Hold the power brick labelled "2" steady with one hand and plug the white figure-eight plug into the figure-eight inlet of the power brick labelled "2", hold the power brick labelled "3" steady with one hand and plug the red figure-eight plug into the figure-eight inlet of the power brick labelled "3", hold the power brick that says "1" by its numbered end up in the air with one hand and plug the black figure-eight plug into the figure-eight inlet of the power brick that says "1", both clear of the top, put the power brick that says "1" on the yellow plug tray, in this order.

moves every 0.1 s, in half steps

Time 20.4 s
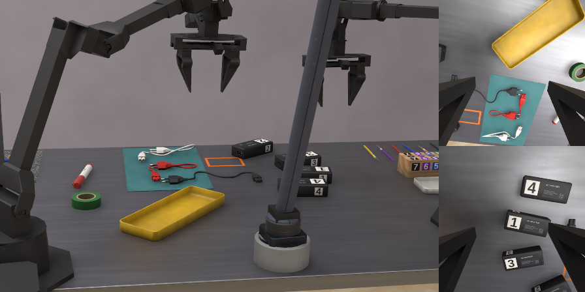C517 R566598650501600499404501472066 L495582613499600499404499472066

R500488500502500504500 L497482498504500495468
R493494510504492505500 L492480504506508495500
R482502524502478507500 L483478513509520494500
R462516552506454509500 L469488532514546495500
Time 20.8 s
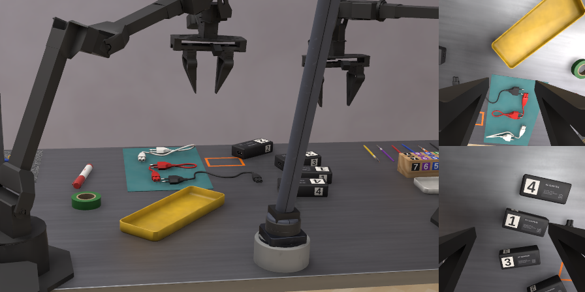C517 R565598651500600500406500465066 L495584614499600500402499479037

R443530582509426514500 L457502555520574497500
R426542607515402516500 L447524575520598500500
R419550624519388519500 L444548590519612504500
R416554632523382517500 L442560599518618509500
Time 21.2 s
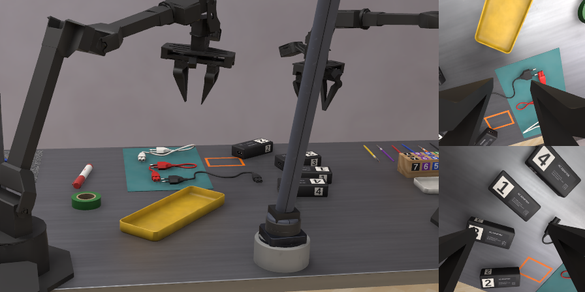C517 R555606666492600504438498421066 L488592626499600506406497533034

R413554635525380516500 L444562600519620511500
R412554637531380515500 L443566602518622513500
R414552638534380515500 L443570602517622517500
R415550636538382513500 L440570602517622520500
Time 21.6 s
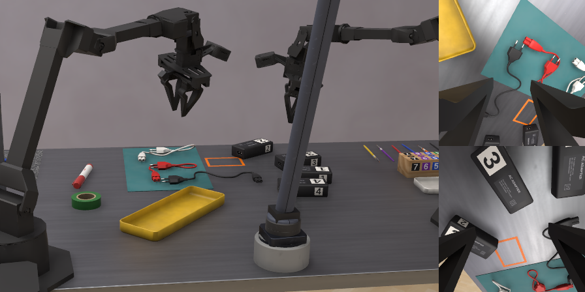C517 R543616686481598509502509400066 L480603641500599516449486585034

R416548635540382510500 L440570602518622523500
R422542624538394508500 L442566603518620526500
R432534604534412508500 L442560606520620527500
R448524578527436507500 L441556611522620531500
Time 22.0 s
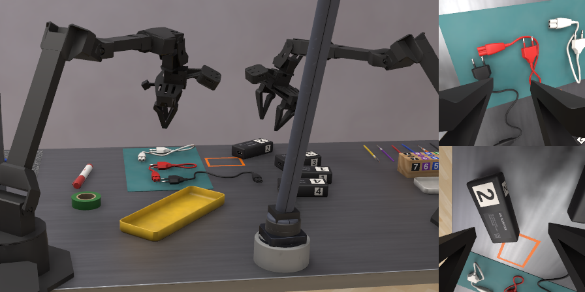C517 R532625703471595513555528421066 L472614656500597525517475595034

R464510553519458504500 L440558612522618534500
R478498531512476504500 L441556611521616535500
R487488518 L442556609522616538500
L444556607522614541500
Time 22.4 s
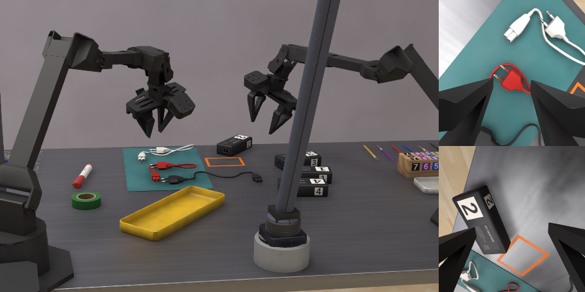C517 R528628708469594514566532432066 L463625672500594534577478560034

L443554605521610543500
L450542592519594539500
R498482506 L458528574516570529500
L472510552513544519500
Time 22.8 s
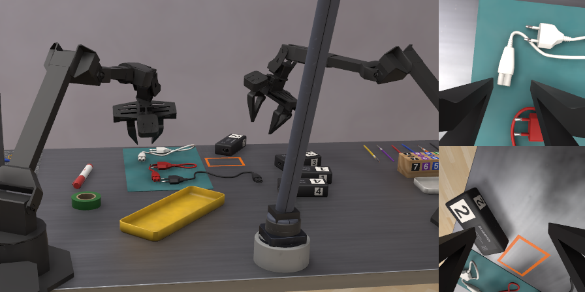C517 R528628708469594514566532432066 L456634684500592540599494513034

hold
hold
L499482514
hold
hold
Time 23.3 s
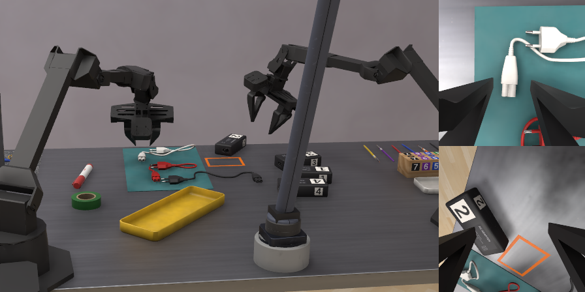C517 R528628708469594514566532432066 L455635686500591541600496507034

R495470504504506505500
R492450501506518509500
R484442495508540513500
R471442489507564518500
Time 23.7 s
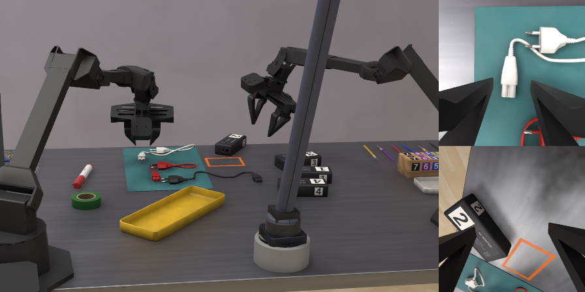C517 R528630708471594517556531423066 L455635686500591542600496507034

R459432482508584526500
R451430479509598532500
R451434476510602537500
R451436476509604541500
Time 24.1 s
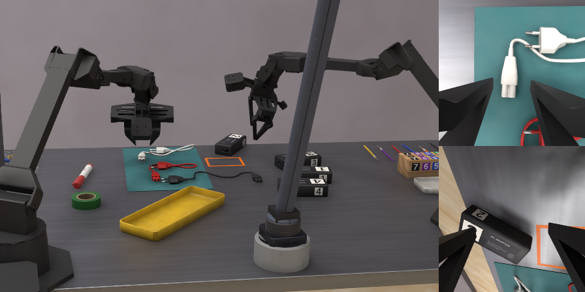C517 R522630705474591533503535406066 L455635686500591542600496507034

R451452476510602544500
R451478476510602544500
R449484475510598547500
R446482475513596554500
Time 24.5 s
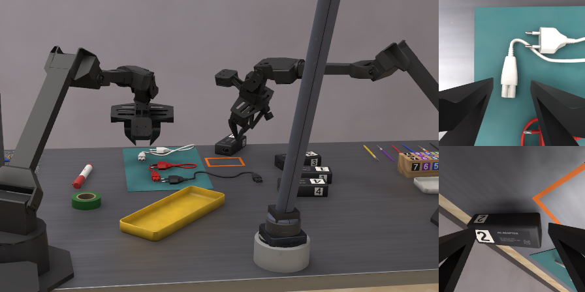C517 R515629701479584550443530424066 L455635686500591542600496507034

R447486474513594557500
R450488473513592559500
R455486474516588563500
R457482478517582565500
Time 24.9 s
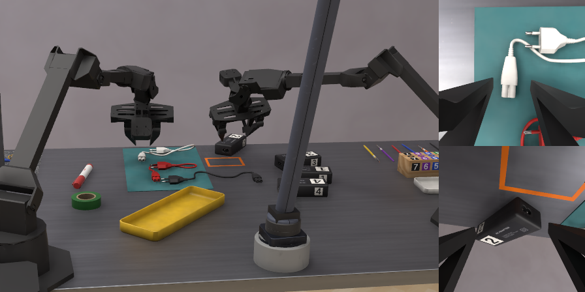C517 R509630697484575564406508467066 L455635686500591542600496507034

R463480483516568556500
R469480488514548545500
R479480492510530530500
hold
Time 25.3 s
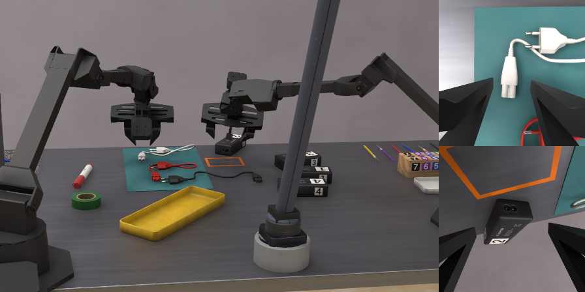C517 R505631695487568572401487493066 L455635686500591542600496507034

hold
hold
R493482510 L497498510
R493488520504498505500 L495514514
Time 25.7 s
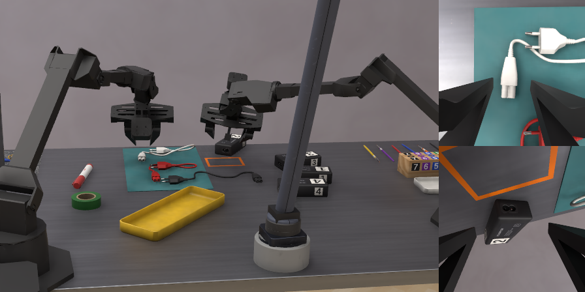C517 R505631695487567573401486495066 L455636687500591542600496507034

R493498530504496505500 L493530520
R495506541 L489538525
R494510545 L491534526504500501500
R492512544504498505500 L494518528
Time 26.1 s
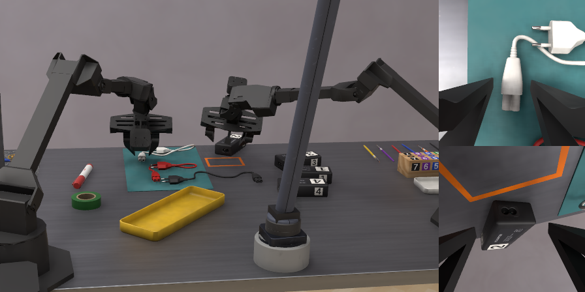C517 R505635700485567573401486493066 L454643689500591542600497507034

R491512543 L498502523
R490510540
R491504533
R493496527502500504476 L499482512506500499466
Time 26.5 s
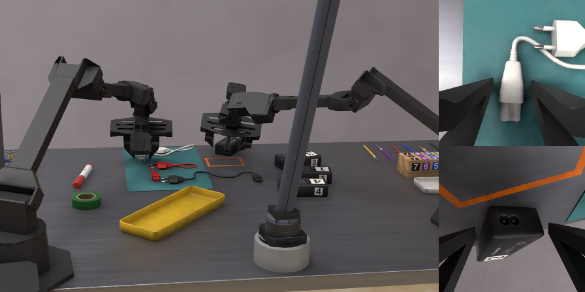C517 R504640705485567573401486493066 L454645690500591542600497507034

R491488518
hold
hold
hold
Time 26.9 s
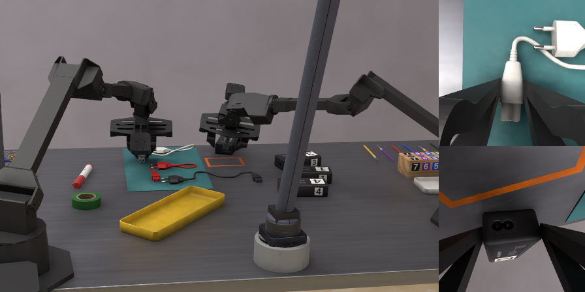C517 R503640706485566573401486492051 L454645690500591542600497507019

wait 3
R500456500504504508500 L501446513510500497500
R503432490505508511500 L499412512511500495500
R517430473505518511500 L498392496
R529430457502528511500 L493376475511498495500
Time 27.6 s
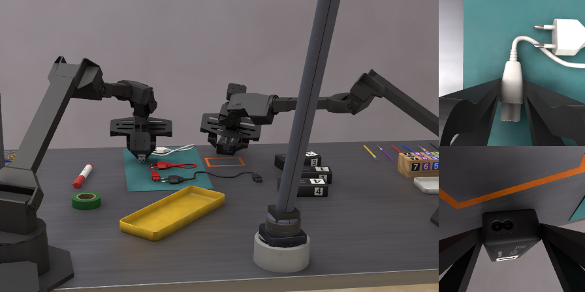C517 R505640705487566574401485496050 L454645689500591541600497507019

R535432449501536513500 L486376445512494497500
R539434450501540513500 L478396415512492497500
R538434456501542513500 L472418390513490499500
R537438463501544513500 L469436373513490499500
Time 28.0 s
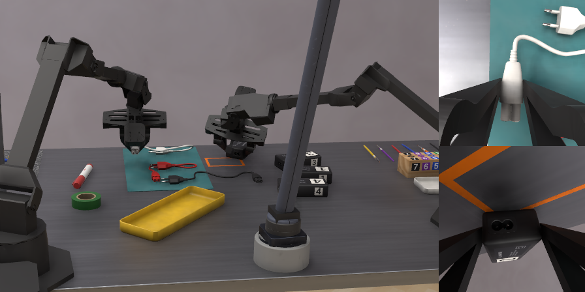C517 R512640697501568573403484517050 L450637677498591541599497511019

R538458468501544508500 L468448365511488498500
R541478471502546504500 L468456360511490498500
R538482476502544504500 L471464360510490500500
R534486480505542504500 L472472366510490500500
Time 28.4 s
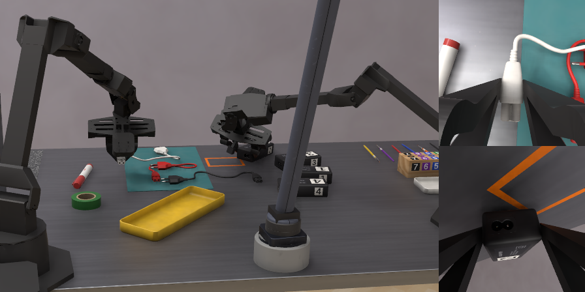C517 R519640692518569570410483540050 L444637655495591541598498518019

R526488485505534504490 L479486390510492500500
R517486490505526504512 L484502421508494499500
R509484494 L490526453504498501500
R501484498 L495540474502500501500
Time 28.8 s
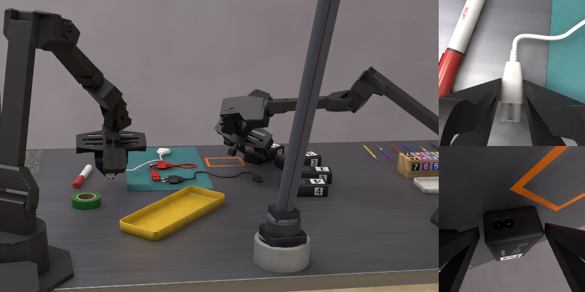C517 R523640690529568567417483553062 L440641640492591540597499523019

L500536490
R494480501 L501532496500502500515
R496462505497500510500 L503522500
R499444512489500522500
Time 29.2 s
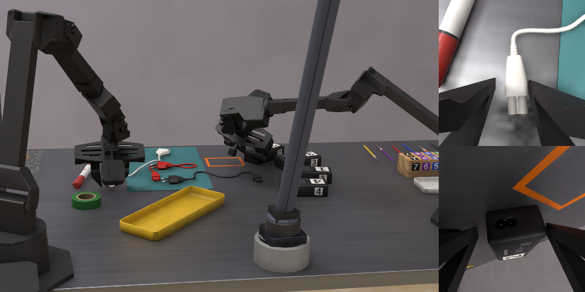C517 R524641689530568567418483554062 L440646638491591541597499523033

R507438520472500534500
R513426529457500548500 L502504501
R521426535442502559500 L501498508494500498500
R523436537434504563500 L499490514484500495500
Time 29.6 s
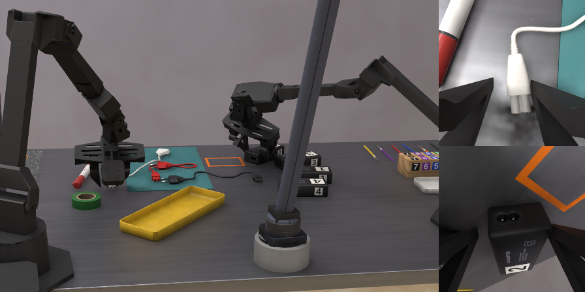C517 R526641691518585549420484557062 L440646638492591540597499523034

R526460536428506564500 L499480522464500488500
R527480535424508563500 L497470528444500481500
R525486533422510562500 L500462530429500475500
R525482533422510562500 L503458530418500470500
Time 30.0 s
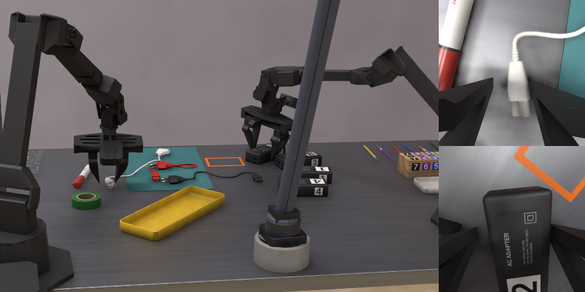C517 R531642695490599509426487566062 L440643641497599516598499521034

R525490531426508557500 L503460527415500470500
R524502525431506554500 L499462524417502471500
R516498522448506541500 L498468523429502475500
R511494518463504530500 L496472519441502479500
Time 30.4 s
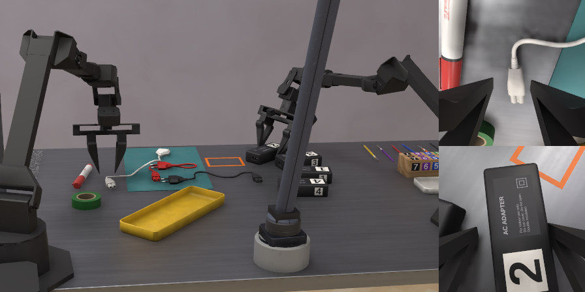C517 R535644698464589473431494572062 L440639644511595471597495522034

L497478515459500485500
L497482510474500491500
L500486507
R496484505
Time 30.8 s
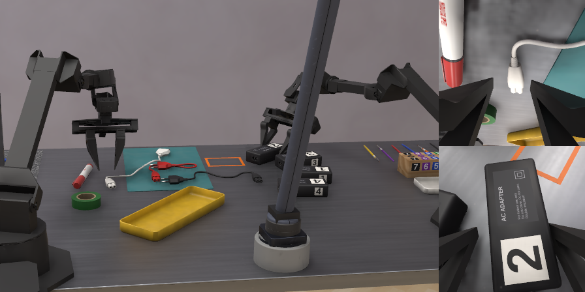C517 R536644699458584465432496573062 L440637646517587453597494523034

hold
hold
R498494506 L501480508505490496500
R498504506502500501500 L503474510510480493500
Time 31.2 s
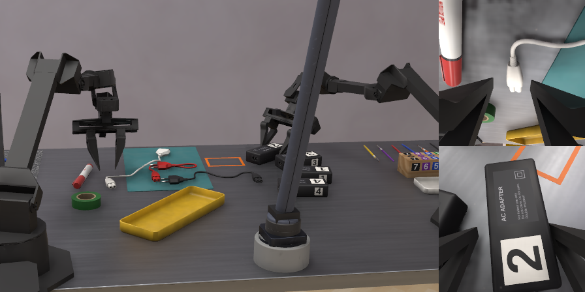C517 R536645699458584465432496573062 L440637646518586453597493524034

R498506506 L505484506512474491500
R498502506 L506492502512474491500
L510484500
R497488508503502502473 L510478500511492495466
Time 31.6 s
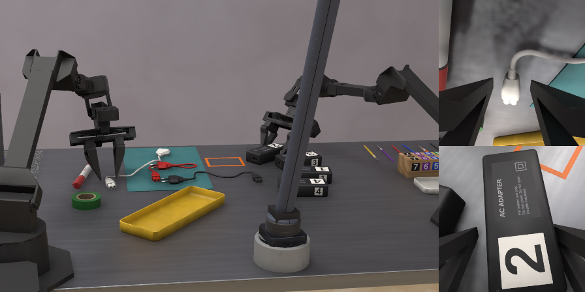C517 R536647699459584464432497573061 L441643645526586455593490536033

L509470502
hold
R496488505503500502500
hold
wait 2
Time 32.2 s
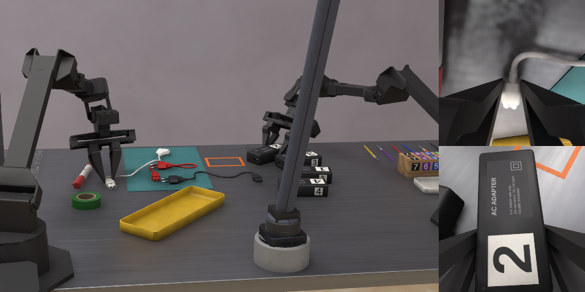C517 R536647699459584465432497573047 L441644644527585455593490536016

hold
R495454506506500505500 L506444512
R495424506508500506500 L507430515511498498500
R495400496510502507500 L513408517513490499500
R492378487 L523390522515478503500
R467362474513508509500 L542396528518456509500
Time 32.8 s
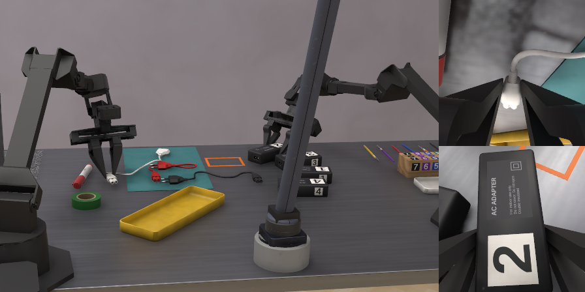C517 R537645698460584464432499574047 L442640644528585456591492541016

R440364461513516512500 L561414535518434513500
R410384447512524514500 L575434540518420513500
R390410437509528514500 L582446540517412510500
R384452435506530512500 L584450541515410506500
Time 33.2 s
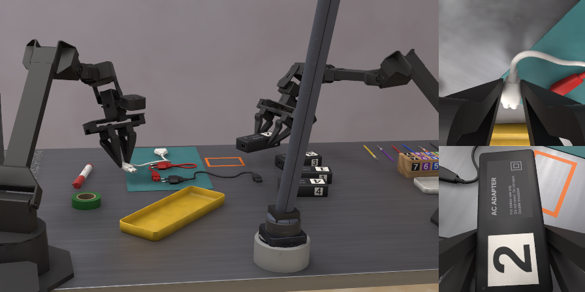C517 R527636691455584470441497581047 L451635649534590471569498573016

R390492437504528508500 L584446541516408502500
R415508453504520508500 L582446540512408497500
R444512469 L580444539512408491500
R469518485 L580442539509408487500
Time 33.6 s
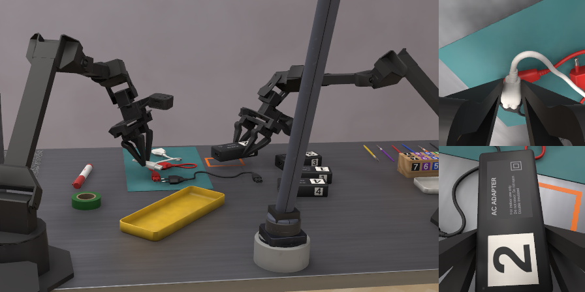C517 R514641683451584476451496587047 L463635654541591491524499597016

R485526497 L580444539507410483500
R491524498 L585460540504410478500
R493516500 L585478540501414476500
L581488542502430477500
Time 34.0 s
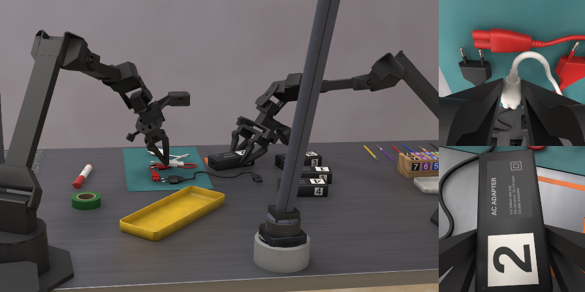C517 R513646682450584477452495588047 L475636659547588511474502597016

R493494500 L574494544504450481500
L560506539504472488500
L548518535
L536514529504494495500
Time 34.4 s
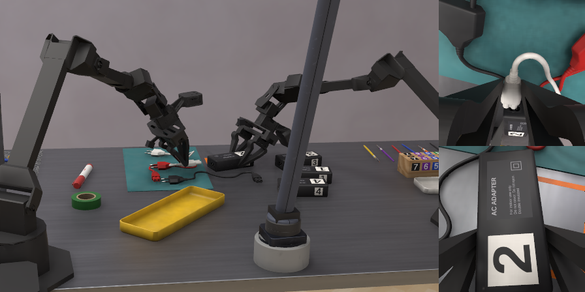C517 R512646682449583477452495588047 L484638664549585521454505589016

L528506523
hold
hold
hold
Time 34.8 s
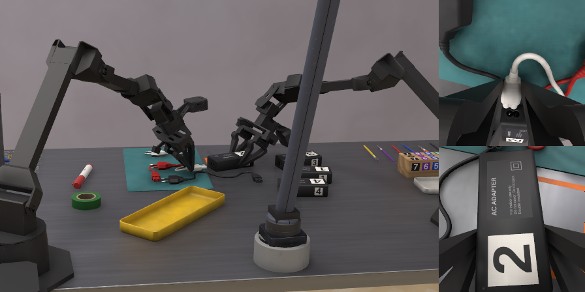C517 R512646682449583477452495588047 L487641666549584521453505588016

hold
L504482515504496498500
L503484520502494497500
L507484518
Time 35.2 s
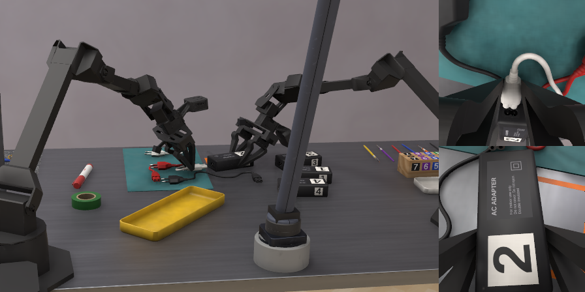C517 R512646682449583477452495588047 L487641667549584522452506587016

L514484515502498497500
L522484514
L529484514
L528484513
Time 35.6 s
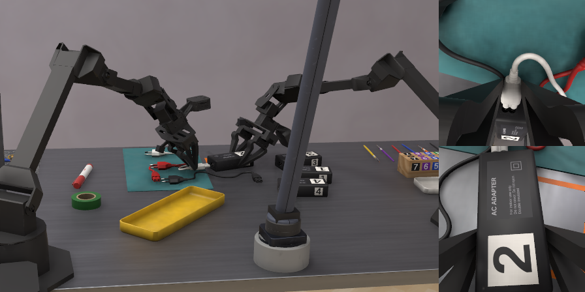C517 R512646682449583477452495588047 L489641668550584522451506587016

hold
hold
hold
L508482509
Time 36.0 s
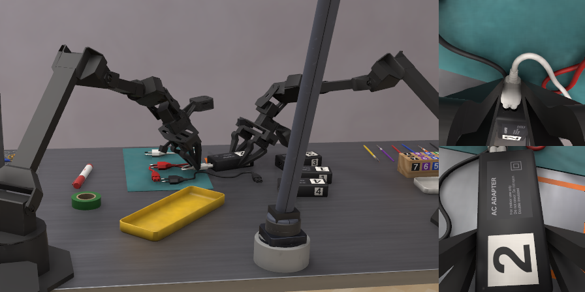C517 R512646682449583477452495588047 L490641669550584522451506587016

L510480510
L513480512
L515480513
L515480511
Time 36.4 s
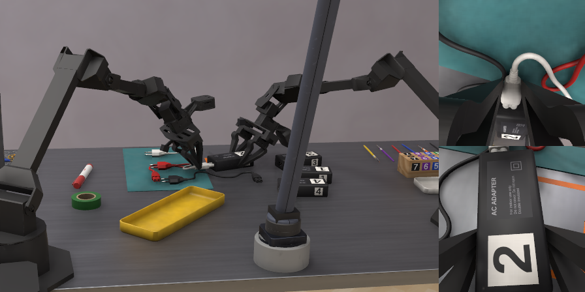C517 R512646682449583477453495588047 L491641669549584521451506587016

hold
hold
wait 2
R487490491500498503500 L514478508505502496500
R477484481 L522474507505504494500
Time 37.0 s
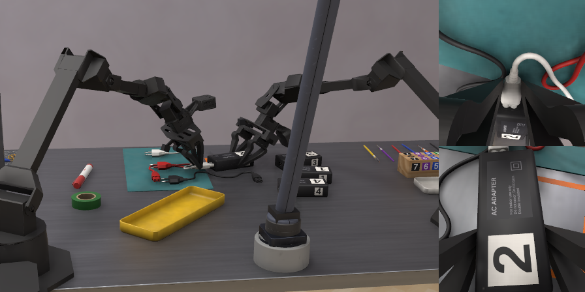C517 R512647682449583477453495588047 L492641670549584521451506587016

R467470474500496507500 L535470506506504492500
R457452464502494511500 L546468501506504492500
R443436449502492514500 L558462498507504490500
R431420432501490518500 L572452493509504487500
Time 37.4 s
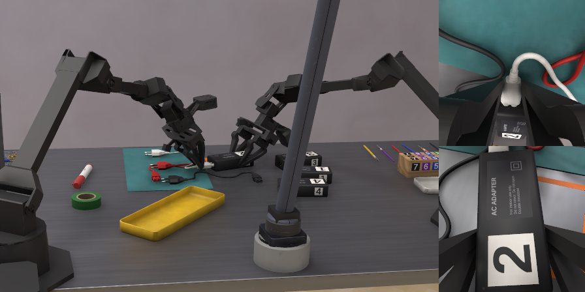C517 R512646682449583477453495588047 L493641670550584521452507587016

R421414418500490520500 L580430489513506485500
R412410401497488520500 L589408486517506483500
R404406387496486522500 L600398482520508480500
R398404376 L608392478
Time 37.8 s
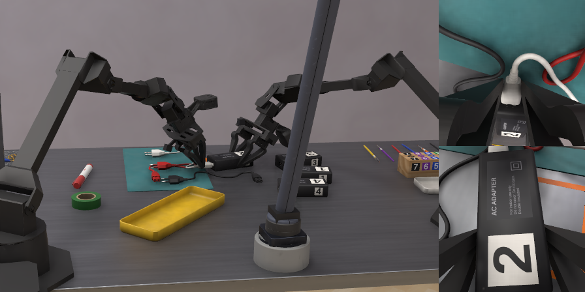C517 R512646682449583478453495588047 L493641671550584522451506587016

R392404366495484524500 L611390474518510479500
R390402360495482524500 L614390472
R388402358 L616390471518512479500
R395404366496482522500 L607392472
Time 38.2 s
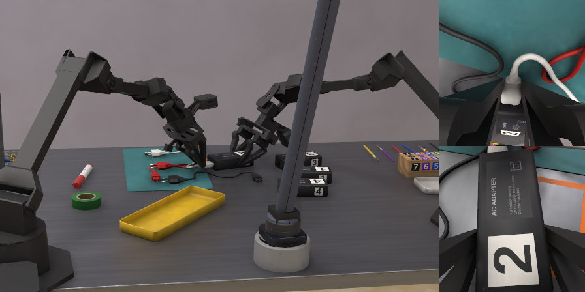C517 R512646683448583478454495589048 L493641671551583523450506587016

R425416410500486517500 L574408480515510486500
R458428459506492512500 L537426487512508494500
R483436490510496507500 L512440491508506499500
R499442514512500504500 L495448496506504502500
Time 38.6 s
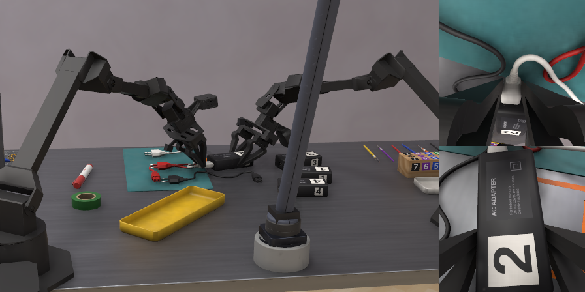C517 R512646682449583478454495588047 L493641671551583523451506587016

R503442522 L492446501
R503440522
R495438514510500507500 L502438504510502497500
R488436503508500509500 L510434503511502495500
R486434502 L512434504
R486436502
R486436502507500510500
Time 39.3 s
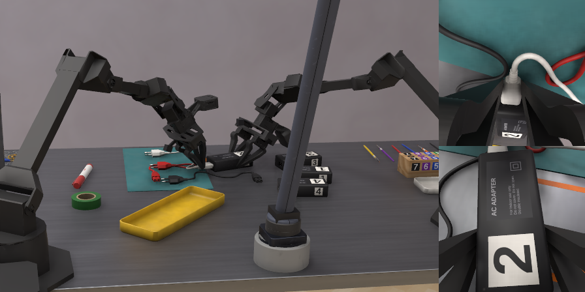C517 R512646681449583478453495588047 L493641670550584522452506587016

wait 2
R471430486506496512500 L524426505513502492500
R458426469505494514500 L535418506515504489500
R443420449503492517500 L552412501518504486500
R430416429501490518500 L570406496517506483500
R419414411500488520500 L583400491519506481500
R408410395498486523500 L595396485518506479500
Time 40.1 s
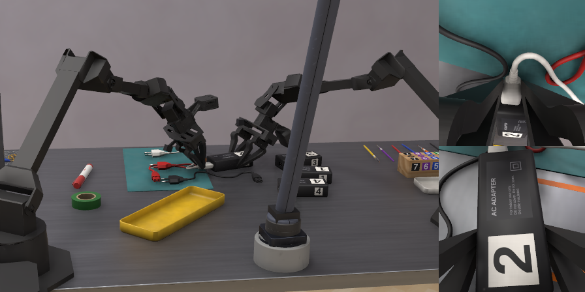C517 R512646681449583478453495588047 L493641670550584522452505588016

R401406381498484523500 L605390482519508477500
R395404369495482524500 L613388478
R391402361 L616386474519510477500
R388400356495480524500 L620386471
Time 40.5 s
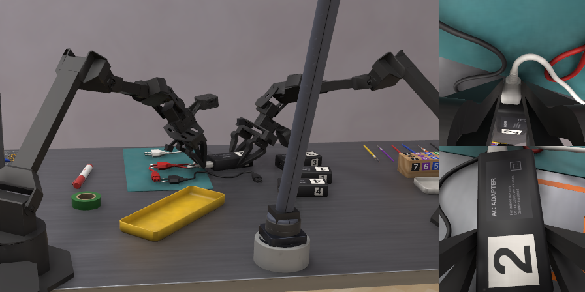C517 R512646682448583478454495589048 L494640671551583524451505587016

R386400352
R390402360496480522500 L611392470517512480500
R423412406500486517500 L575410478512510487500
R494468505504500505500 L504466508507500498500
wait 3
L504464508
R492468507 L501466508
R501470518505502504500 L493470510506498499500
R507474528 L485472511
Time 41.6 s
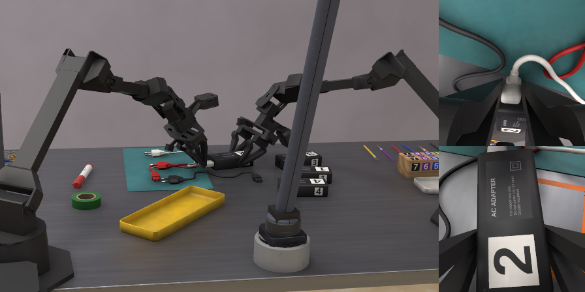C517 R512646682448583478454495589047 L494640671551582524451505587016

R510474530506504502500 L482474511
R507474528 L485472511
R498470516504502505500 L493468510
R490468507 L501466508507500498500
R488466506502500507500 L504464508
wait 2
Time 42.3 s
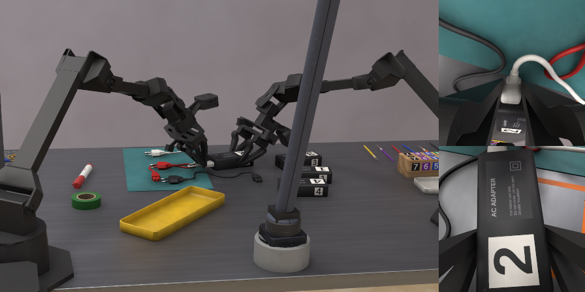C517 R512646682449583478454495589047 L494640671551582525451505587016

R489466505502502507510 L504464508507500498518
R489466505504502508509
hold
R491468506 L504464508
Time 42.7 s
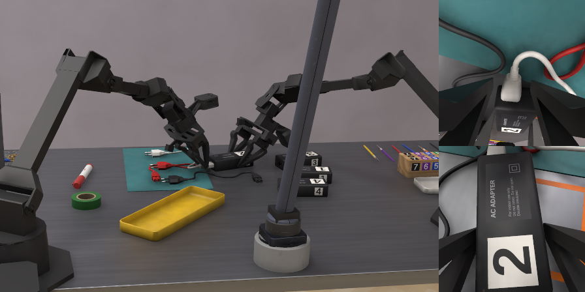C517 R512646682448583478455495589056 L494640671551582525451505587034

R491460506 L502460507
R490440507507500508500 L497440508508500496500
R490416510508500509500 L489416505510502497500
R492390511 L478394496513510502500
R502370514510500510509 L465372490522526511500
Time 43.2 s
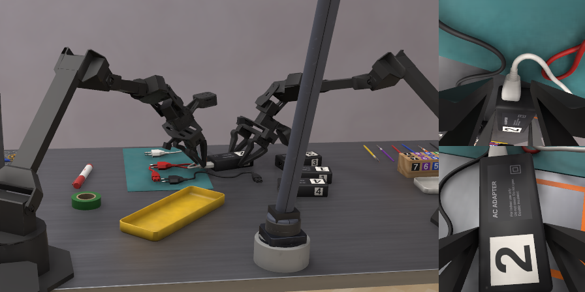C517 R512644682449583478455496589056 L492638670550583523453504588034

R533364516509502512500 L455372487534554525500
R572378520509504512500 L447394484540580537500
R611404522506506509500 L443440480537600544500
R632428523 L441470479531608545500
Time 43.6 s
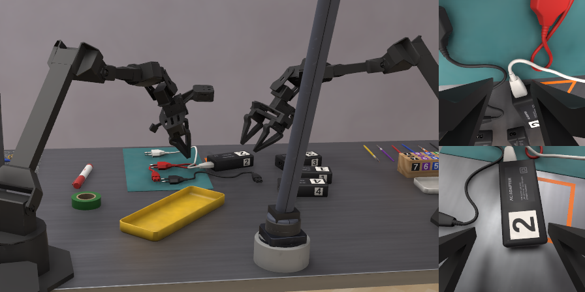C517 R523635683448583478455495589065 L484632666541590515496485599034

R644440524507508508500 L440478481527614545500
R644446524507508508500 L438484479522616541500
R641448521505508506500 L438488479516618539500
R630450519 L440492481511618535500
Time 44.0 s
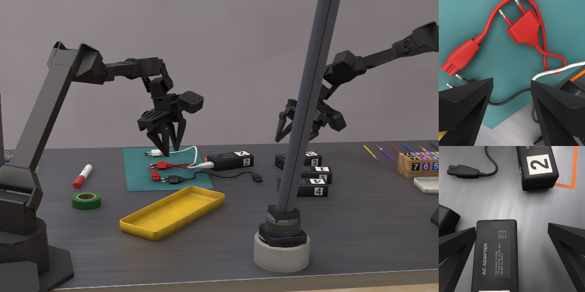C517 R546634686448583479457496590065 L475632662526597504561481577034

R605452515505506506500 L443492480505616531500
R576454511 L447492481501610526500
R544456508 L456492485499588519500
L467490491498564513500
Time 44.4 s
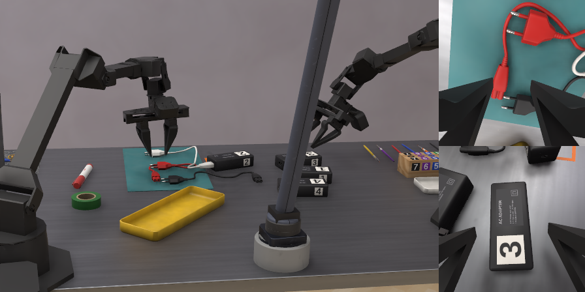C517 R558634687447582480459496591065 L467633659511599493595492530034

L480488497500536507500
hold
hold
hold
R494482498505502504500 L502476504507502498500
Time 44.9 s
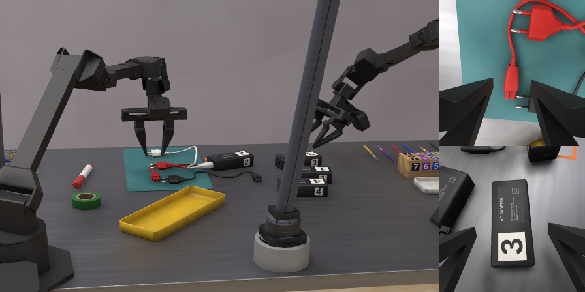C517 R558634687447582480459496591065 L465633658508599490598494520034

R489504495502502501500 L506470502512502497500
R480520490 L510484497512504497500
R472530487 L512500494
R469540485 L512518494508504499500
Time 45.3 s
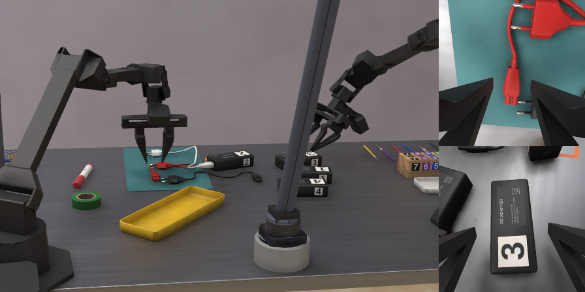C517 R557637686447582480460496592065 L466638657507599490598495519034

R467542484 L506534495504502501500
R467538484 L504528498
R469534485 L503522500
R474526488 L503516500
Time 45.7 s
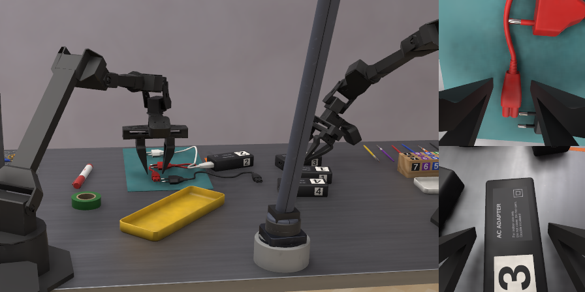C517 R552643684447582480460496592065 L466644656507599491598495518034

R479518492
R486510495502500501500
R491502498
hold
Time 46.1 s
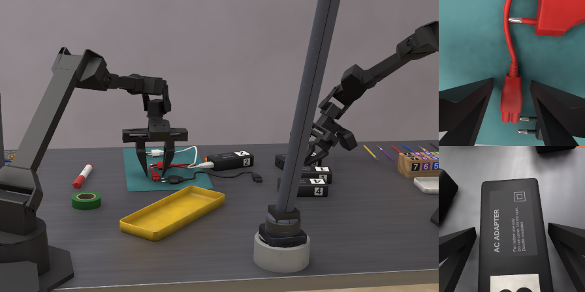C517 R550646683447582480460496592065 L466645656507599491598495518034

R496496499502500501469 L503496500501502498466
hold
hold
L498496499500500500500
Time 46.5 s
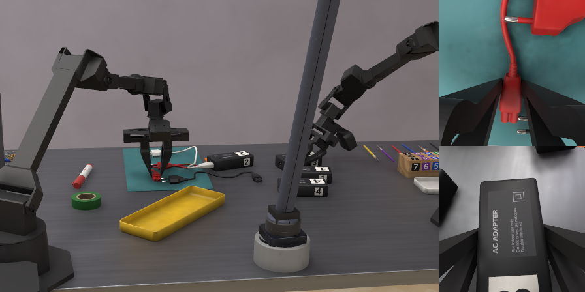C517 R550646683447583481460496592048 L467645656507599492598494518017

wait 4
R494460505506500505500 L501458508507500498500
R490428510510502507500 L502424511511498495500
R484398505 L502400501507492490500
R474374495 L504382488502480484500
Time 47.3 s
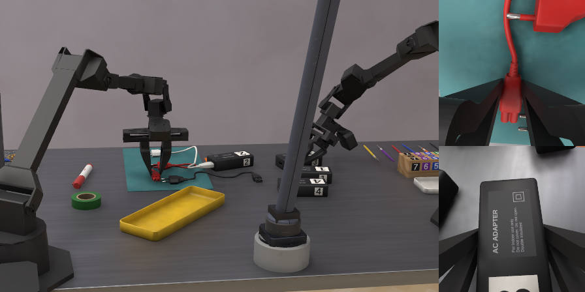C517 R550645683447583481461497592047 L466644655507599490598495518017

R444372471510502510500 L508384469490460473500
R413390446511504513500 L509406447479442465500
R386418426509506512500 L509432430466430458500
R368442416509508512500 L508446422458424459500
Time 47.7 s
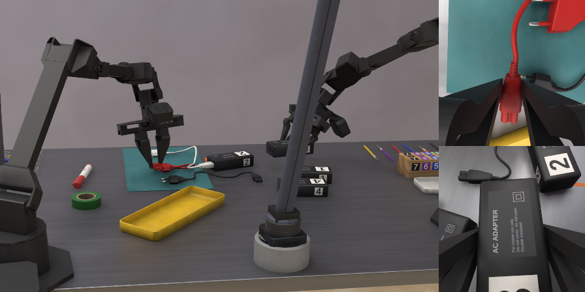C517 R541635676446582482464496593047 L468636647524595481588486545017

R365462406506508509500 L509458420452424460500
R364470405506506509500 L510470423449430465500
R364470405505506511500 L507498440456446472500
R365474406505506511500 L504522461467464484500
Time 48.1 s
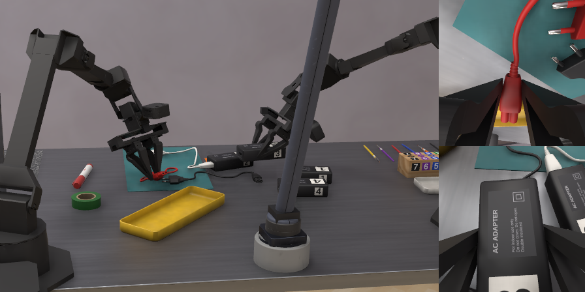C517 R522634662444582485468495595047 L469637634549581467563493577017

R368480406503508510500 L503530480483480490500
R373486409 L503534490
R396502429504504508500 L502534494
R427520451 L501524498
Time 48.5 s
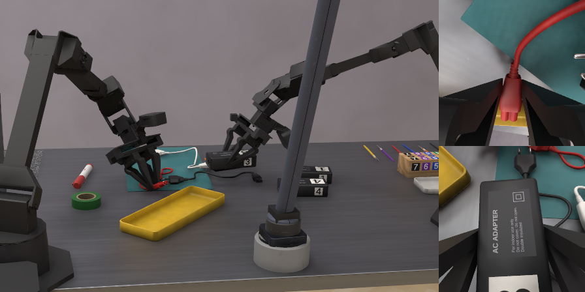C517 R504635648442581487472495596047 L469642631555576466556496583017

R459538475 L498518499
R480544490502502504500 L496506502
R491536496 L498478506504498501500
R495526496 L499450512508492503500
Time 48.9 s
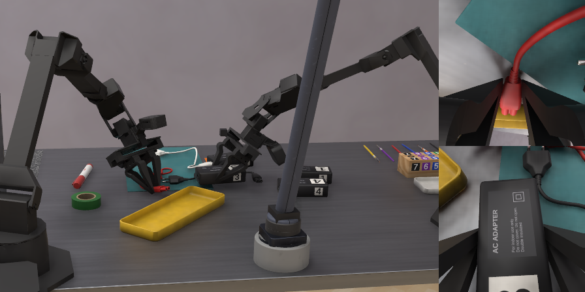C517 R500643644442580488472494596047 L470643631556576466556496583016

R495510496500500503500 L503438512507472510500
L508430516509450519500
L515434521511430523500
L519444524512416521500
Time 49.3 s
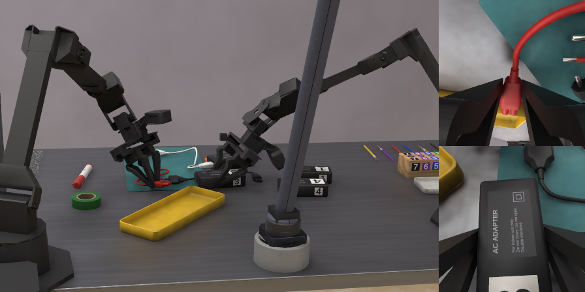C517 R500644644441580488472494596047 L470640632555580476537502593016

L521456525511410515500
L524464528512408511500
L529488524508418506500
L536510522508434503500
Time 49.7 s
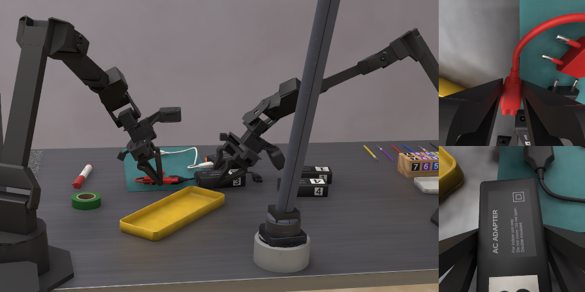C517 R500644644441580488472494596047 L473640635551586503488504599016

L537508520507458500500
L535496520510478497500
L525488516
hold
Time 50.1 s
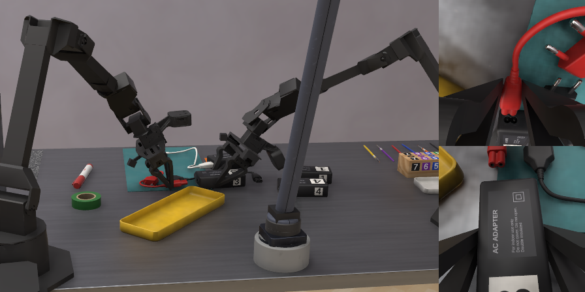C517 R500644644441580488472494596047 L477642637549586514471501596016

hold
hold
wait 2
L510490507497498510500
L510490507493498520500
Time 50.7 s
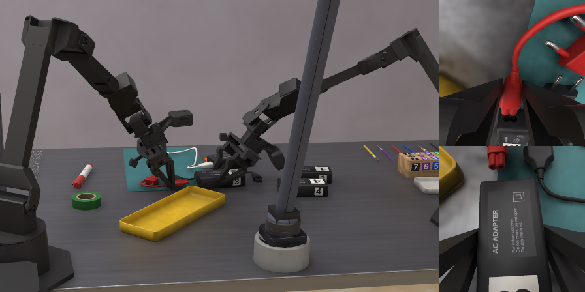C517 R500645644441580488472494596047 L478642638548586514470501595016

L514488508493500520500
L518490509
L527490510
L533490512
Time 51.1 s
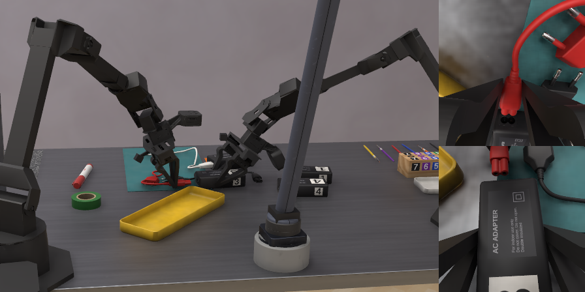C517 R500645644441580488472494596047 L479642638540591511469502595016

L530488510
L521488508
hold
hold
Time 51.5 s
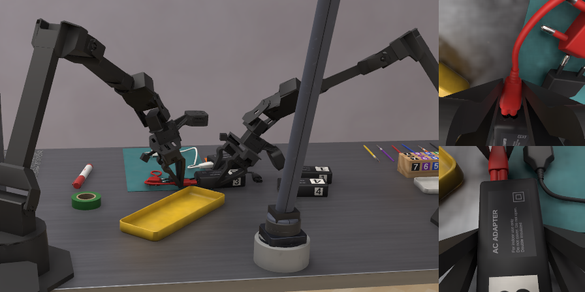C517 R500645644441580488472494596047 L482642639540591511469502595016

hold
L508488509
L512486511
L516486512
L517486510
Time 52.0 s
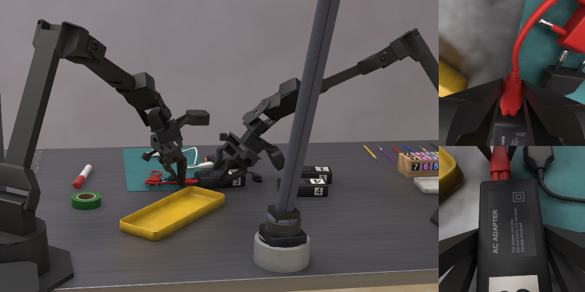C517 R500645644441580488472494596047 L483642639540591511469502595016

L516488509
hold
hold
L516486509
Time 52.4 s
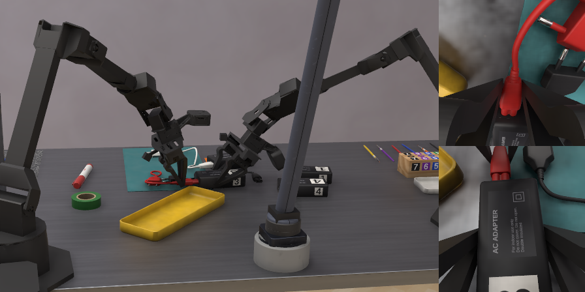C517 R500645644441580488472494596047 L483642639539591510470502595016

L517484510
L519484511
hold
hold
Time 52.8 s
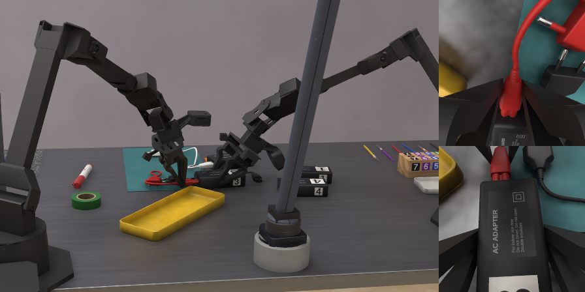C517 R500645644441580488473494596047 L483642639539592509470503595016

hold
L498468506504496501500
L482458501506496505500
L476454502
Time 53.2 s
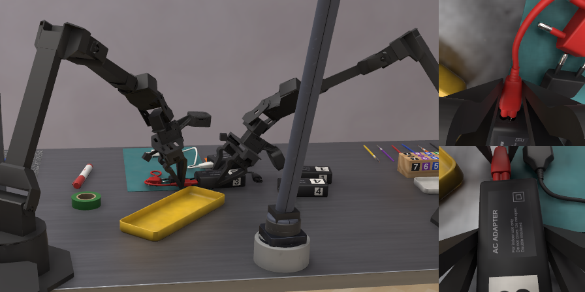C517 R500645644441580488473494596047 L482643639536593509469503595017

hold
hold
L498456509
L505470506507500498500
L512484504503500500500
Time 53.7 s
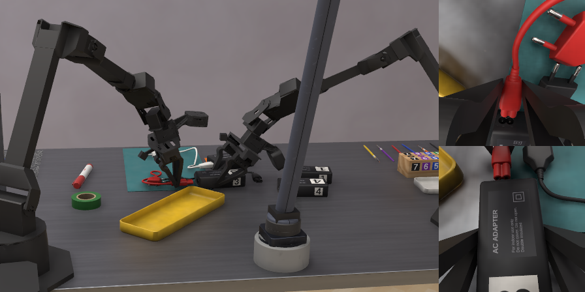C517 R500645644441580488473494596047 L480642639535593509469502595016

L518488506
L524486508
L521488508
hold
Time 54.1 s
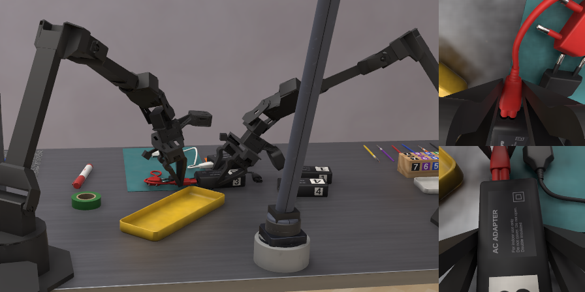C517 R500645644441580488473494596047 L482642639535593509469502595016

hold
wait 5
L508490506
L510490507
L514490508
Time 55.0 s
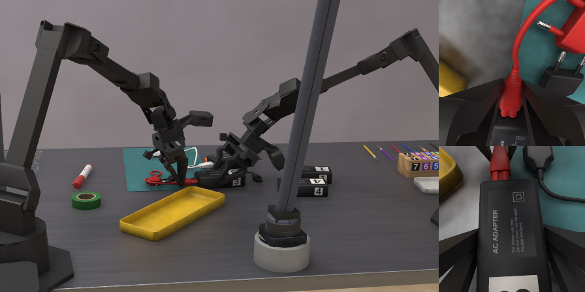C517 R500645644441580488473494596047 L483642639535593509469502595016

L516488509
L516488509
hold
L514488508
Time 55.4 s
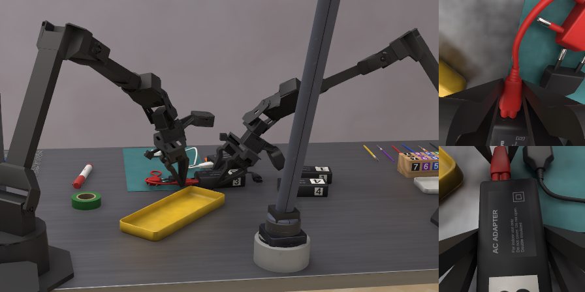C517 R500645644441580488473494596047 L483642639534594509469503595016

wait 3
L515486506505502496500
L515486506505504496500
hold
L515486506
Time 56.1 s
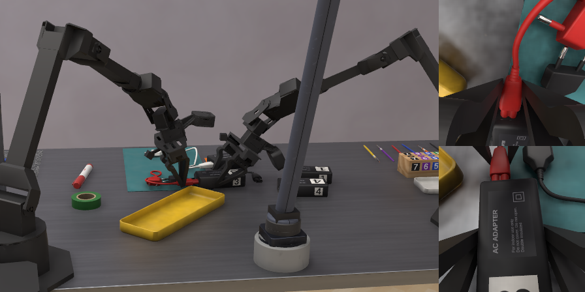C517 R500645644441580488473494596047 L484642639534594509470502595016

hold
hold
R494492495 L515486506503500500500
R490488493502500504500 L520484507501498498500
R487482488501500506500 L528484506502498497500
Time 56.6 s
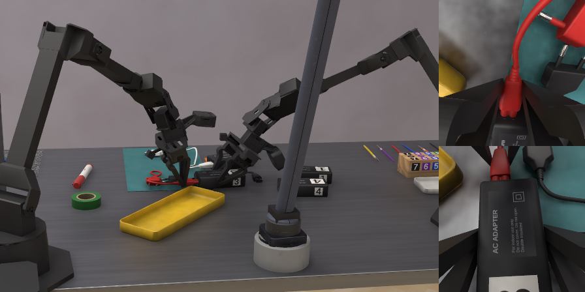C517 R500645644441580488473494596047 L484642639534594508470503595016

R482478484 L536480504504500491500
R480472480501500508500 L538462508510500483500
R478468476 L541444512517500473500
R476464475500498510500 L537442510519498464500
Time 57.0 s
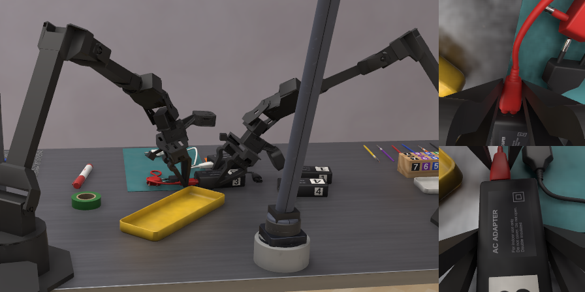C517 R500644644441580489473494596048 L485642640538592509470503595016

R476460472500498510500 L536440509521498458500
R474456471502498511500 L536440509521498458500
R472452470 L538442506520496463500
R468440466502498514500 L546454501512498474500
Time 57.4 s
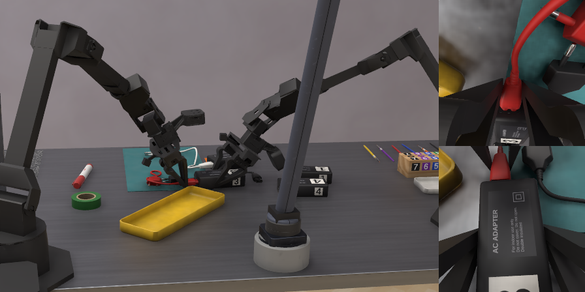C517 R500644644441580489473494596047 L485642640551585514470502595016

R464430461501498516500 L555464496506498485500
R457418454500498520500 L566464491502500491500
R451408445501496523500 L577462487503502492500
R446404438 L585452483505504489500
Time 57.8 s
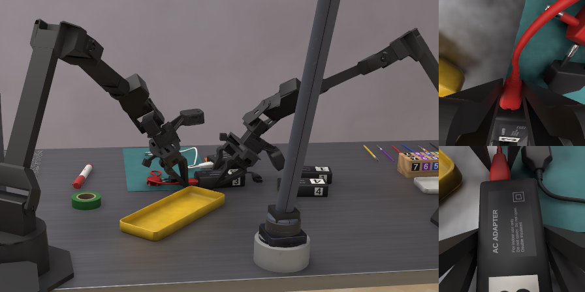C517 R500644644441580489473494596047 L485642640551585515468503595016

R444400431499496524500 L590444479509506487500
R440398426 L594438477
R440396423 L599432476511508485500
R440396419 L601426474512510484500
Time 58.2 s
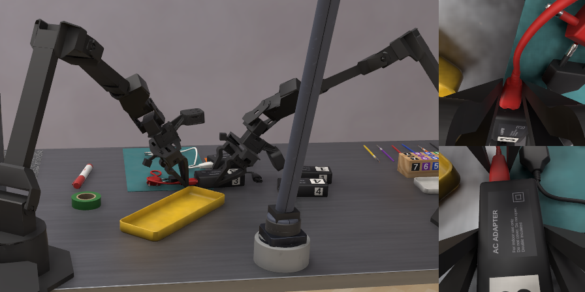C517 R499644645440579490475494597048 L485642641551585515466503594017

R444398421 L595424475513510485500
R460412443501494518500 L570434482513510489500
R476428465503494512500 L541446488512506494500
R490438480505496511500 L522454494510506497500
R498446493504498508500 L506458499508504499500
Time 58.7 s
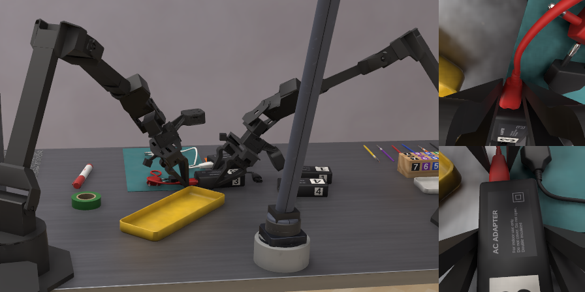C517 R500644644441580490474494596047 L485642640550585515466503594017

R498448499504498508500 L500460503
R494448501 L499460504
R488446499 L504458505510502497500
R485442494505498511500 L510456503511502495500
R483440493 L512454504
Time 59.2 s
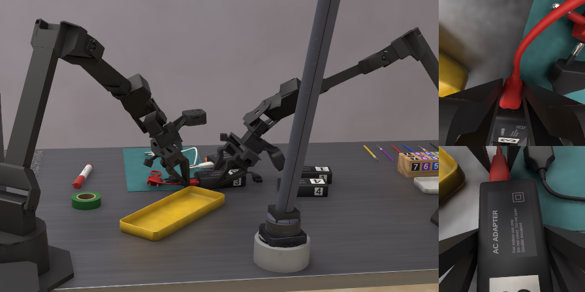C517 R500644644441580489474494596047 L486642640550585515467503594017

L512454504
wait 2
R478436486503498512500 L524446505510502493500
R472432477502498514500 L535438506
R465422467503498517500 L546432504513504489500
R458414456502498521500 L560428499514504488500
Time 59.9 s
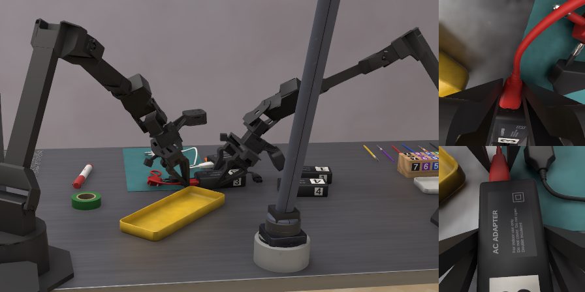C517 R500644643441580489474494596047 L486642640550586515467503594017

R451408449501498523500 L571426495513504485500
R445404440 L580424489
R441400432499498524500 L589422483513506482500
R437396424498496526500 L596420481
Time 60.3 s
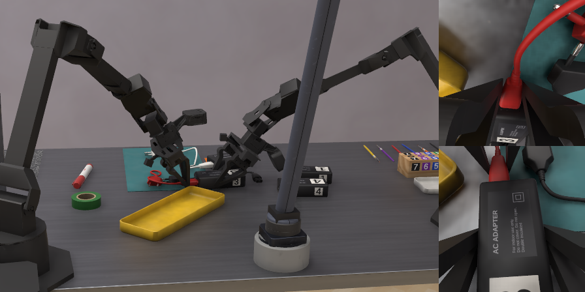C517 R499644643440580490475493597048 L486642640550586515466503594017

R435394420 L600418479514510481500
R438394419 L603418478
hold
R441396422 L597420479
R457412446500496520500 L565434488512506487500
R477430473502498514500 L534450498510504493500
R490442490503498510500 L513458502510502497500
R499450502502498507500 L496464505508500499500
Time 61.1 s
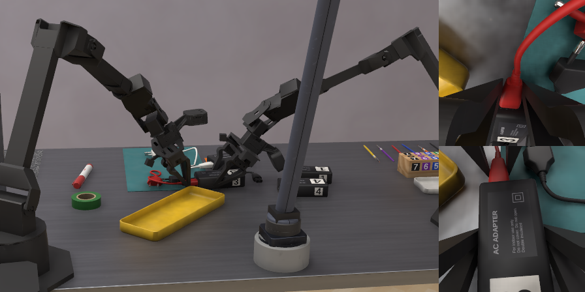C517 R500644643440580491476493597048 L486642639550586515466503594017

R501450506 L492464507508500499500
R498450506
R493446502 L498460509
R488442499505500511500 L505456506510500497500
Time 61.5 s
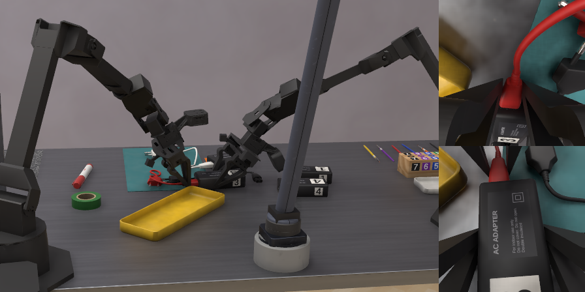C517 R500644643440580490475494597048 L487642639549586515466503594017

R487440498
L507456508
hold
hold
R488440499505500511510 L507456508509502494518
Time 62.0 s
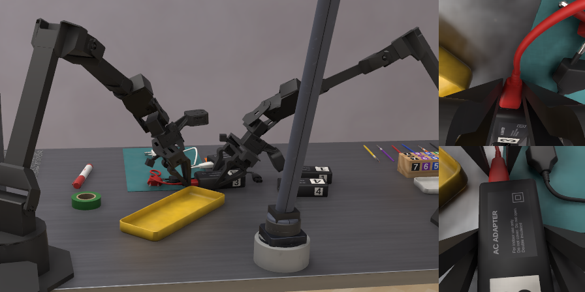C517 R500644642441580490475494597048 L486642639549586515466503594017

R488440499505500511509
hold
hold
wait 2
R489438502 L501454508508498496500
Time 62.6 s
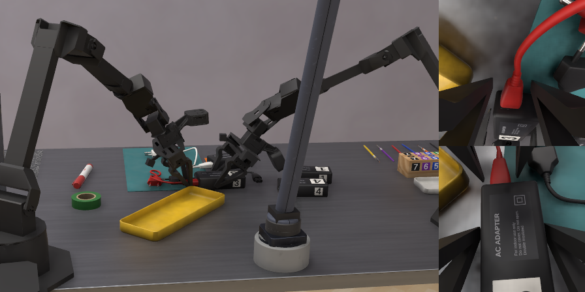C517 R500644642440580490475493597057 L487642639549586515467503594035

R485424504 L495446506507498498500
R488404506510496510478 L489430505507500498500
R495376514517486507500 L484404501510504497500
R507368525534464500500 L491390486513520502500
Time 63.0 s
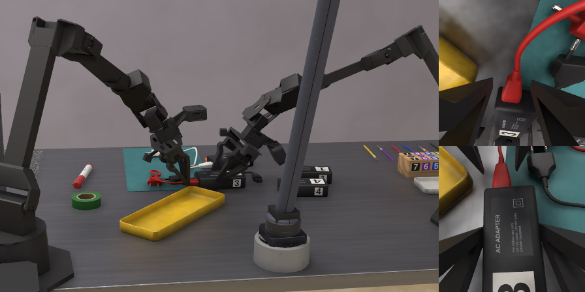C517 R501640642443581490471491595048 L485638638549586514468503595035

R526380539554438490500 L501386461520548510500
R542408551567414480500 L513400438523576517500
R553446556570398469500 L522416422523598519500
R556464559563390464500 L525434415520606517500
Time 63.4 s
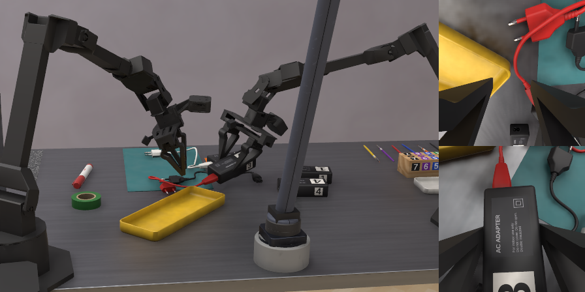C517 R508635648460592494429474566047 L486630628543591501507496600035

R558474560557388460500 L528444411518610513500
R561484559548386458500 L527456408511608508500
R560484557539388457500 L526472410505606504500
R552480551531400461500 L524480421500592500500
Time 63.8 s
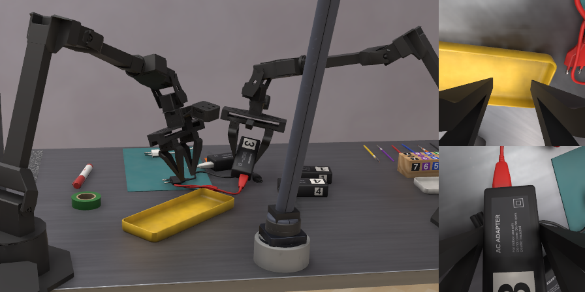C517 R518634656485599501401485504048 L489628613531593481562495578035

R542484544522422467500 L518484441500570497500
R528486533514448478500 L513488462498546499500
L509490482
hold
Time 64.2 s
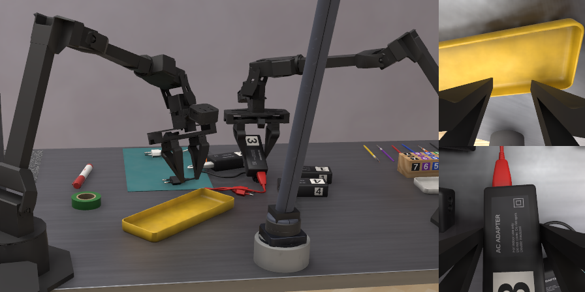C517 R522633659497600504403498475047 L490628606525593472580496560035

hold
R501486513504498501500
L506492502502502497500
hold
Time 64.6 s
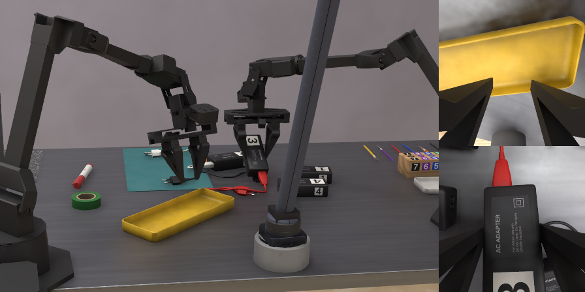C517 R523633659497600505403499475047 L490628606525593472580497560035

hold
R498486509
R498484506499500502500
R499476502492502501500
R500464493480506497500
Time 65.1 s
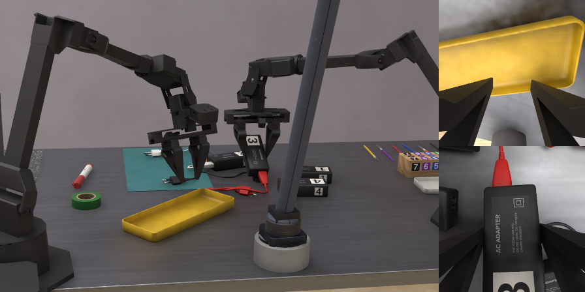C517 R523633659498600502403499475047 L490628606525592472580496560035

R507448483465516494500
R517432463458528499500
R532424439462544507500
R546430417471556516500
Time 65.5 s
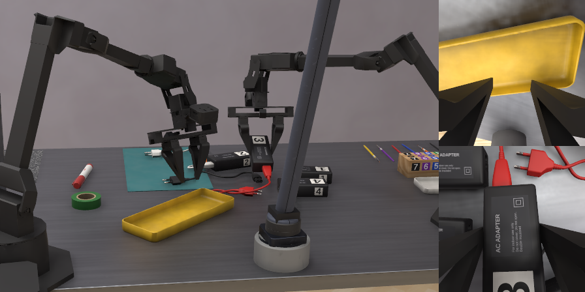C517 R527630652502598480400500492047 L490628606525592472580496560035

R556430397479566525500
R561436386486572529500
R566452380484574528500
R570464378482576524500
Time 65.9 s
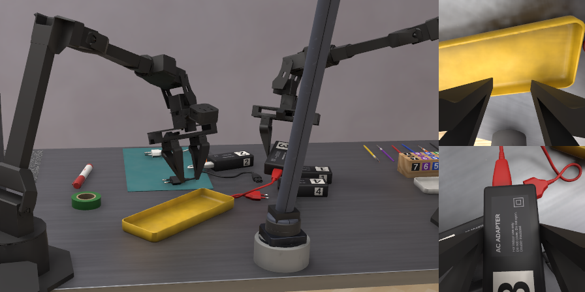C517 R537628635484595473405493531047 L490628606525592472580496560035

R572468382478576523500
R572478389476572522500
R567490398475566521500
R557510415478554516500
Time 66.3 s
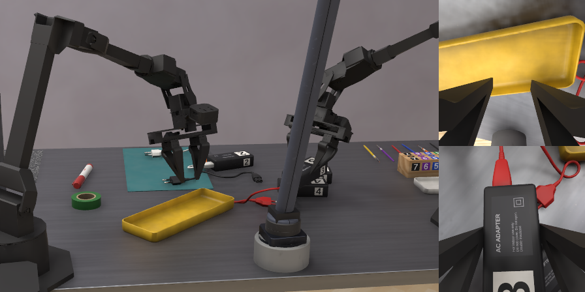C517 R548629618467589469424494565047 L490628606525592472580496560035

R542530439484538508500
R528540461491526506500
R518540476496516505500
R512538484499510504500
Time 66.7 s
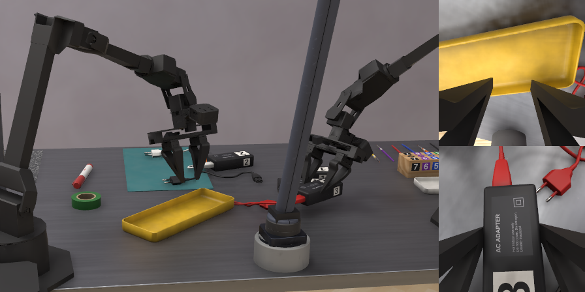C517 R554637612462587469434497575047 L490628606525592472580496560035

R509540487500508503500
R508540489
R506534492499506502500
R502522494499504502512
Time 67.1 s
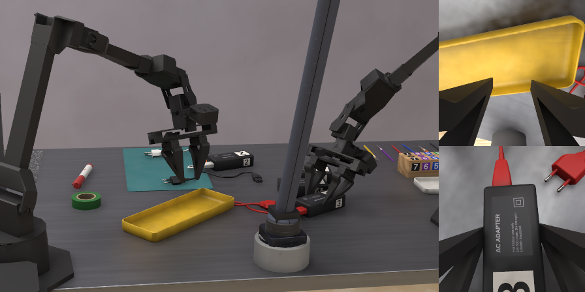C517 R555643610460587471436497577048 L490628606525592472580496560035

R501512496
R501506496500502500500
hold
hold
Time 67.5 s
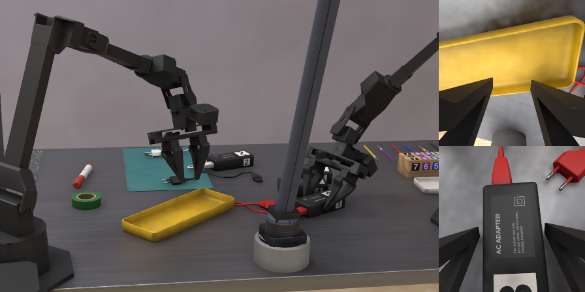C517 R555644610460587471437497577059 L490628606525592472580496560035

hold
R496488502500500503500
R489466505502500507500
R486444512503502510506 L512492511506502499500
R487420525505508511500 L524494528514502501500
R499414552506518509500 L546498556532506504500
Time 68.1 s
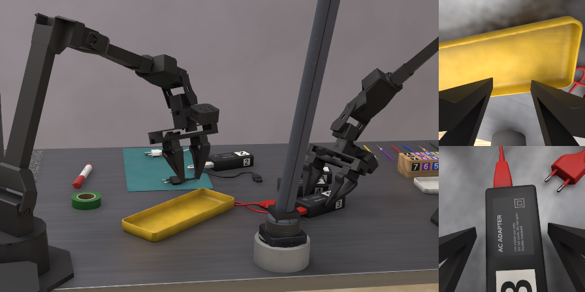C517 R555641611459587471438497578065 L491628607525593473581496559035

R522430585506532502500 L572506588551512508500
R537446619507544500500 L593510613568518512500
R540454646510552503500 L607514625577522517500
R541462657511554505500 L613514633582524520500
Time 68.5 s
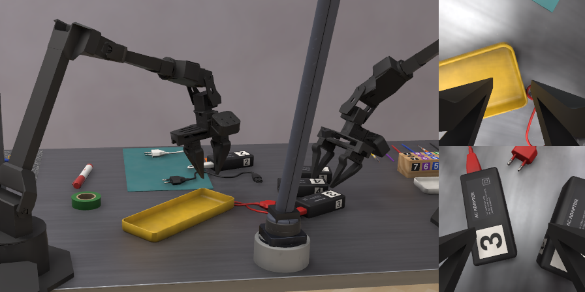C517 R561635625457588481454497589065 L501630622517599500585486550035

R547474659508556503500 L614512636582524523500
R549480653505556504500 L611508633578524525500
R547482646504554505500 L605502627574522527500
R539486626504548505500 L589498605562518523500
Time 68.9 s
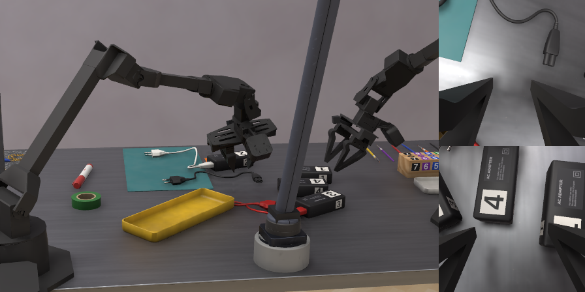C517 R569633647453588496482495598065 L517634642505592538593481532035

R528488600504538505500 L566494576544512518500
R516490569504526505500 L541490545529508511500
hold
R499492524 L513482512
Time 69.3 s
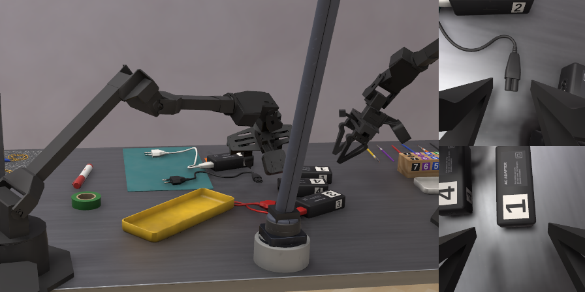C517 R573632658452588504498495600065 L525636651500584554596484524035

hold
hold
R491500508502500501500 L506488512
R488510503 L505494521505504496500
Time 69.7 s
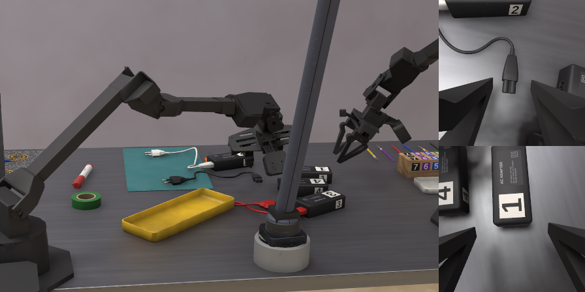C517 R573632659452588504499495600065 L526636651500583555596485523035

R480524503 L503508530505506496500
R475532504 L500518537505506496500
R471538506503498502500 L502524538
R467538508 L503522537504502495500
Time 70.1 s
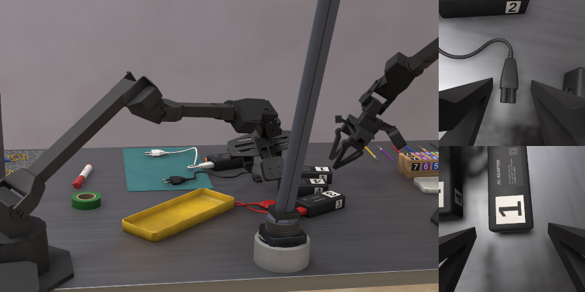C517 R571637659452588504498494600065 L525641655501583556597485520035

R465538507 L504512532504502495500
R465534507 L505504526
R470526508
R477518508503500502469 L505488514504500495466
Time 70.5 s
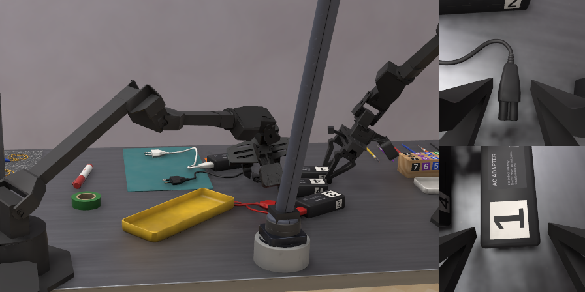C517 R567644659452588504497494600065 L525645658502583556597484520035

hold
hold
hold
hold
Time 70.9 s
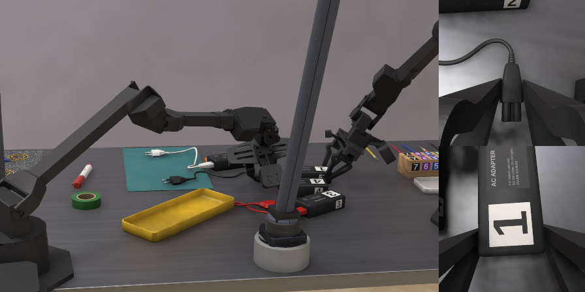C517 R566645659452588504497494600047 L525645658502583556597484520019

L504480508
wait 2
L504448505508500493500
L500420500509498492500
L483404483506484492500
L467394461500468493500
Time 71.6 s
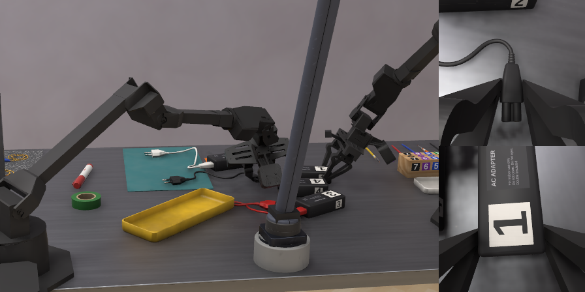C517 R566645659452588504497494600047 L523644657500584555596485524019

L453396443500444493500
L443408429501426496500
L438430419506416499500
L436448418508414503500
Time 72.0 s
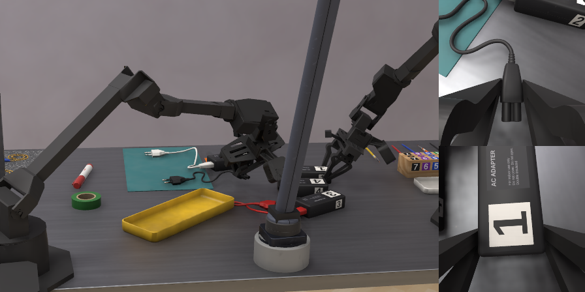C517 R566645659452588504497494600047 L513641645478585548579487560019

L445482433508432506500
L460512453507454508500
L478518476505476504500
L492516491504490501516
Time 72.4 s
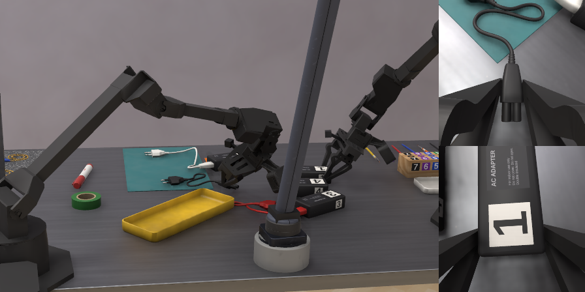C517 R566645659452588504497494600047 L507644638463583542562488578020

hold
L502504501
hold
L505490504
L504468508498502489500
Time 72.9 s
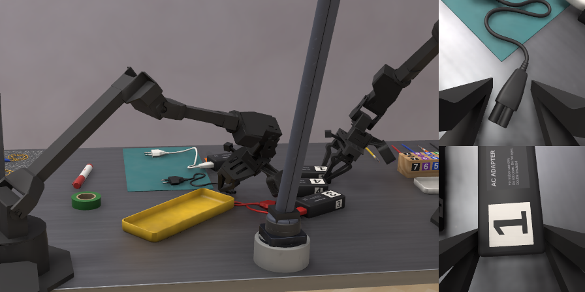C517 R566645659452588504497494600047 L507646637462583542561488578035

L504442515492502474500
L501428518476502455500
L498414523462502437500
L496400529451502425500
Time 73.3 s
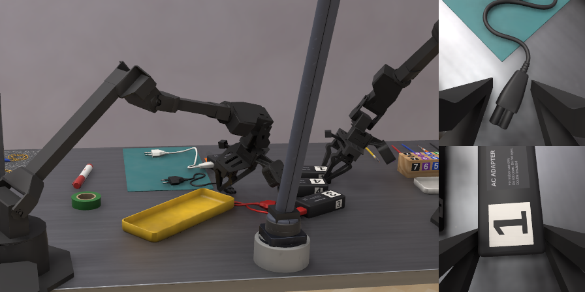C517 R566645659452588504497494600047 L506645638474592530561492578035

L495394531445502415500
L494416528443500416500
L494438525442500420500
L493446522454500434500
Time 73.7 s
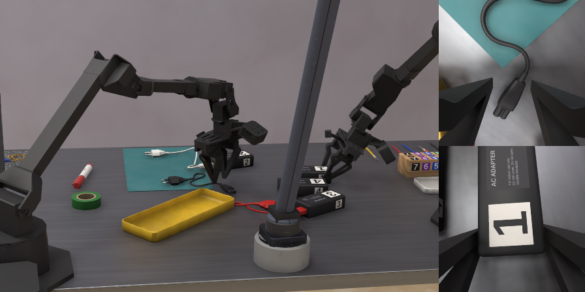C517 R566645659452588504497494600047 L505639640513599496560496580035

L494460518465500452500
L497476510480500470500
hold
L504482505497500490500
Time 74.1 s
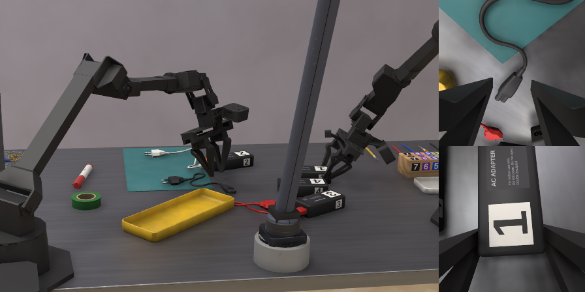C517 R566645659452588504497494600047 L503636642532593481559496581035

R492494507
hold
L504486505502502497500
L508488503504510498500
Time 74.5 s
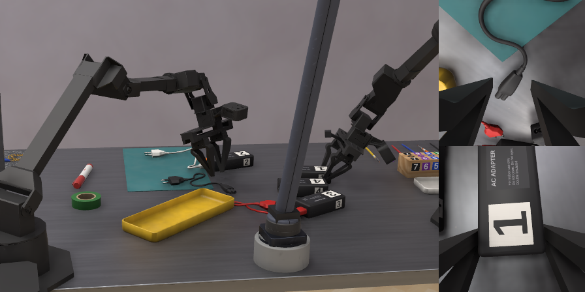C517 R566645659452588504497494600047 L504636642533592479559497581035

L513492499508522499500
L521498495511544498500
L526506492514558498500
L527520490511554498500
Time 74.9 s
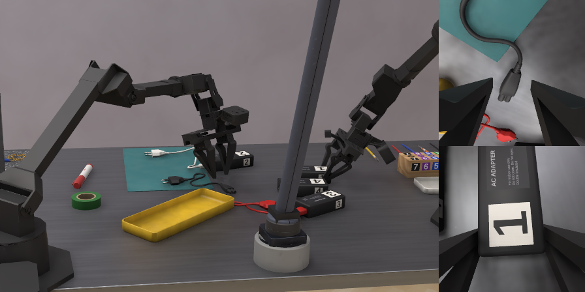C517 R566645659452588504497494600047 L506638641529593477576493565035

L524530488507540498500
L519528491
L515520493503510500465
L511506498
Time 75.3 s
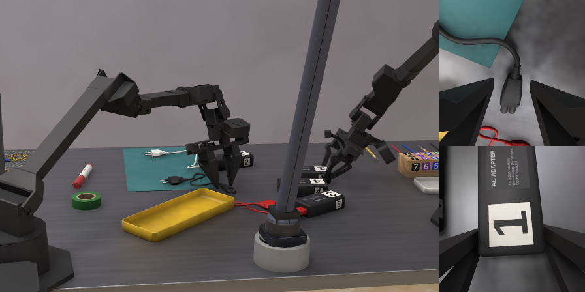C517 R566645659452588504497494600047 L508643639525593474583493555029

hold
hold
hold
hold
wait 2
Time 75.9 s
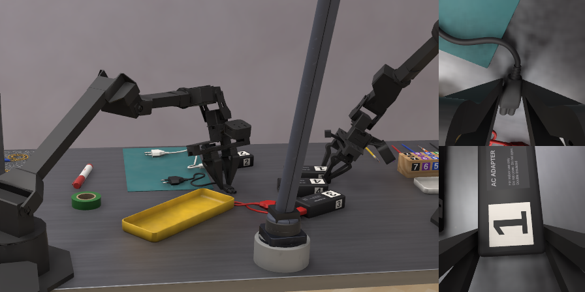C517 R566645659452588504497494600047 L508644639525593475583493555017

R490468510506500505500 L503460502505500496500
R486444512508500506500 L500428500509500494500
R480416510510498507500 L496404492509492494500
R470394503508494509500 L490384483511482498500
R443398480506482505500 L486376475514458501500
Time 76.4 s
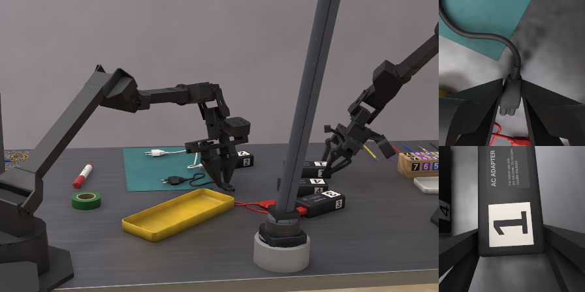C517 R565641659453588504498494600047 L507641637525593474582494558017

R414418455504468501500 L483384465514436505500
R388434433504456501500 L482400457514418505500
R374440422503450502500 L480412453514408505500
R369450419502448504500 L480420453513402502500
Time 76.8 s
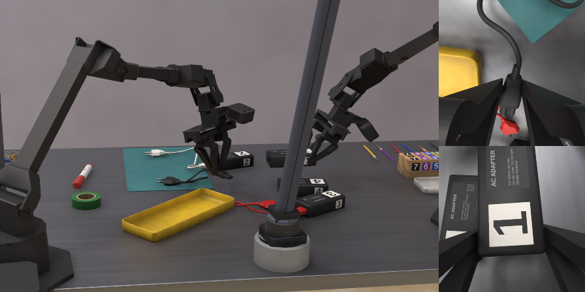C517 R552631651454588496479494598047 L503632631525596487553498585017

R372460421502450504500 L479424455513400499500
R392464434502458504500 L478426456512400494500
R419470451502468504500 L478428456513400489500
R450474471 L482430457513402485500
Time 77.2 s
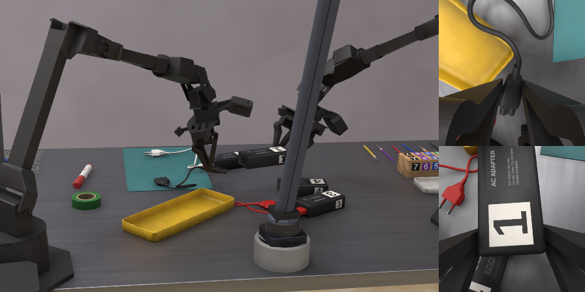C517 R535628640456588485457494590047 L499627624525597503498497600017

R469480488 L490434460513406482500
L509452477510422483500
R487484501 L529472494508442486500
L534480505506466492500
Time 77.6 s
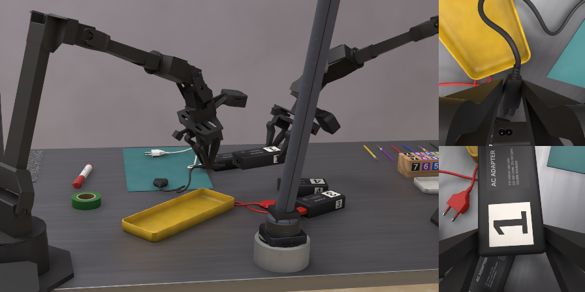C517 R533627638457588483453494588047 L498625619525595517453497588017

L530482507
hold
hold
L511490505
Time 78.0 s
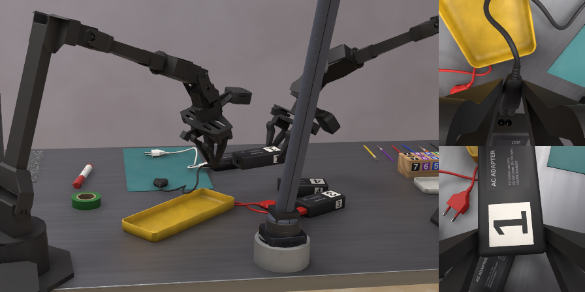C517 R533627638457588483453494588047 L501624619525595520447496584017

hold
L508490506502500497500
L507494508
L506498509502500494500
L512496511
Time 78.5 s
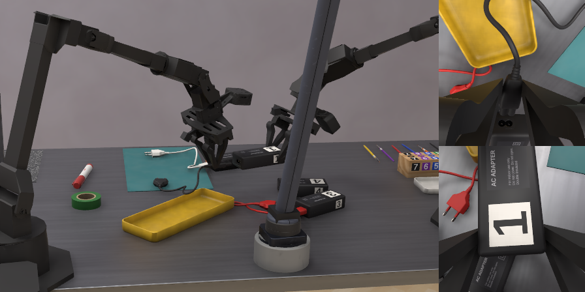C517 R533627638457588483453494588047 L501624620525595520447496585017

L518490513502500494500
L527488515
L534484518
L531486512
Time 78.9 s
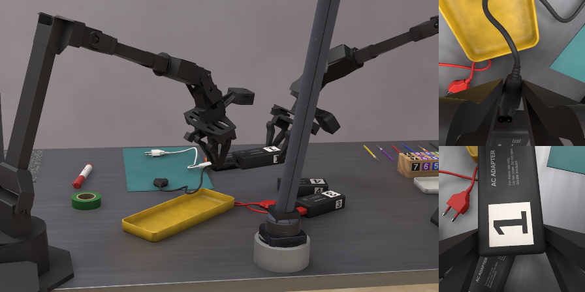C517 R533627638457588483453494588047 L504625621526594520447497584017

L521488508502500497500
hold
L509488504
hold
L509486504
L511486505
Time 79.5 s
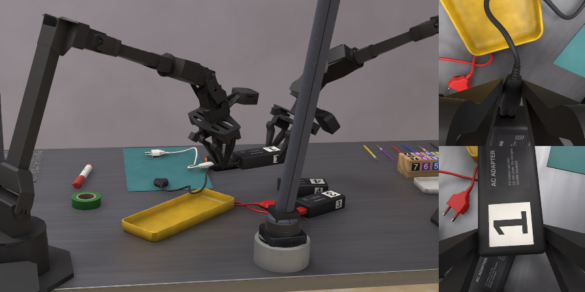C517 R533627638457588483453494588047 L506625622527594520446498584017

L514484508
L516482509
hold
hold
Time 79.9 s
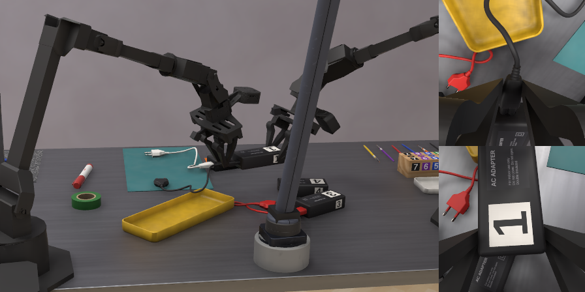C517 R533627638457588483453494588047 L506624622526594520447497584017

L511484505
hold
R490484500
R486482495501500506500 L518482506505500494500
R483480490500500507500 L524478508506500492500
R479474485498500509500 L530476507507500490500
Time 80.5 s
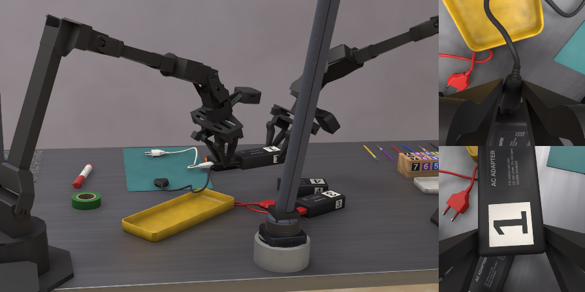C517 R533627638457589483453494588047 L507624623526594519446498584017

R477468478499500512500 L537474507
R469456468498500513500 L545468506509502487500
R463442456497500518500 L555460503512504484500
R459438448496498519500 L558450498511504481500
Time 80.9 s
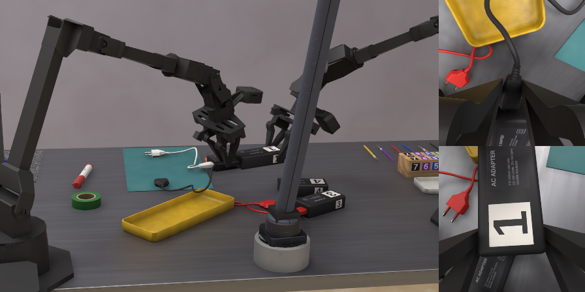C517 R532627638456588483454494588047 L508624623527594520446497584017

R453434439496498522500 L564438494514504478500
R448434429 L569426491516506475500
R445432423493498522500 L573416489517506473500
R443432419 L575412488518506471500
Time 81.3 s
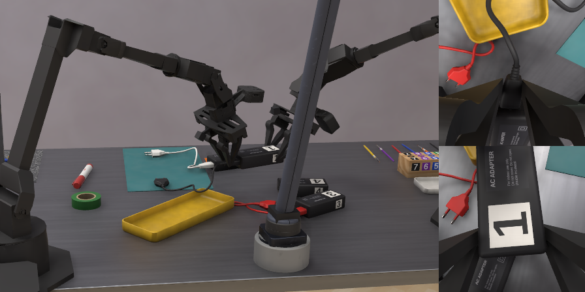C517 R532627638455588484454492588048 L509624623528594521446497584017

R444432417491498523500 L574408490518506471500
hold
R449434418492496521500 L566412491
R465444440495496516500 L541430491513504482500
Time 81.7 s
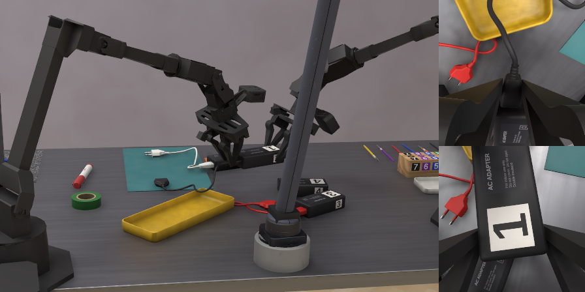C517 R532627638455588485454492589048 L510624623529593521446497584017

R484454464500498510500 L516448492509502492500
R497462480502498507500 L500458490505502496500
R505466494505498504500 L486466492503500500500
R507466500 L484466495503500500500
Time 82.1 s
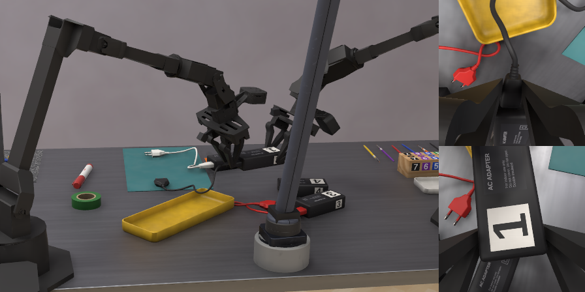C517 R532627636456588484454493589048 L510624621528594520447497584017

R506464505 L484464501
R502462504505500506500 L492458504505500496500
R497460500504500508500 L499456504508500493500
R497460500 L499454504
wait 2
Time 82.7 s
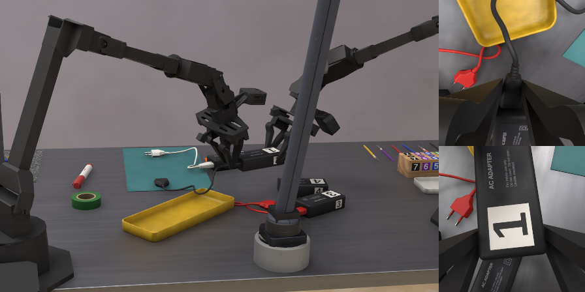C517 R532627636456588484454493588048 L510625621527594520447498585017

L501454506508498493518
R497460500
hold
L501454506
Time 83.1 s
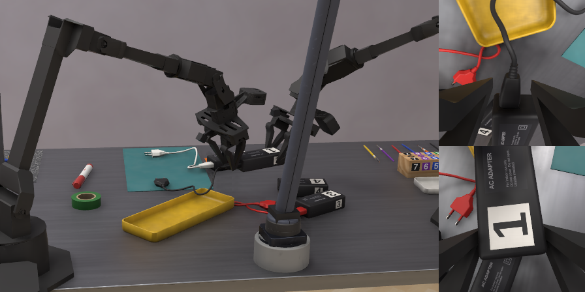C517 R532627636456589484454493588048 L510625621527594520446497584035

R496460499503500510500 L500450503508500493500
L497444500
L489432495506502492500
L477414488
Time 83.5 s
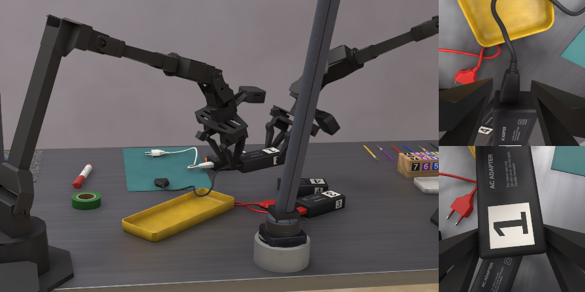C517 R532627636456589484454493588048 L509623620527594520447497585035

R488468496502498507500 L451408482
R475482489502496504500 L422412475508500493500
R450492473500490503500 L394428469
R420498454500482503500 L373444464
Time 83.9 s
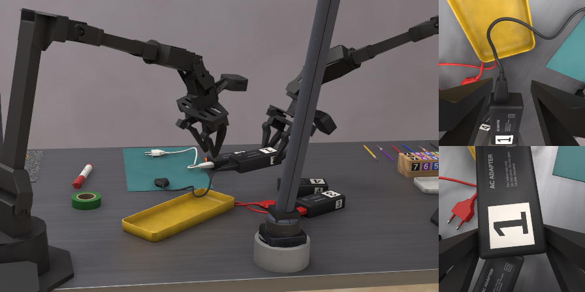C517 R529627634457589483451493587048 L497616616527594519448498585035

R398504436500474503500 L367458465
R384502422500470503500 L366462466509496494500
R377500415499468504500 L384466472
R373498412499468504500 L409468478
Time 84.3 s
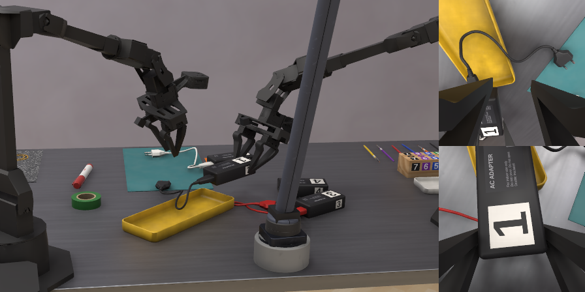C517 R513630623460589476439494579048 L478615611527594520447497585035

R376502412498468506500 L441472486
R381508413498468506500
R398518426498472506500
R423526446500480507500
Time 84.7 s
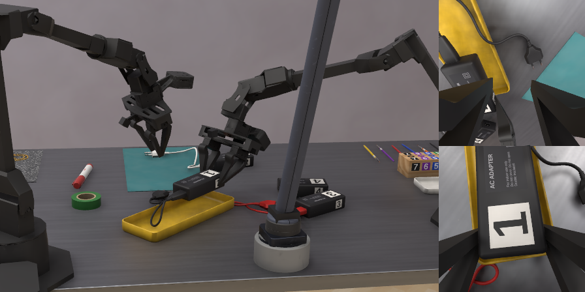C517 R496635611464588469427494568048 L472614610527594521447497585035

R452534467
R476540485499496504500 L499474502
R489538492
R492526494499500504500
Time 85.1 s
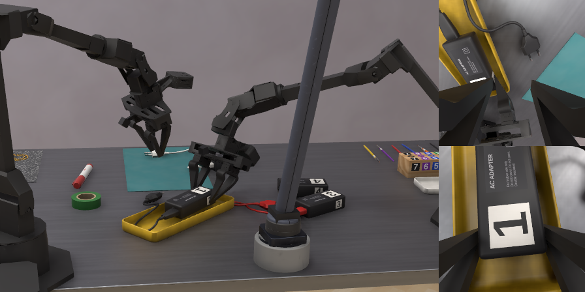C517 R493643609465588468425494566048 L472614609527594521447497585035

R495514494
R495504494
hold
hold
hold
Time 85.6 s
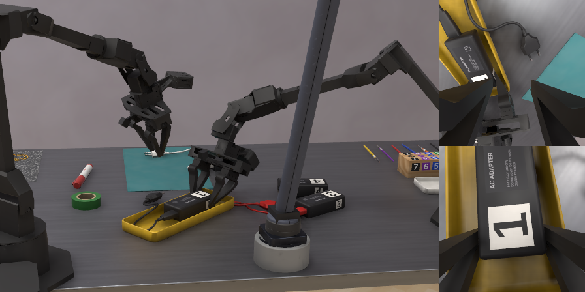C517 R493644609464588468425494566048 L472614609527594521447497585035

R496498495499498502510
R496498495499498502509
hold
R495490496
R493470500501500506500
R487432501502500511500
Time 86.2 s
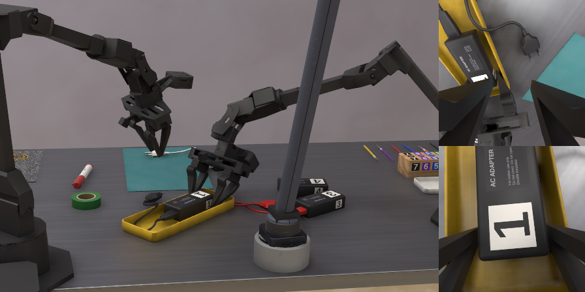C517 R493645608465588468425494566057 L472614609527594521447497585035

R486402502503500512500
R488378503504502515500
R500358503504502515509
R528350503502502514500
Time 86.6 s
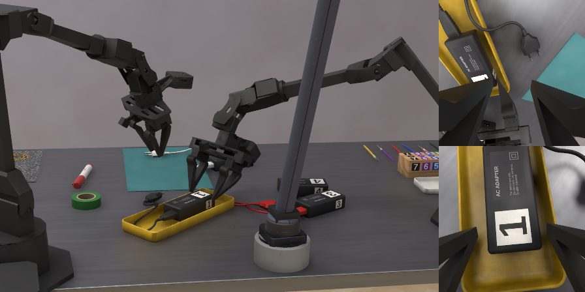C517 R494637609464588468425493566066 L472614609527594521447497585035

R557354500501500508500
R578360502
R576370501
R562386501
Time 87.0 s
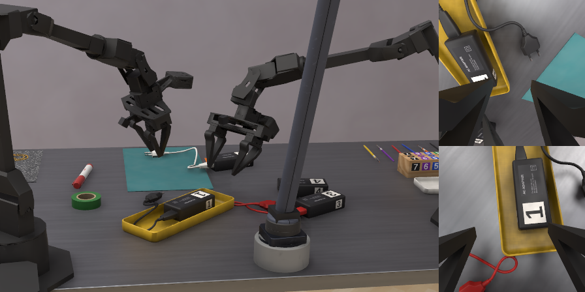C517 R504624608465588468425494566066 L472614609527594521447497584035

R542410501
R524430501
hold
hold
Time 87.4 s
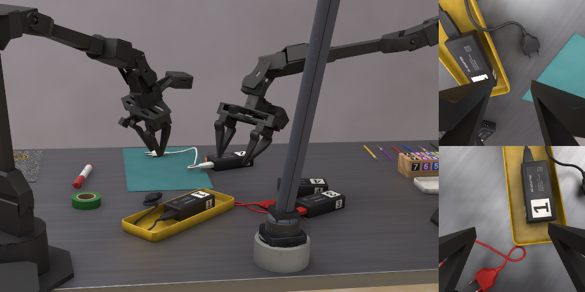C517 R508619608465588468425494566066 L472614609527594521447497584035

hold
hold
hold
hold
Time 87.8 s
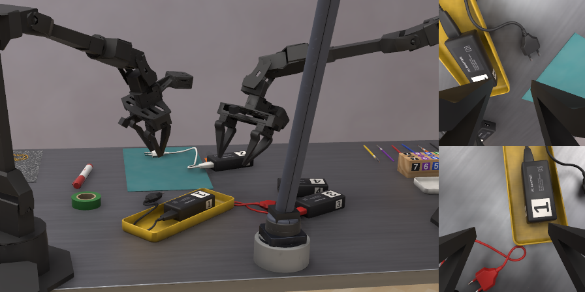C517 R508619608465588468425494566066 L472614609527594521447497584035

hold
hold
hold
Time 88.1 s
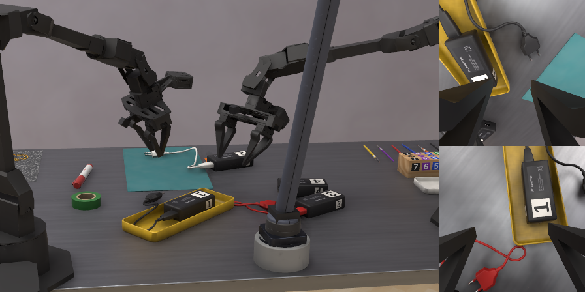C517 R508619608465588468425494566066 L472614609527594521447497584035

hold
hold
hold
hold
hold
R500454503
done
